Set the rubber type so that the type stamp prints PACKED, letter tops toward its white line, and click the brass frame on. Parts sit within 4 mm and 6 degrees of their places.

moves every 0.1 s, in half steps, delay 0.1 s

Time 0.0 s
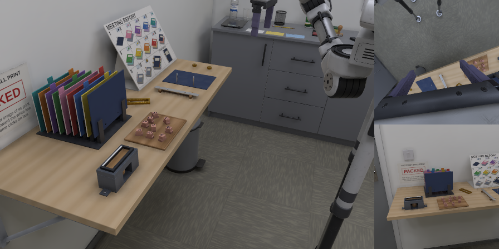C532 R567575519500600500448500415110e626560571

hold
B501502500
B502508500
B505516500
B507525500
B509532500
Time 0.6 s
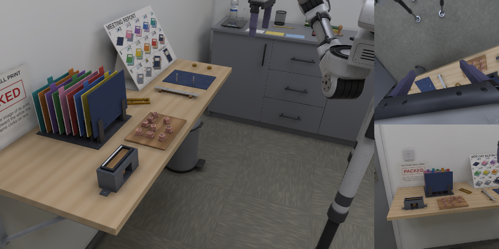C532 R564575516500600500448500415110e624561568

B511536500
B512539500
B512540500
B511540500
B511536501
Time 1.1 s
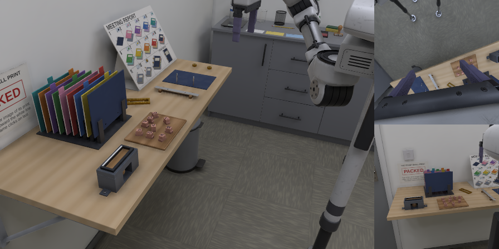C532 R549575502500600500448500415110e610560556

B510532501
B508526500
B505519500
B503510500
hold
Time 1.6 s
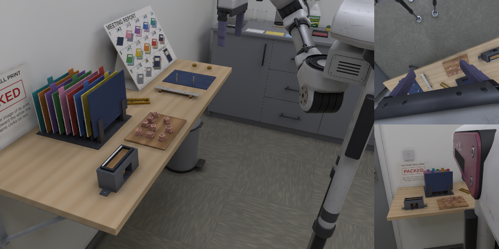C532 R538575492500600500448500414110e598560545

hold
hold
hold
hold
hold
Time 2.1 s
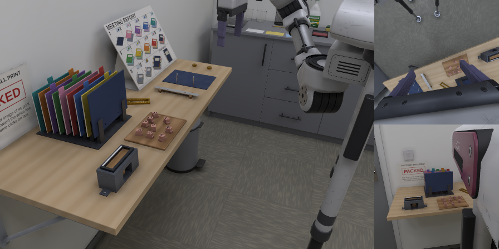C532 R538575492500600500448500414110e597560544

R493508497
R482520490
R458546477
R431572465
R411590454
R399594447
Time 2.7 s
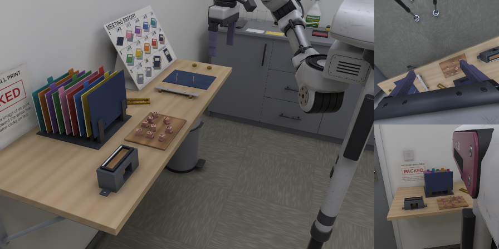C532 R530583488500600500448500414110e590562544

R392580442498500501500
R392560442e389528465
R402534447e396528461
R416514455
R442502470
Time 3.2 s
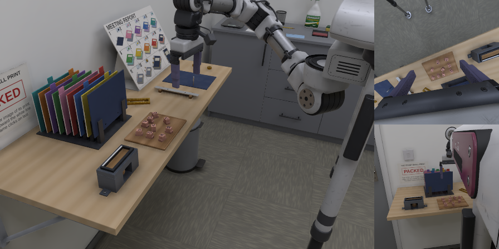C532 R504601474501600500448501414110e565567536

R468498482
R487498494
hold
R498500501
hold
hold
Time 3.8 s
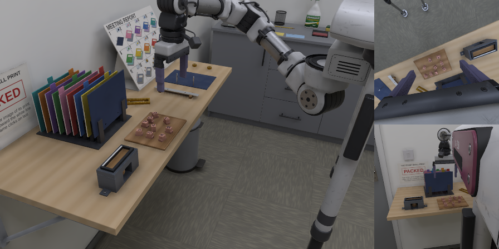C532 R496601470500600500448500415110e558567531

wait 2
R495500503500504500460
R487500506500514500460
R465502512500534500460
R444506520500554500500
R424524530500572500460
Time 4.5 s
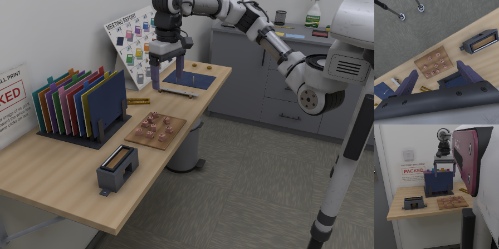C532 R491602472500600500435500424089e557566530

R415544533500580500460e462528484
R413570534500582500460e455546488
R420590530500576500465e460548489
R440598525501560502500
R460600515501540502500
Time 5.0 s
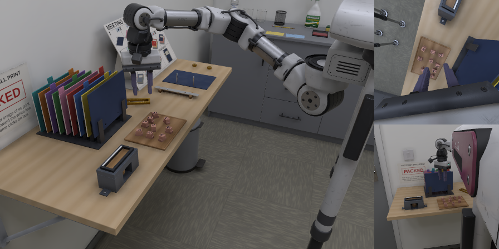C532 R471617480501600500402501482028e548573526

R479602508501520502500
R492602502
R500592500
R502576499498500501500
R500552500
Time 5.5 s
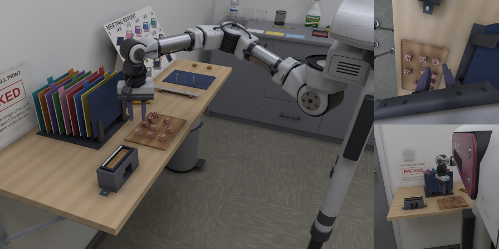C532 R467642482500600500400500495028e544584528

R500528500
R500510500
hold
R500500500
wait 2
R500506500
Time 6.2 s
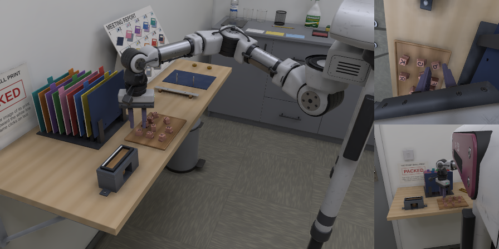C532 R467648482500600500400500495028e544587529

R501514502
R503520501
R502522499500498500500
R500518500
R500514500
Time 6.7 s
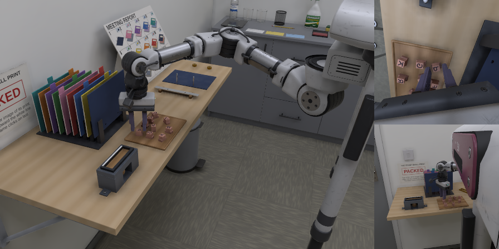C532 R467651482500600500400500494028e544589529

hold
hold
hold
R500500500500500500482
hold
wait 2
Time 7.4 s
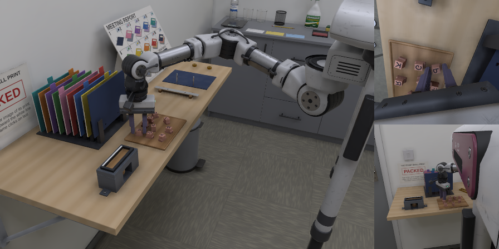C532 R467653482500600500400500494028e544590529

hold
hold
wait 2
R500490500
R500474500
R500444496500504500500
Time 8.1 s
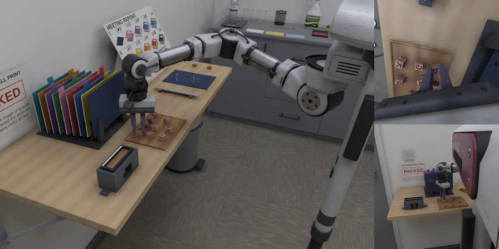C532 R467652482500600500400500494017e544590529

R499422487500510500500
R495420458502530499500
R493436427502552499500
R490462396502574499500
R489484378500586500500
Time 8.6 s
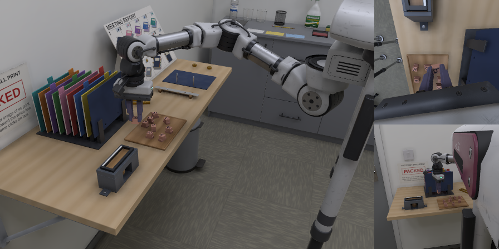C532 R466636474500600500401500514017e542581523

R487498372500592500500
R488500376499594498500
R489500399500596500500e464504433
R493500427500594500500e473510453
R498502462500594500500e489502474
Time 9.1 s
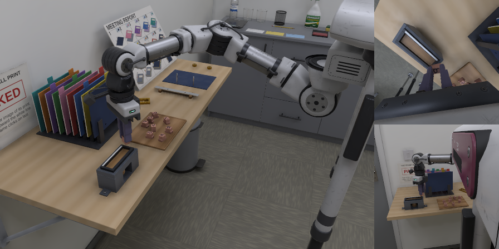C532 R463634442500600501449500586017e530577503

R498500485500594500500
R501498497500594500500e500502500
R500498500500594500500
R500502500500594500500e501498502
R500500500500594500500
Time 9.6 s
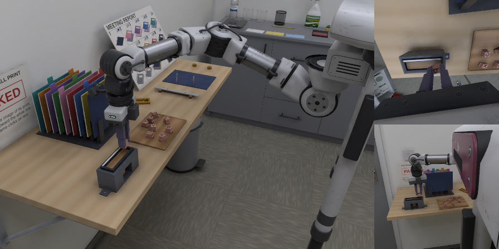C532 R463634438500600500529500596017e529577500

R500500500500594500500e498504501
R500500500499594498500e497510502
R500502500501594497500
R500500500502594499500
R500498500500594500500e498502501
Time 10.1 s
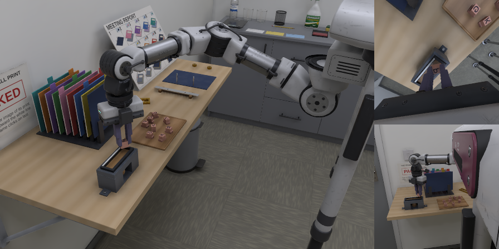C532 R463634438500600500590500543017e529577500

R500500500500594500500e499510506
R499504503499586498500
R500504500500572500500
R500504500500548500500
R500508500500526500500
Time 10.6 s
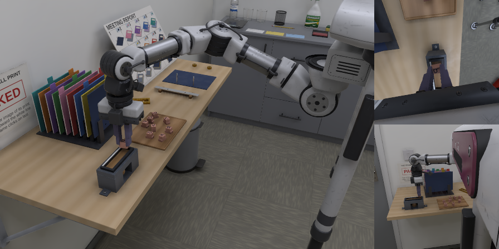C532 R463634438500600500596500471017e529576500

R500508500
hold
R500500500500500500500
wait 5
R501502502
R501506502
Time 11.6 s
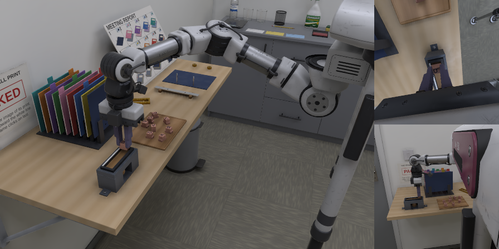C532 R463635438500600500594500465017e529576500

R501510502500502500500
R500510500
R500510500
R501510502
R502508503
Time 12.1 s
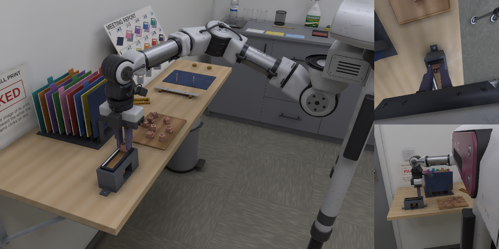C532 R463638439500600500593500464017e529577500

R499506503
R500506500
R500506500
R500500500
hold
hold
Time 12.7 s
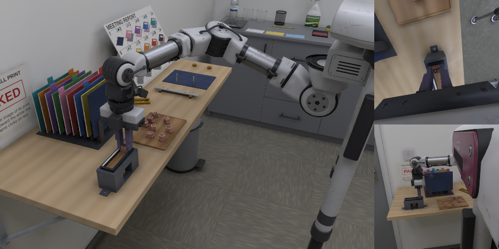C532 R463639439500600500593500464017e529577501

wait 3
R500500500500500500511
hold
hold
R501500502499500498500
hold
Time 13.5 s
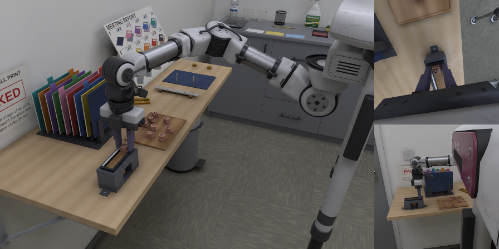C532 R463639439500600500593500464028e529577501

R500500500
hold
hold
hold
R500490500
R501478502500498500500
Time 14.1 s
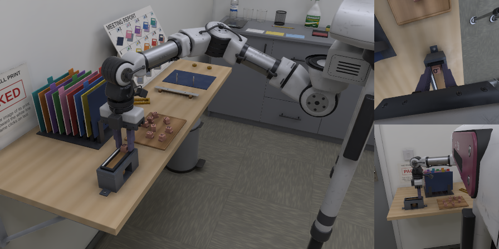C532 R463639439500600499593499464028e529578501

R503474505500494500500
R504480514500484500500
R510490531500462500500
R515496552501440502500
R521500569501422502500
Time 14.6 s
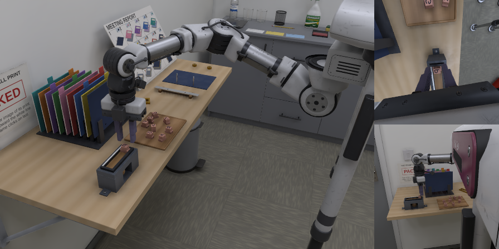C532 R465634443500600500598500482028e531576503

R524500577500412500500
R525500579500408500500
R525500579500406500500
R526502580500406500500
R526500580500406500500
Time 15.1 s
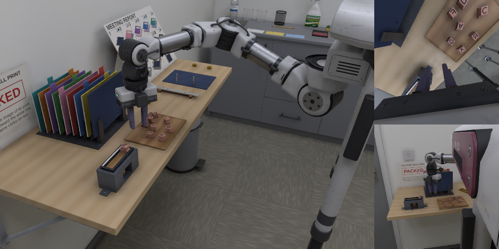C532 R471634463500600500582500557028e539578519

R525500579501406502500
R526502578501408502500
R525514576501410502500
R522532571500416500500
R517554555500434500500
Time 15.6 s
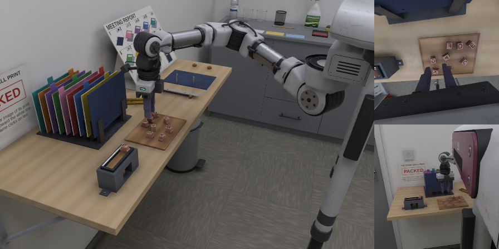C532 R478636483499600500515500599028e551584533

R512566535500458500500
R505554516500480500500
R501534506500492500500
hold
R500504500
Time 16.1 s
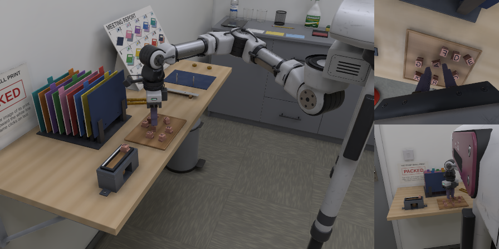C532 R480648490500600500487500599028e555592540

hold
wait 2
R500506500
R502512499
R503520501
R503522501
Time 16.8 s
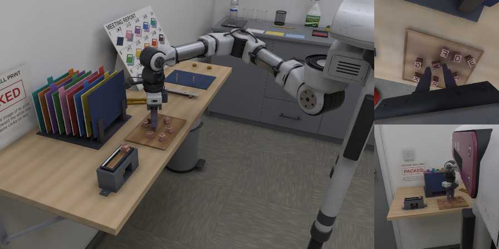C532 R480650490499600500488500599028e555592540

R500518500
R500512500
hold
hold
hold
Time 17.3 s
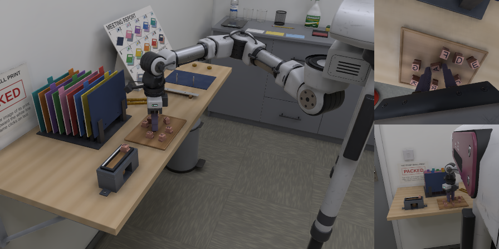C532 R480653490500600500488500599028e555594540

R499500498500500500482
hold
hold
hold
hold
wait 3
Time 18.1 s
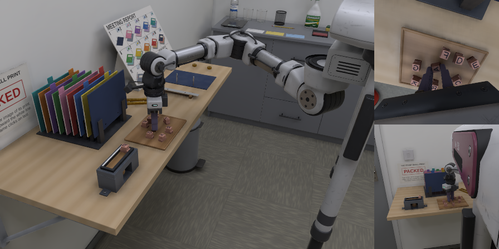C532 R480653490500600500488500599018e555594540

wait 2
R500490500500500500504
R500474500
R499444498502504499500
R496420490502512499500
R491410470500532500500
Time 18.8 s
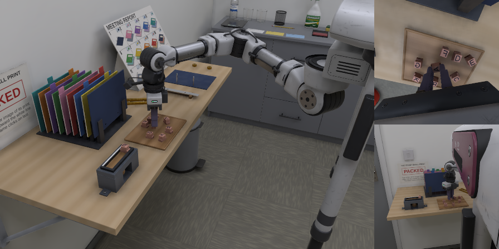C532 R480648490500600500489500599017e555591540

R483418449500554500500
R477446428499574498500e454464448
R472474416501588497500e447474441
R471494410501594497500
R469498411500594500500
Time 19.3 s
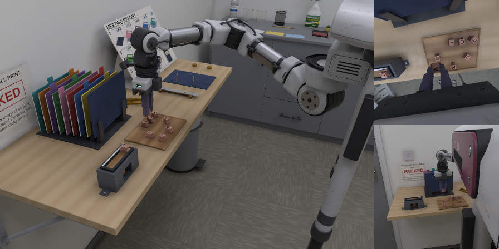C532 R475631476501600500539499592017e547581529

R471500410500594500500
R469500411500596500500
R470500408500596500500
R471500410500596500500
R472500412500592500500
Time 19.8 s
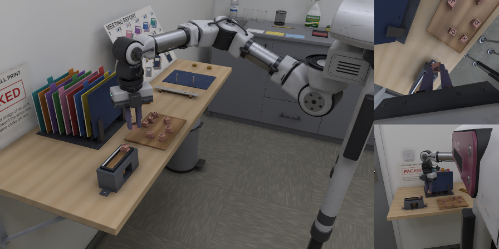C532 R467631452501600500595499532017e535576511

R471502419500586500500
R477508436500568500500
R487514459501546502500
R493522481501522502500
R498524492500508500500
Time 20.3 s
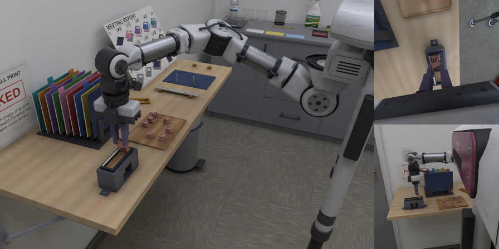C532 R461632435501600500595499470017e528574494

R500518500
hold
hold
hold
hold
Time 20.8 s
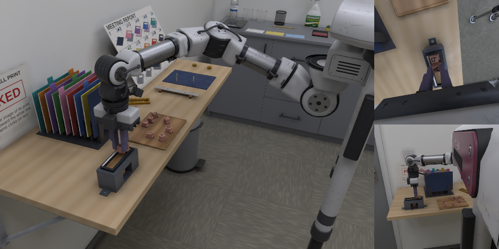C532 R461635434501600500593500464017e527576494

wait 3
R501502502
R501506502
R501510502
R500510500
R500510500
R501510502
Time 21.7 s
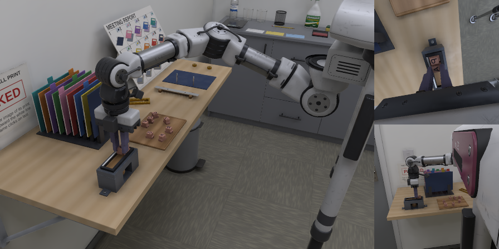C532 R461637434501600500593500464017e527576495

R501510502
R501506502
hold
hold
R501504502500498500511
hold
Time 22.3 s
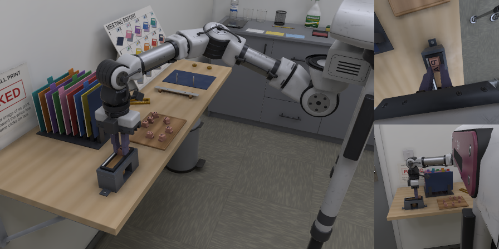C532 R461639434500600500593500464017e527577495

hold
hold
R500502500
hold
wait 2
R500488500
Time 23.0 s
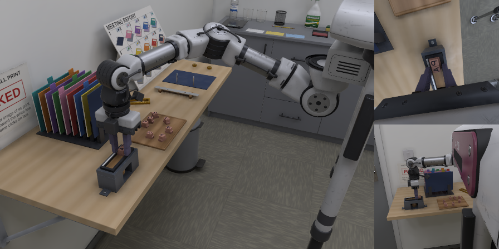C532 R461639434500600500594500465028e527577495

R501476502
R502472508498494501500
R507478519500482500500
R517488543500456500500e517500543
R528496565500432500500e525508567
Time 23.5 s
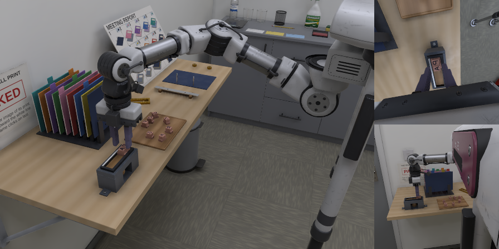C532 R462634436500600500595500470028e529575497

R536500586500416500500
R539500591500408500500
R541500594500402500500
R540500595500402500500
R540500595500402500500
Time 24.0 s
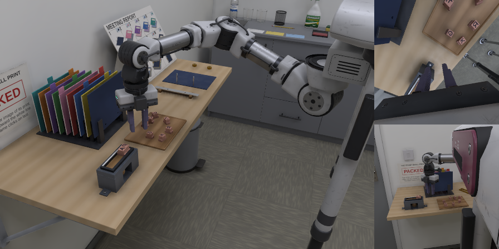C532 R472634459500600500587500549028e538577517

R540502593500402500500
R540502593500402500500
R539508594500402500500
R540530595500404500500
R539554594500404500500
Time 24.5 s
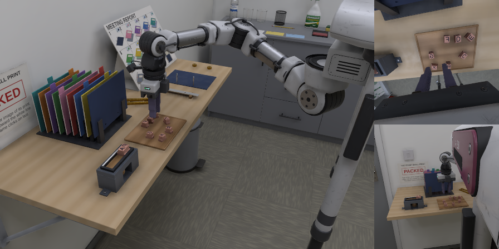C532 R482635483500600500519500598028e553582535

R537564587500408500500
R533560576501418502500
R523538554501444502500
R513516529500468500500
R505504511
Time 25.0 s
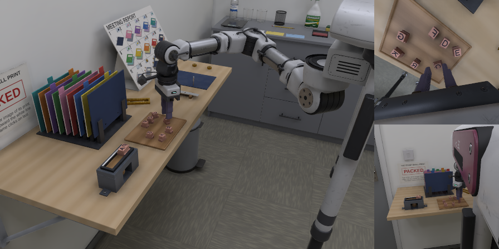C532 R490648502499600500454500589028e568594548

R500502504500496500500
hold
hold
hold
R500506500502494499500
R501512502500488500500
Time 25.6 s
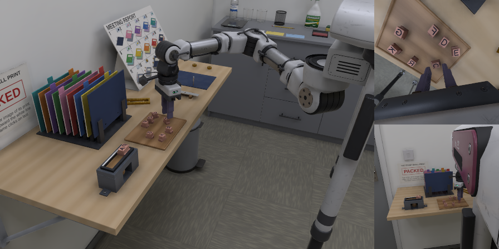C532 R491648503499600500451500587028e569594548

R499520503500488500500
R499522503
R500518500
R500512500
hold
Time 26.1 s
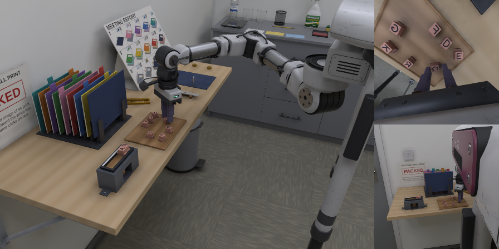C532 R491653503500600500445499584028e569597549

hold
R500500500500498500482
hold
R500500500500500500500
hold
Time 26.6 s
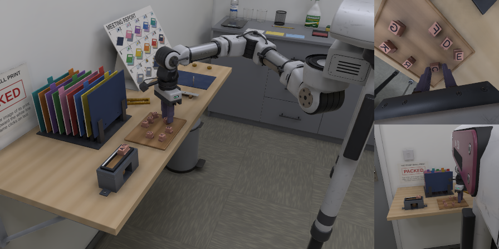C532 R491653503500600500445499583028e569597549

hold
hold
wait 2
R500490496500504500504
R496476490500510500500
R487448471500528500500
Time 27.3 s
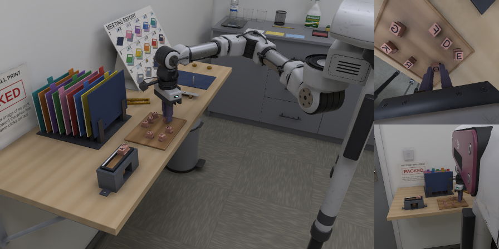C532 R491653503500600500446500584017e569597549

R479424450499550498500
R469412427499570498500
R467416415502582499500
R462440408502588499500e435454439
R461468406500592500500
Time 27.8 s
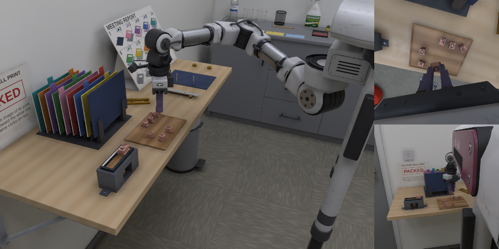C532 R484633487500600501498499600017e559584540

R461490409499592498500
R461498409500592500500
R462500408500592500500
R461500406500592500500
R462500408500592500500
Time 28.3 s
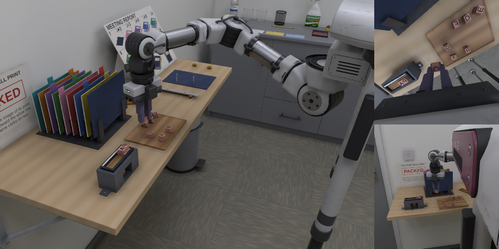C532 R474630463501600500571499570017e543577523

R461500409500590500500e453494423
R461500409500590500500e450518425
R461502409500590500500e452520422
R464502414500586500500e463508420
R469500423501576502500e473500425
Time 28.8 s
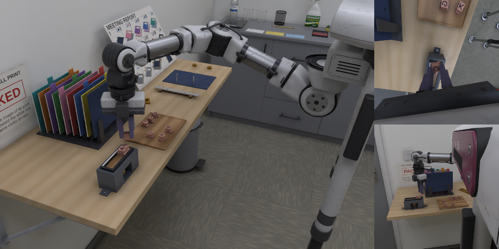C532 R463631439501600500600499497017e530578503

R479506447501552502500e482502448
R487516471500530500500
R494524490498514501500
R498524497
R500516500
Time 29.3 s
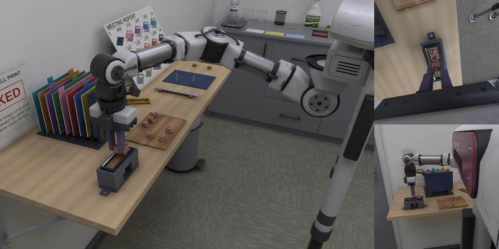C532 R459634429500600500593500464017e525579491

hold
hold
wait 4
R501500502
R501502502500498500500
R501504502
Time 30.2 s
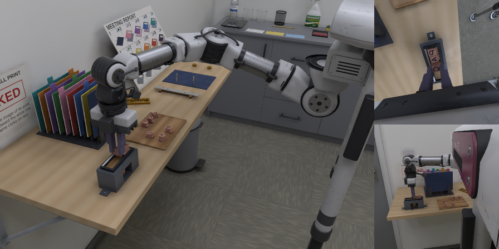C532 R459635430500600500593500464017e525580492

R500508500
R500512500
R500512500
R501510502
R500508504
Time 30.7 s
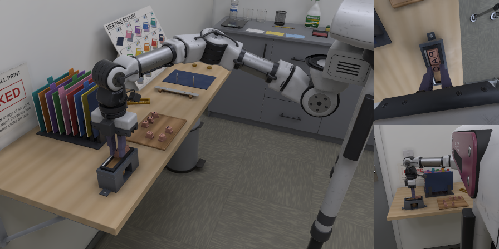C532 R459637430500600500594500465017e525580492

R500508504
hold
hold
R500500500500500500511
hold
hold
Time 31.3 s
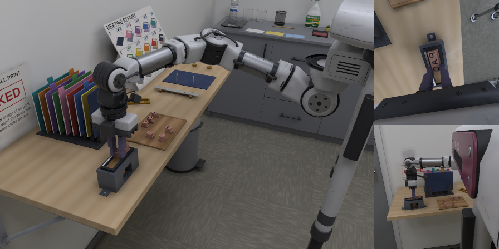C532 R460639430500600500594500465017e525581493

hold
hold
hold
R500488500
R501476502502498499500
R507474507500492500500
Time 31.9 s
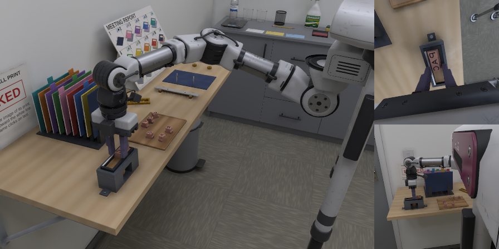C532 R460637431500600500594500465028e525581493

R513480518500484500500
R529488548500460500500
R546496575500436500500
R560502597500418500500
R568512606500410500500
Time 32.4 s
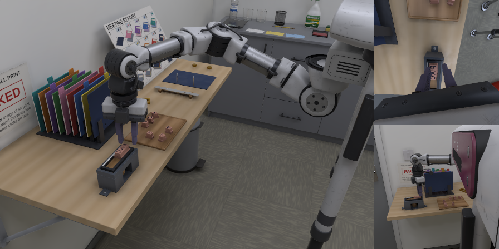C532 R467634442500600500600500498028e530578503

R572534610500406500500
R571556609500406500500
R565564603500412500500
R557558589500422500500
R540536562502446499500
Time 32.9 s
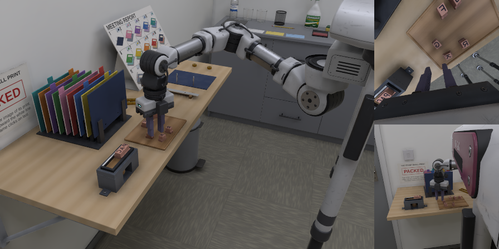C532 R484645469499600500571500570028e547584530

R523516533502470499500
R508504514502488499500
R503502505499496498500
hold
hold
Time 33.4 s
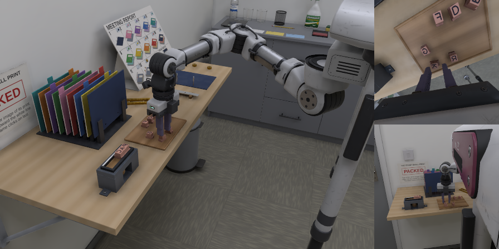C532 R489648475500600500555500584028e554588537

hold
R499506498
R498512497
R500520496500498500500
R501522497
R500518500
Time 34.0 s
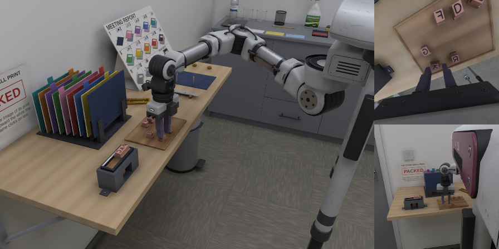C532 R488650475500600500555500584028e553589537

R500510500
R500504500
hold
R500500500500500500482
Re498508501
hold
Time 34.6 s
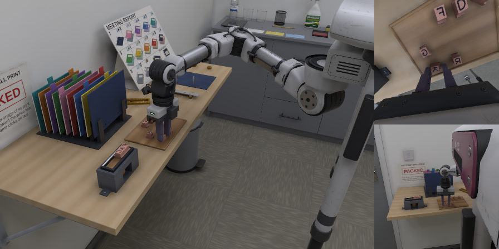C532 R488653475500600500554500584028e553590537

hold
hold
hold
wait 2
R499492498500502500504
R496480493500506500500
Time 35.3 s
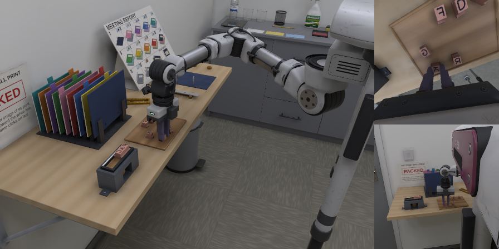C532 R488653475500600500554500584017e553591538

R485452476500518500500
R471426457500536500500
R454412429502556499500
R442416409502572499500
R436440396500582500500
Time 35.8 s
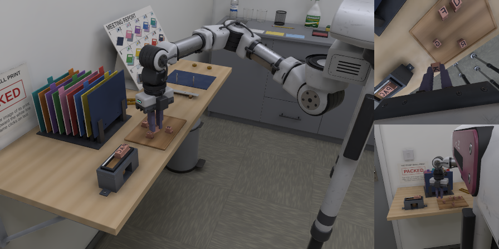C532 R481637464501600500577499563017e547583530

R435466394500586500500
R435486394500586500500
R433496395500584500500
R438500402501578502500
R446502416501568502500
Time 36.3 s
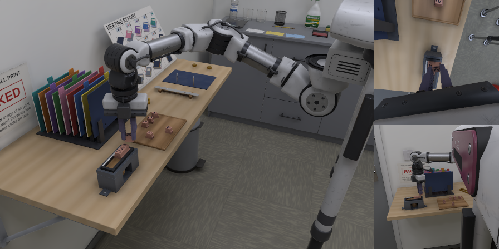C532 R465630437501600500600499494017e530576502

R463510443499548503500
R478520469499526503500
R491524489500512500500
R496524498500504500500
R500516500
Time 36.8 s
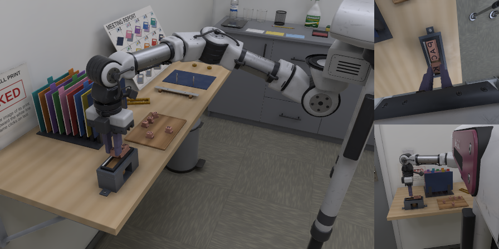C532 R458634426501600500593500464017e524578487

hold
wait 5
R501500502
R502502503500498500500
R501504506
R500508504500498500500
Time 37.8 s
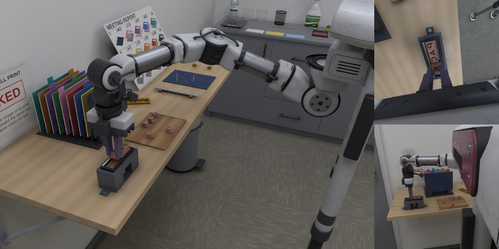C532 R458635426500600500593500464017e524579487

R501512502
R500512500
R501510502e498512504
R502508503
R502506503
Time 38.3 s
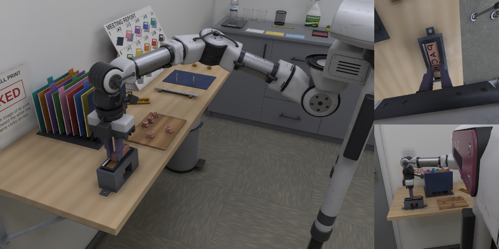C532 R458638427500600500594500465017e524580488

R499504503
hold
hold
R501500502
R501500502500500500511
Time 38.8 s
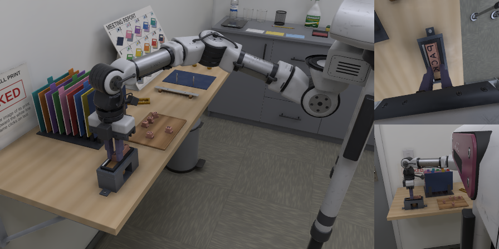C532 R458639427500600500594500465017e524581489

hold
hold
hold
hold
hold
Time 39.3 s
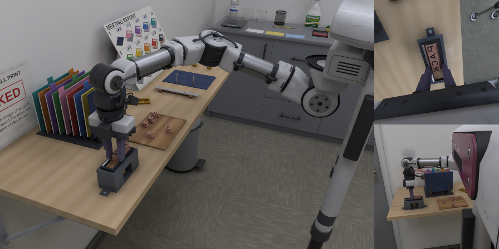C532 R458639427500600500594500465028e524581489

hold
hold
R500488500
R500478500
R501474506500498500500
R503480517500494500500
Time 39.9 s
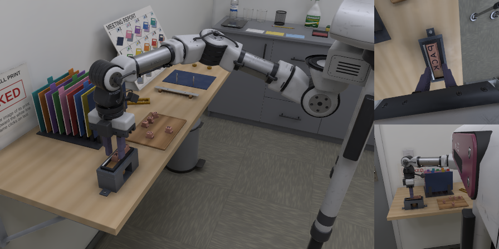C532 R458636427500600500594500465028e524580489

R509488546500488500500
R517496574500480500500
R523500603500472500500
R526500615500468500500
R526500623500466500500
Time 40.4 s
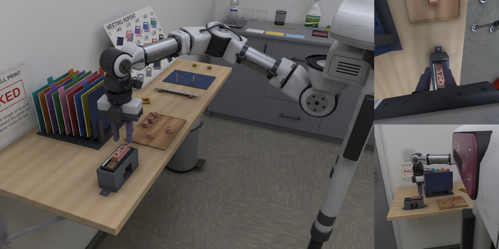C532 R462634441500600500598500479028e529578501

R526500623500466500500
R526500623502466499500
R528500622502466499500
R528506622500466500500
R528516622500466500500
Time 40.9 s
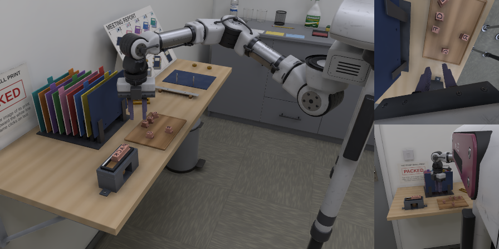C532 R469634476500600500599500512028e543578524

R526540623500466500500
R525558618502468499500
R525562609500470500500
R521552595500474500500
R515532566500482500500
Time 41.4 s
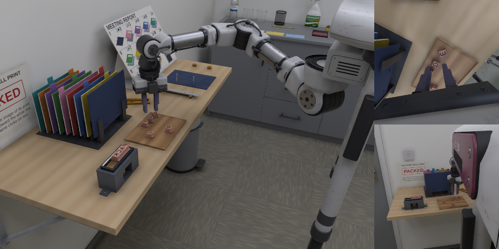C532 R476645506500600500592500539028e558585540

R508514535502490499500
R501502513
hold
hold
hold
hold
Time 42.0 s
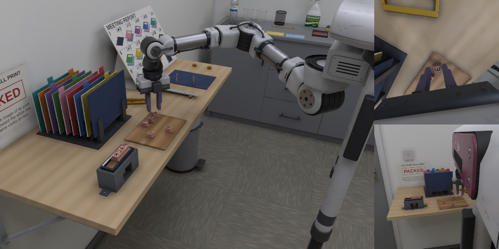C532 R478648513500600500589499545028e562587543

R502506499
R502512499
R502520499
R502522499
R502518499
R500510500
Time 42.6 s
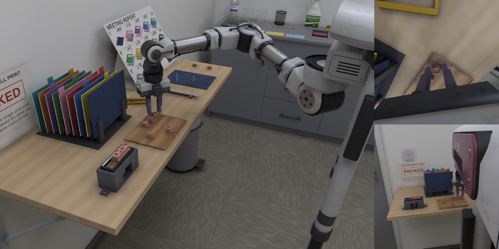C532 R478652512500600501589499545028e562589544

R500504500
R500502500
R500502500498500501482
hold
R500500500500500500500
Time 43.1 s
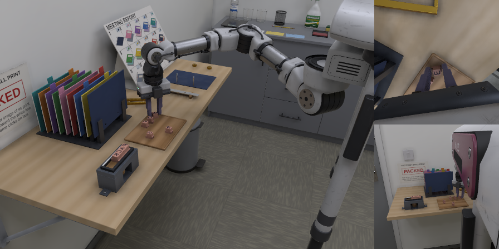C532 R478653512500600500589500545028e563590544

hold
hold
hold
hold
R500500500500500500504
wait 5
R500490500
R500474500
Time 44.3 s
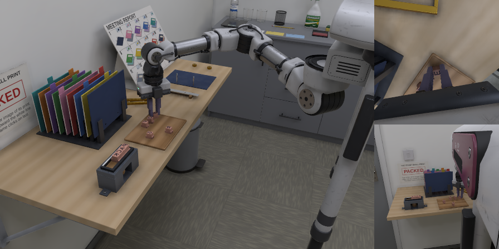C532 R478653512500600500589500545017e563590544

R500444496500496500500e500482496
R499420487500490500500
R491410459500470500500
R483416426500446500500
R475444398500424500500
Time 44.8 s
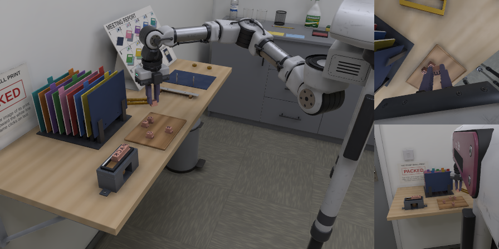C532 R477636507500600500582500558017e562584542

R472472381500412500500
R469492373501408502500
R470498371501406502500
R471500372498406501500
R471500372498406501500
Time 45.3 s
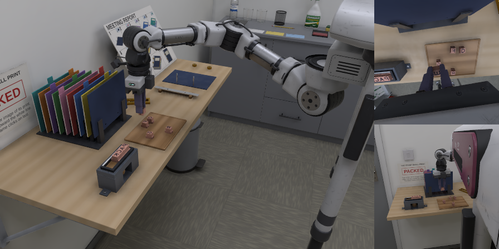C532 R469630476500600501516499599017e545582528

R469502373498406501500
R470500371499406503500
R471500372499406503500
R469500373501406502500
R471500380501412502500
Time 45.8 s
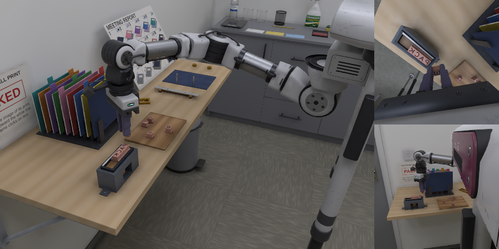C532 R462630443500600500438500578017e529586506

R474502392498420501500
R482508424498442501500
R489514455498466501500
R496520482499486503500
R499524494
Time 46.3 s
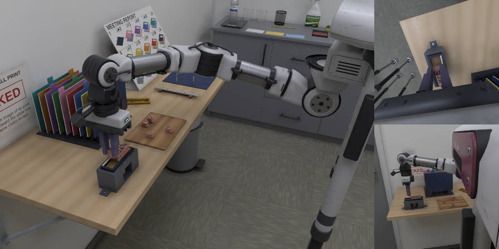C532 R457632422500600500407500536017e521588484

hold
R499506503
hold
R500500500
hold
hold
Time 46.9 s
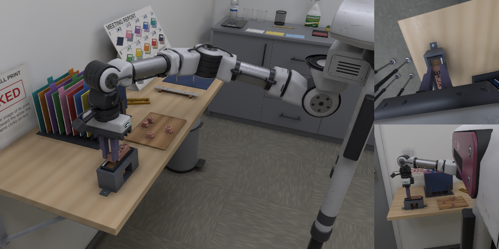C532 R456635422499600500407499536017e521590485

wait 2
R501502502
R501506502
R501510502
R500510500
R500510500
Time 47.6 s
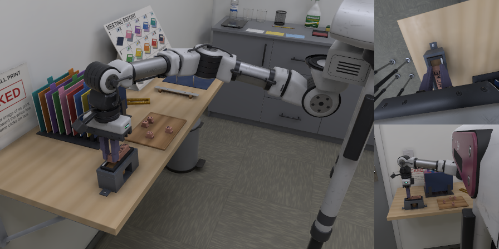C532 R457636423499600500407499536017e521590485

R500510500
R501510502
R501508502
R501504502
hold
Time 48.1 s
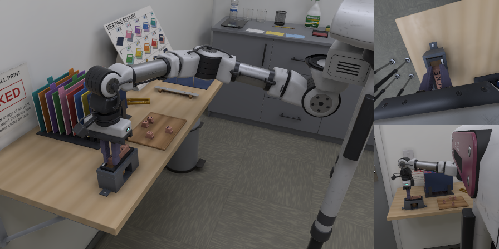C532 R457638423499600500407499536017e521591486

hold
R500500500500500500511
hold
hold
hold
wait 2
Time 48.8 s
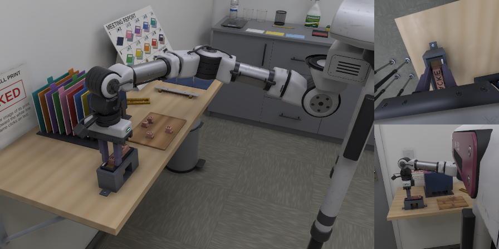C532 R457639423499600500407499536028e521591486

R500488500
R501476502
R502472511
R506480525
R512490558
R519496589
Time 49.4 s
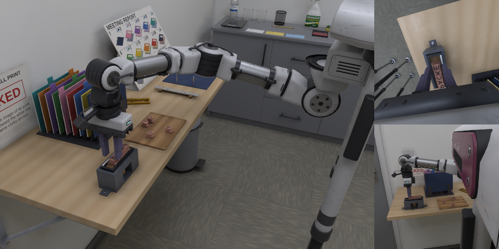C532 R457634425499600500407499536028e522589488

R524498616500498500500
R528500626
R530500629501496497500
R530502629
R530502629
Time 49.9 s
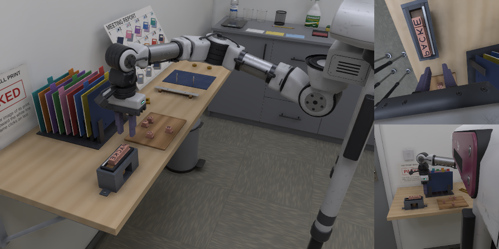C532 R464634453499600500406499534028e531589512

R529510632500498500500e562516586
R528532630
R529554628500496500500
R527564620
R524558607
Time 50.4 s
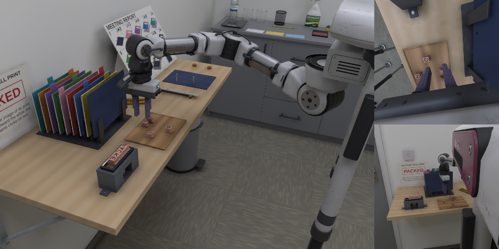C532 R471640487499600500405499532028e548593534

R515538575
R509516541
hold
R500500504
R500500500
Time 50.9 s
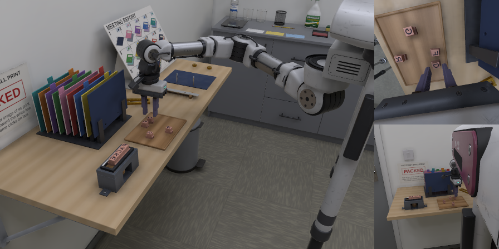C532 R475648503500600500405500531028e557598542

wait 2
R500506500
R501514502
R501520502
R501522502
R500518500
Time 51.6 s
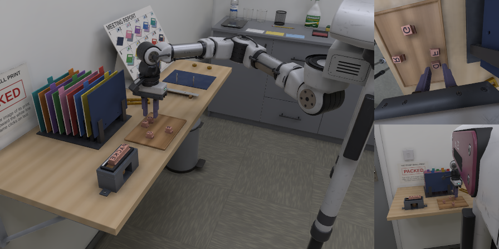C532 R476650504500600500405500532028e557599542

R500510500
R500504500
hold
R500500500500498500482
hold
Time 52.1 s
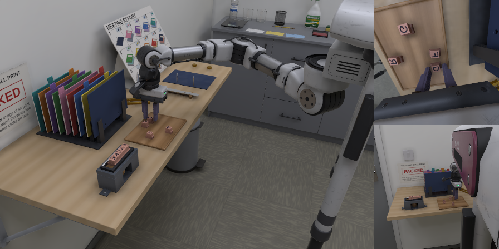C532 R476653504500600500405500532028e557600542

R500500500500500500500
hold
hold
hold
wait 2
R500490500500500500504
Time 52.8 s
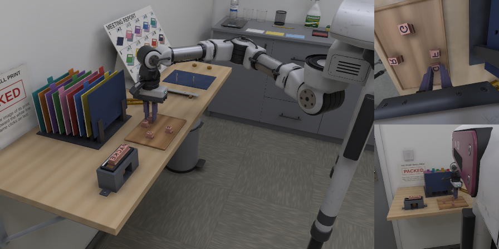C532 R476653504500600500405500531017e557600542

R500478500
R498448497500502500500
R498422492500508500500
R493410474500528500500
R491416454499550498500
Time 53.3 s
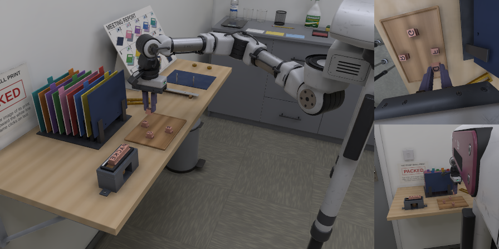C532 R475641503499600500406500535017e557595541

R485442434501570497500
R482470422502582499500
R481492415500590500500e458484458
R480498414498592501500
R479500417499592498500
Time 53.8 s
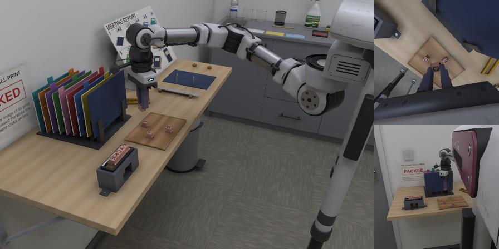C532 R471631484500600500449500586017e548586532

R479500417500592500500
R480500414500592500500
R480500414500592500500
R481500415499592498500
R481500415500594500500
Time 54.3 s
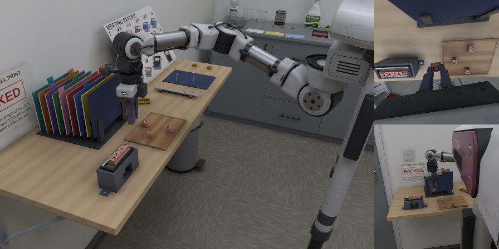C532 R465631462500600500528500596017e538582518

R480500414500594500500
R480500414500592500500
R479500417500592500500
R479500417500592500500
R481500415500592500500e473502425
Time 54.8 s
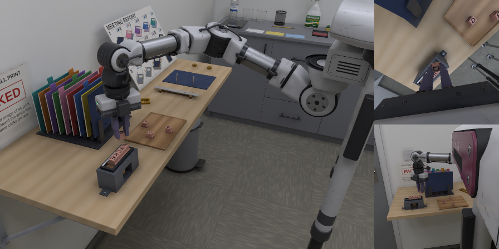C532 R460630441500600500589500545017e529578501

R481500415500590500500
R481500420500586500500
R482502429500576500500
R489508451500554500500
R495516473500532500500
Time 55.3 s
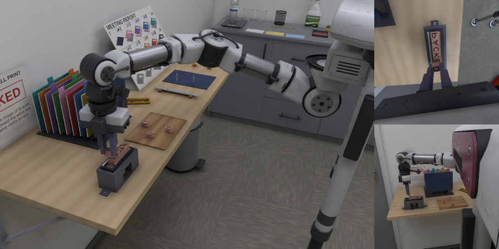C532 R455631421500600500596500473017e523578481

R498522489498514501500
R498524497
R498516501
hold
hold
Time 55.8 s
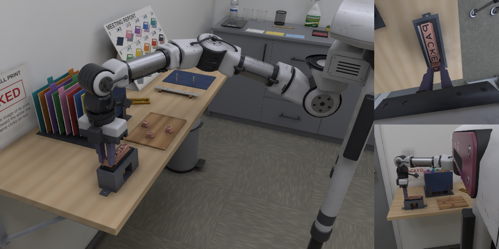C532 R455635418500600500593500464017e522581479

hold
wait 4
R502502503
R502504503
R501508502
R500512500
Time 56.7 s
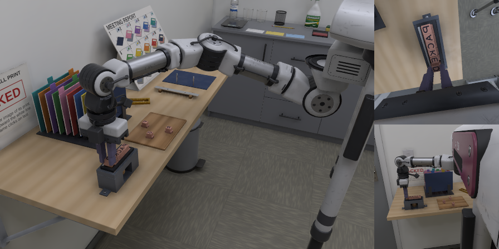C532 R455636419500600500593500464017e522580479

R500512500
R500500500
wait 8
R500502500
R500504500
R500508500
R500512500
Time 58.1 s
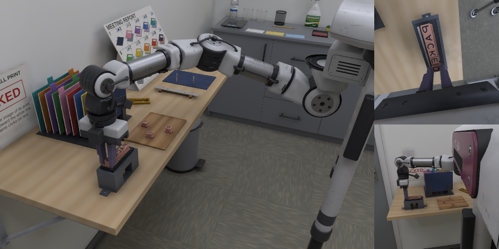C532 R455637419500600500593500464017e522581479

R500500500
R499500498
hold
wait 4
R500500500500502500500
R501500502
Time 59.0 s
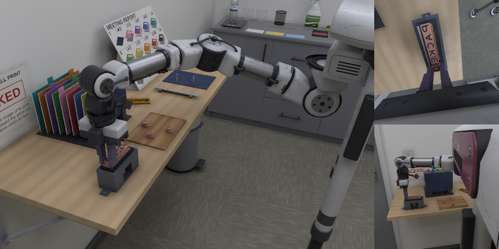C532 R455637419500600500593500464017e522581479

R501502502
R501506502
R500510500
R500500500
hold
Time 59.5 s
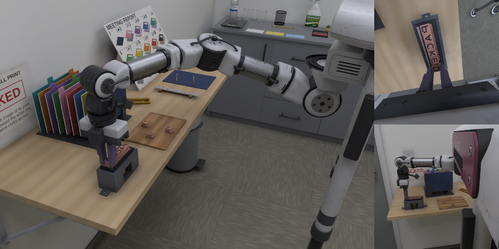C532 R455637419499600500593500464017e522581480

R499500498
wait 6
R500502500
R500504500
R500508500
R500512500
R500500500
R499500498
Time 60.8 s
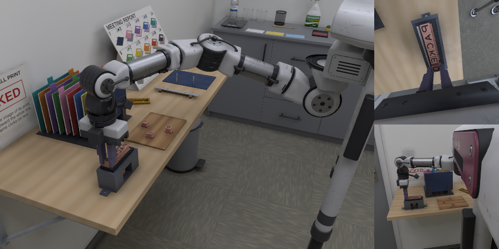C532 R455637419499600500593500464017e522581479

hold
hold
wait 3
R501502502500498500500
hold
R501504502
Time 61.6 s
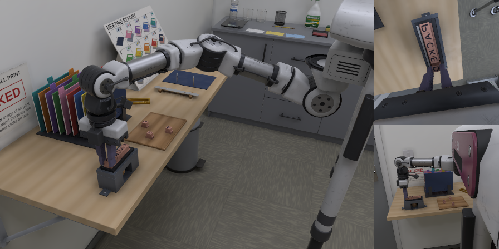C532 R455637418500600500593500464017e522581479

R500508500
R500510500
R500500500
hold
hold
hold
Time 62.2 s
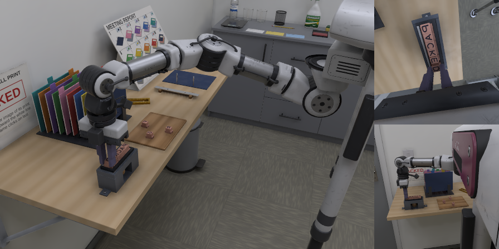C532 R455637419500600500593500464017e522581479

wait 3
R501500502
hold
R500498504
hold
R502500503
R501500502
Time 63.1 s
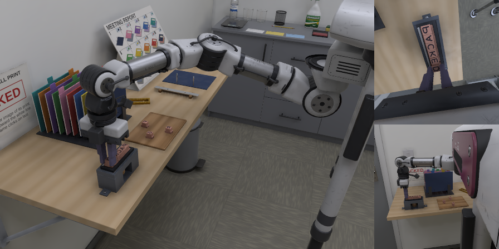C532 R455636419500600500593500464017e522581480

hold
hold
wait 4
R498502501
R498504501
R500508500
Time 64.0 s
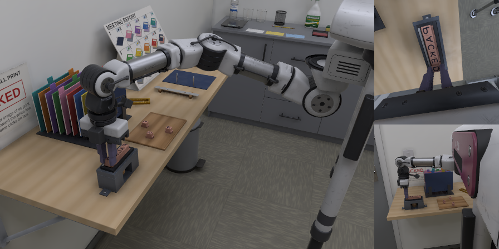C532 R455636419500600500593500464017e522581480

R500510500
R500510500
R499508498
R499506498
hold
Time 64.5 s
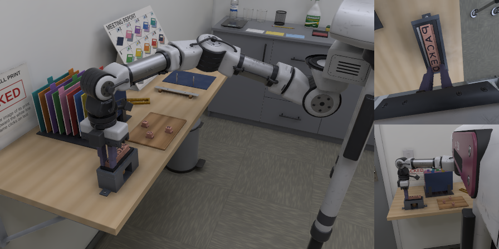C532 R455639419500600500593500464017e522582480

hold
R500502500500500500511
hold
hold
hold
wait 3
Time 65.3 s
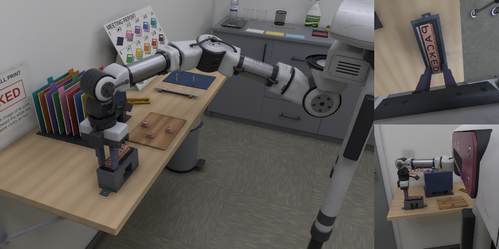C532 R455639419500600500593500464028e522582480

hold
R500490500500500500532
R501480502
R503474505500496500500
R511478514500492500500
R526486538500482500500
R542496565500470500500
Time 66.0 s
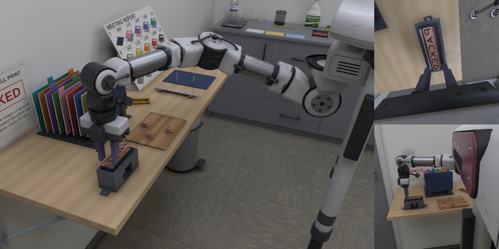C532 R456635420500600500594500467038e523580481

R555500590500458500500
R559500604500450500500
R556498611502446499500
R550500612502444499500
R543502612499444498500
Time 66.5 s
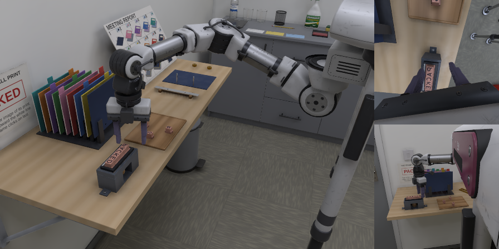C532 R469634443499600500600501503060e533575507

R534502613499446498500
R525500614502446499500
R520500612502446499500
R510500611500446500500
R502500611500446500500
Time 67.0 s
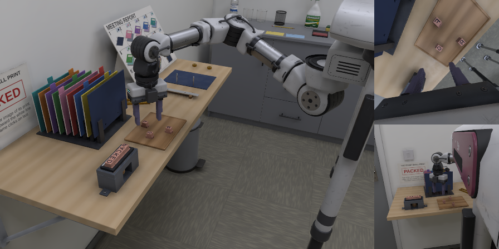C532 R477634471500600500587500550060e548577528

R494500612501446502500
R486500612501446502500
R479500611500446500500
R472504611500446500500
R462518610501444502500
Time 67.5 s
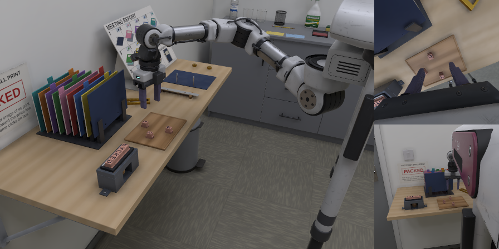C532 R476634500500600500554500584060e557583539

R456534612503444501500
R447556612501446502500
R440570609501448502500
R440568600501450502500
R445552586504458502500
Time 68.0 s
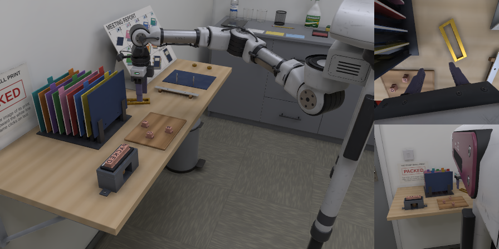C532 R465644529500600499509501600060e554593539

R460528557502472503500
R477510531501484502500
R488502512
hold
R497500499501500502500
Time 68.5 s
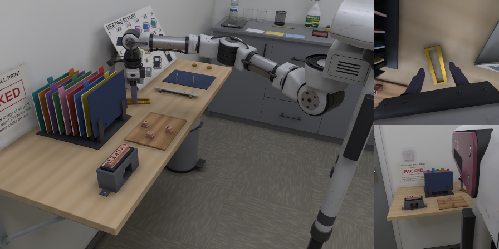C532 R456651542500600499486501599060e546598533

hold
hold
hold
R503500501
R507502500
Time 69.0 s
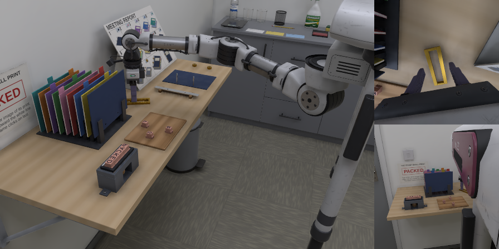C532 R456651542500600500486500599060e546598533

R510506501
R507512500
R504520500
R503524501
R501518502
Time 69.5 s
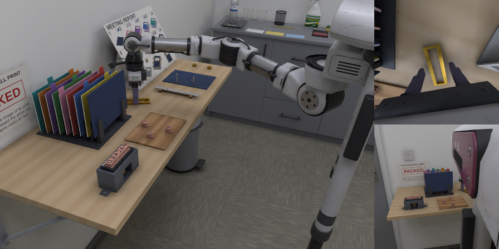C532 R458654542500600500486500599060e548599535

R500512500
hold
hold
hold
R500500500500500500468
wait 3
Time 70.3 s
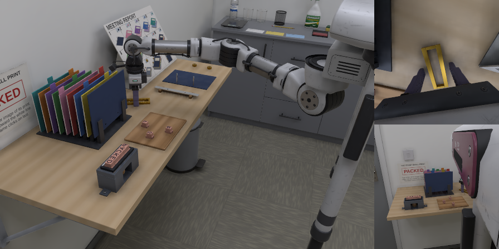C532 R458657542500600500486500599060e548600535

hold
hold
hold
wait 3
R506492494
R514482484
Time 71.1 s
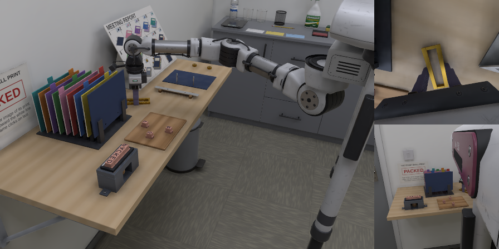C532 R458657543499600500486500599039e548600535

R530456461
R547432436
R560412414
R564406402
R560412395
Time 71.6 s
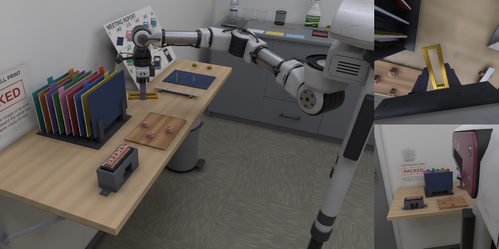C532 R468642528498600500486499599039e557593541

R554422392
R545448393e499470491
R536472394500500496500e490484487
R526490393
R519496392
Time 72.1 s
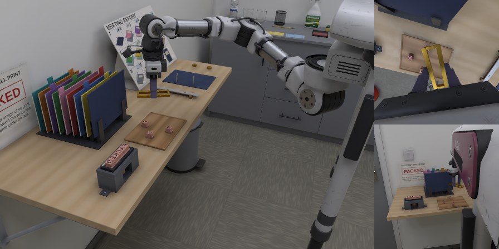C532 R479628501500600501486499599039e560583540

R511498392
R502500393498498501500
R494500394498492501500
R485500394500482500500
R476500393500460500500
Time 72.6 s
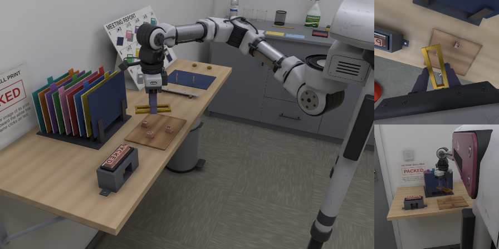C532 R480627473500600500482500598039e550580532

R469500392500440500500
R460500393498426501500
R452500395498422501500
R445502395499420503500
R441506400499422503500
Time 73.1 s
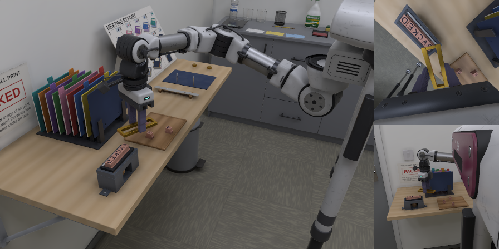C532 R470627446500600500432500573039e534582513

R446518416499434503500
R457532437498452501500
R472534466499472503500
R486526485501488502500
R496512498
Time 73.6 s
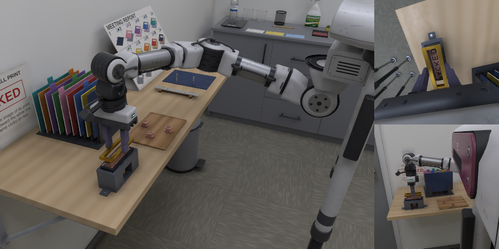C532 R460633430500600500407500537039e523587493

R500504500500500500500
hold
hold
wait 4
R498502501
R499504503
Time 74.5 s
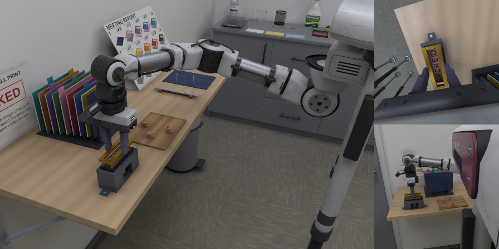C532 R459634429500600500407500536039e523588492

R499508503
R500512500
R499512498
R500512500
R500500500
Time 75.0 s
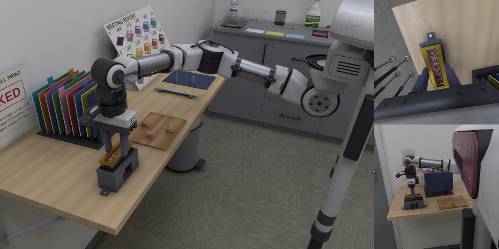C532 R459636430500600500407500536039e523589492

hold
hold
hold
hold
hold
R500496500
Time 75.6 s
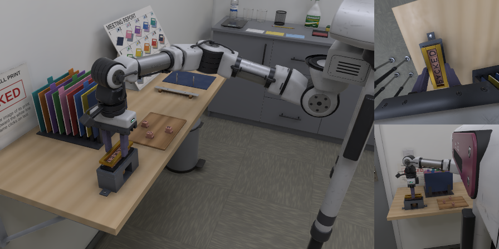C532 R459636430500600500407500536039e523589493

R500494500
R500492500
R500494500
R500496500
R500498500499500498500
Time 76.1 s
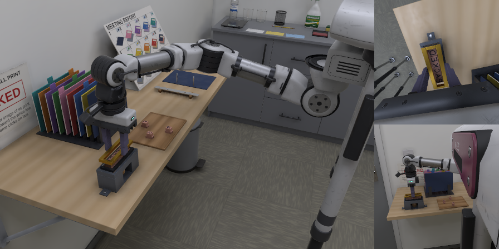C532 R459635430500600500407500536039e523588492

hold
hold
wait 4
R501502497
R501504497
R499508498
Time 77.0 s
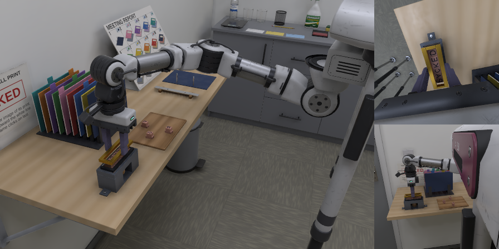C532 R459635429500600500407500536039e523588492

R500510500
R500512500
R500512500
R500500500
hold
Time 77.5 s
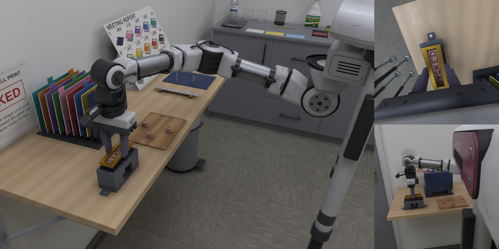C532 R459637429500600500407500536039e523589492

hold
hold
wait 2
R500498500
R500496500498500501500
R500494500495500503500
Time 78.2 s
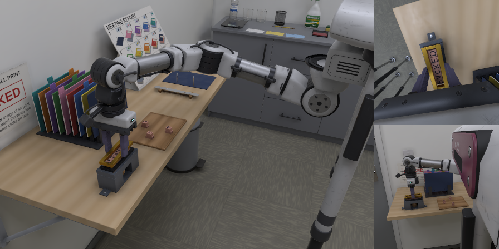C532 R459636429500600500407500536039e523589492

R500492500495500503500
R500492500495500503500
hold
hold
hold
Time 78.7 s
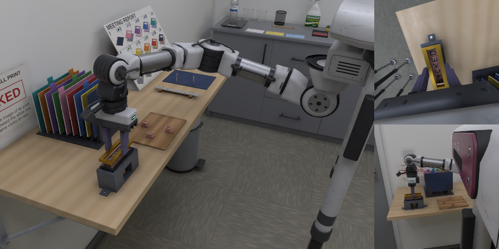C532 R459635429498600496407500536039e524589495

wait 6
R500502500500502500500
R500504500
R500508500
R500508500
R500510500
R500512500
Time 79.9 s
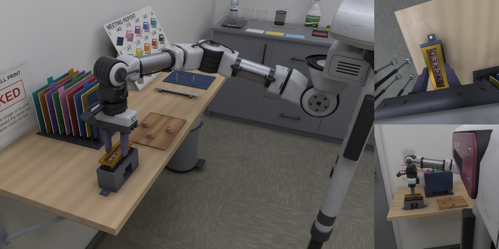C532 R459636429498600496407500537039e523590495

R500516500
R500498500
hold
hold
hold
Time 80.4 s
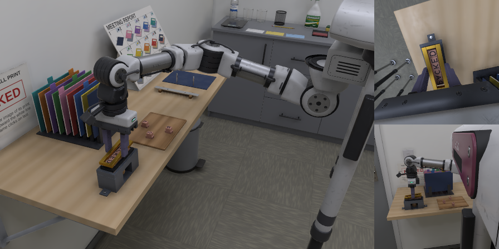C532 R459636429498600496407499537039e524590495

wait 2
R500498500496500500500
R500494500490500504500
R500492500489500505500
R500494500490500504500
R500498500494500501500
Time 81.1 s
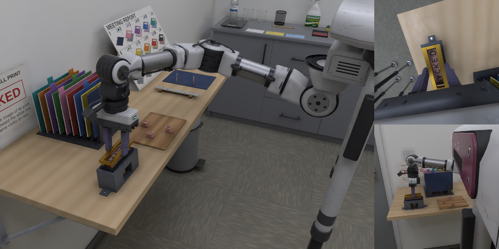C532 R459635429496600492407500536039e524590498

hold
hold
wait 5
R500502500
R500504500
R500508500
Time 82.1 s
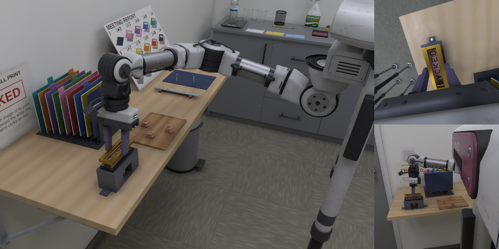C532 R459635429495599488407500537039e525591499

R500508500
R500510500
R502514499
R500500500
hold
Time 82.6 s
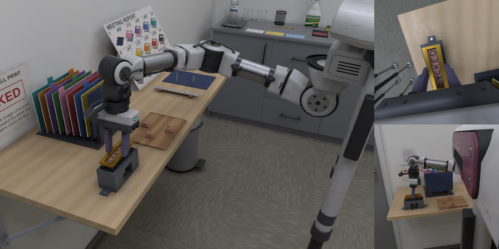C532 R459637429495599489407499536039e525591499

hold
hold
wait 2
R502496499496500500500
R502494499494500501500
R500492500492500502500
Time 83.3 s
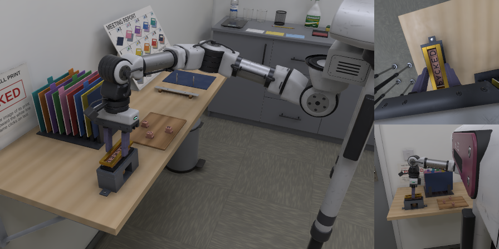C532 R459636429495599487407500536039e525592500

R500494500492500502500
R500496500
hold
hold
hold
hold
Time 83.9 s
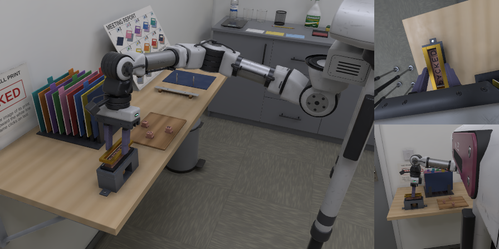C532 R459635429494598483407500537039e526592503

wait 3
R500502500
R500504500
R500508500
R500510500
R500512500
R500512500
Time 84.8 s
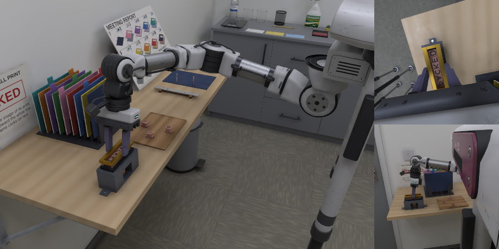C532 R459636429494598483407500537039e526593503

R500500500
hold
hold
hold
hold
hold
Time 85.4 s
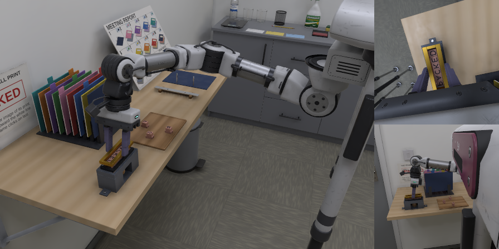C532 R459636429494598482407500537039e526593503

R499496498498500501500
R499494498495500503500
R500494500495500503500
R501494502495500503500
hold
hold
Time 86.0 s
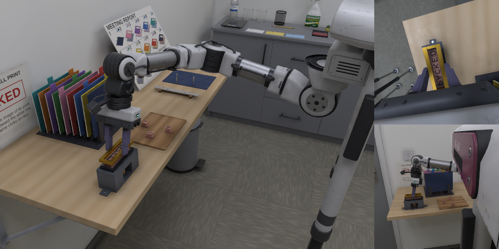C532 R459635429492598479407500537039e527593505

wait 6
R500502500
R500504500
R500508500
R500510500
R500510500
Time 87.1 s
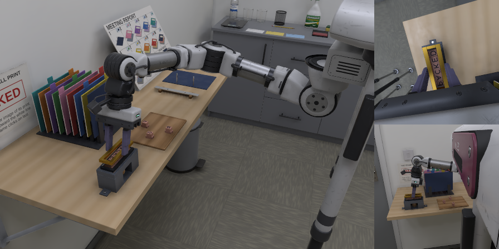C532 R459636429491597479407500537039e527594505

R499514498
R500512500
R500508500
R500504500
hold
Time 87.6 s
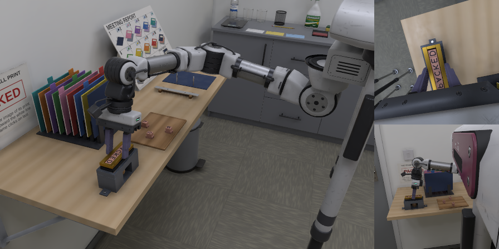C532 R459638429491597479407500537039e527595505

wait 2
R500506500
R500512500
R500518500
R500522500
R500524500
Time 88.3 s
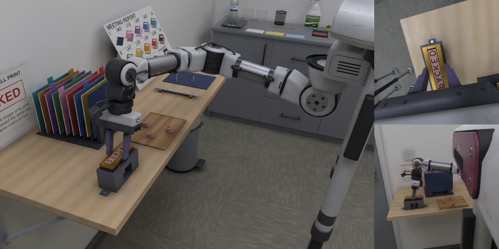C532 R459639429490597479407499537039e527595505

R500526500
hold
hold
R500528500
R500530500
R500532500
R500534500
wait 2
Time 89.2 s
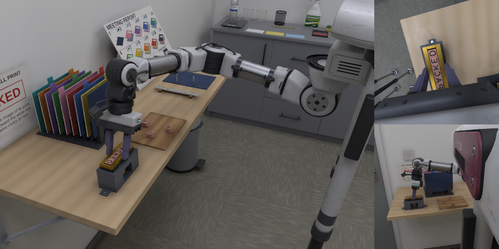C532 R459639429490597479407499537039e527596506

R500536500
R500538500
R500540500
R500542500
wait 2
R500530500
R500520500
R500508500
R500500500
R500498500
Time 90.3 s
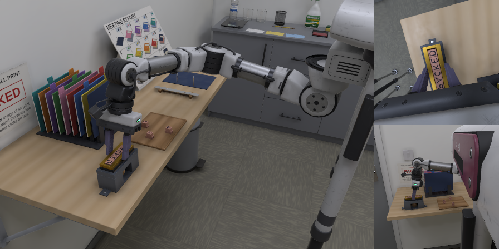C532 R459639429491597479407499537039e527595506

R500496500
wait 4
R500500500
hold
hold
hold
R500498500
R500492500498500501500
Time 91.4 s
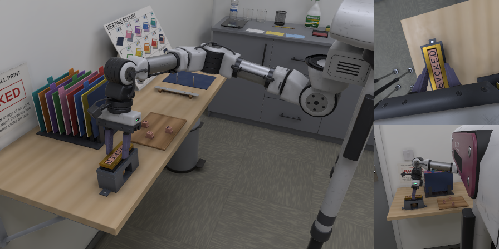C532 R459638429491597479407500537039e527595505

R500486500
R500484500497500499500
R499486498497500499500
R499492498
R500496500498500501500
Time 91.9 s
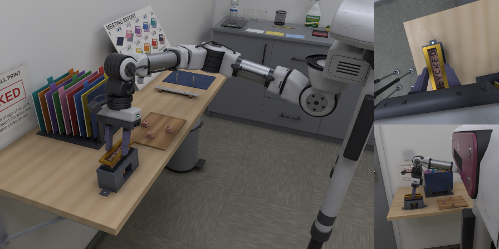C532 R459635429491597477407500537039e527594506

hold
hold
R500500500
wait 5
R501502502
R501504502
R501508502
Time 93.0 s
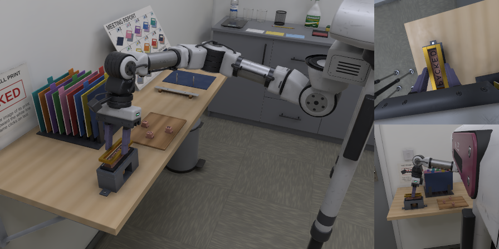C532 R459635429491597476407500537039e527594506

R500512500
R500514500
R499512498
R502510499
R502508499
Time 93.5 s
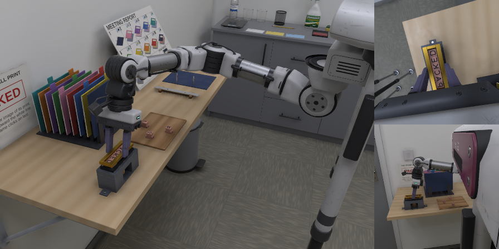C532 R459638429491597477407500537039e527595507

hold
hold
hold
R500500500500500500513
hold
hold
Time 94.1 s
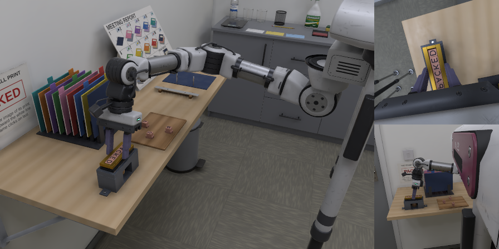C532 R459639429491597477407500537039e527596507

hold
hold
R500500500502500499500
R500500500504500500500
R499500498510500496500
R500502500516500495500
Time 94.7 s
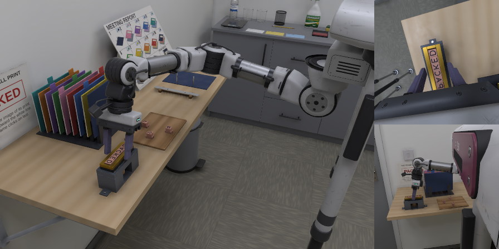C532 R459639429491597478407500537052e527595506

R500502500521500492500
R498500501523500491500
R498500501523500491500
R500500500517500494500
R500500500512500497500
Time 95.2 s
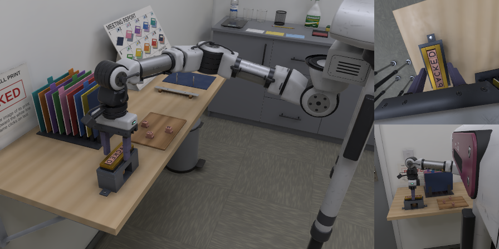C532 R459639429499600496407500537052e524591496

R500500500
hold
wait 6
R501500502
R502500503500500500476
hold
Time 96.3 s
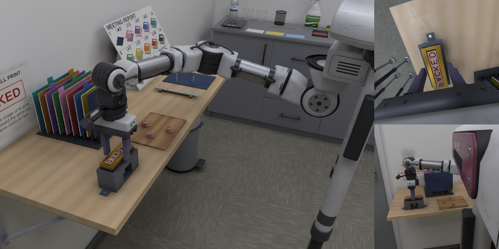C532 R459639429499600500407500537052e523590493

hold
hold
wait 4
R500506500
R500512500
R500518500
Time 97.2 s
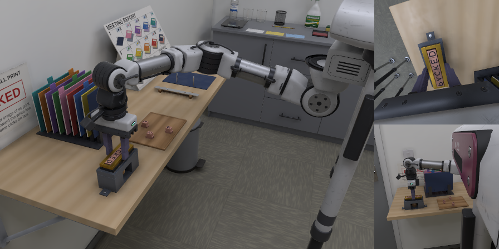C532 R459639430499600500407499537039e523590493

R500524500
R500526500
R500528500
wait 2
R500520500
R500512500
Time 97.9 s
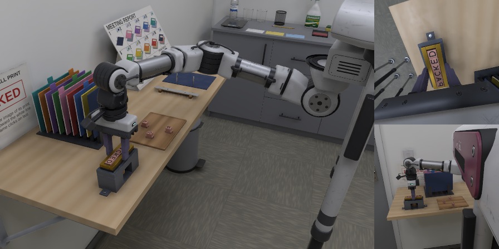C532 R459639430499600500407499537039e523590494

R500504500
R500498500
R500496500
R500494500
hold
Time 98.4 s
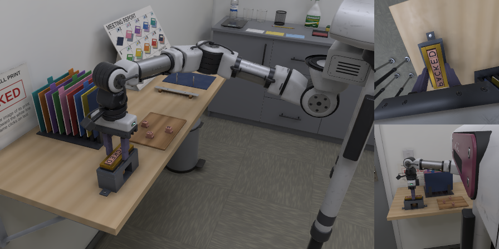C532 R459639430499600500407500537039e523590494

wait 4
R500500500
R500502500
hold
R500504500
R500504500
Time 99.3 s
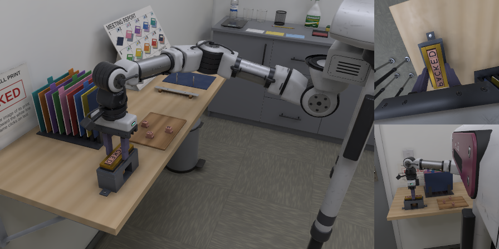C532 R459639430499600500407500537039e523590493

R500504500
R500506500
R500508500
R500500500
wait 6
R500500500501498497519
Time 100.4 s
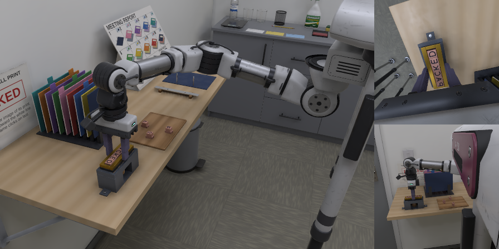C532 R459639430499600500407499537039e523590494

hold
hold
R500494500
R499480498500500500500
R496452490
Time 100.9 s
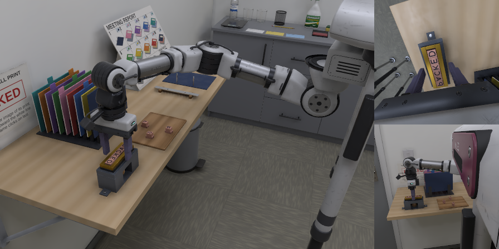C532 R459638430500600500407501536058e523590493

R493426481
R488412470
R485416464
R489440474
R495466489
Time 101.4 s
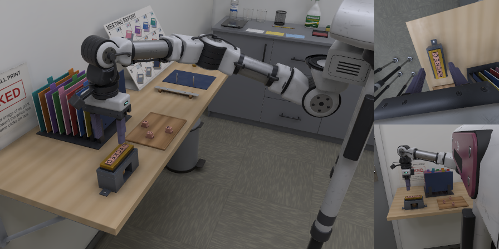C532 R457619423501600499407501536058e523582483

R499486498
hold
hold
hold
hold
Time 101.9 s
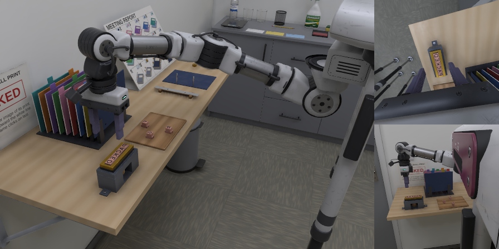C532 R457616423500600499407501536058e523580480

hold
hold
hold
hold
hold
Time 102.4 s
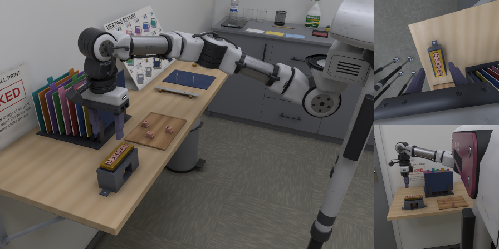C532 R457617423500600499407501536058e523580480

done
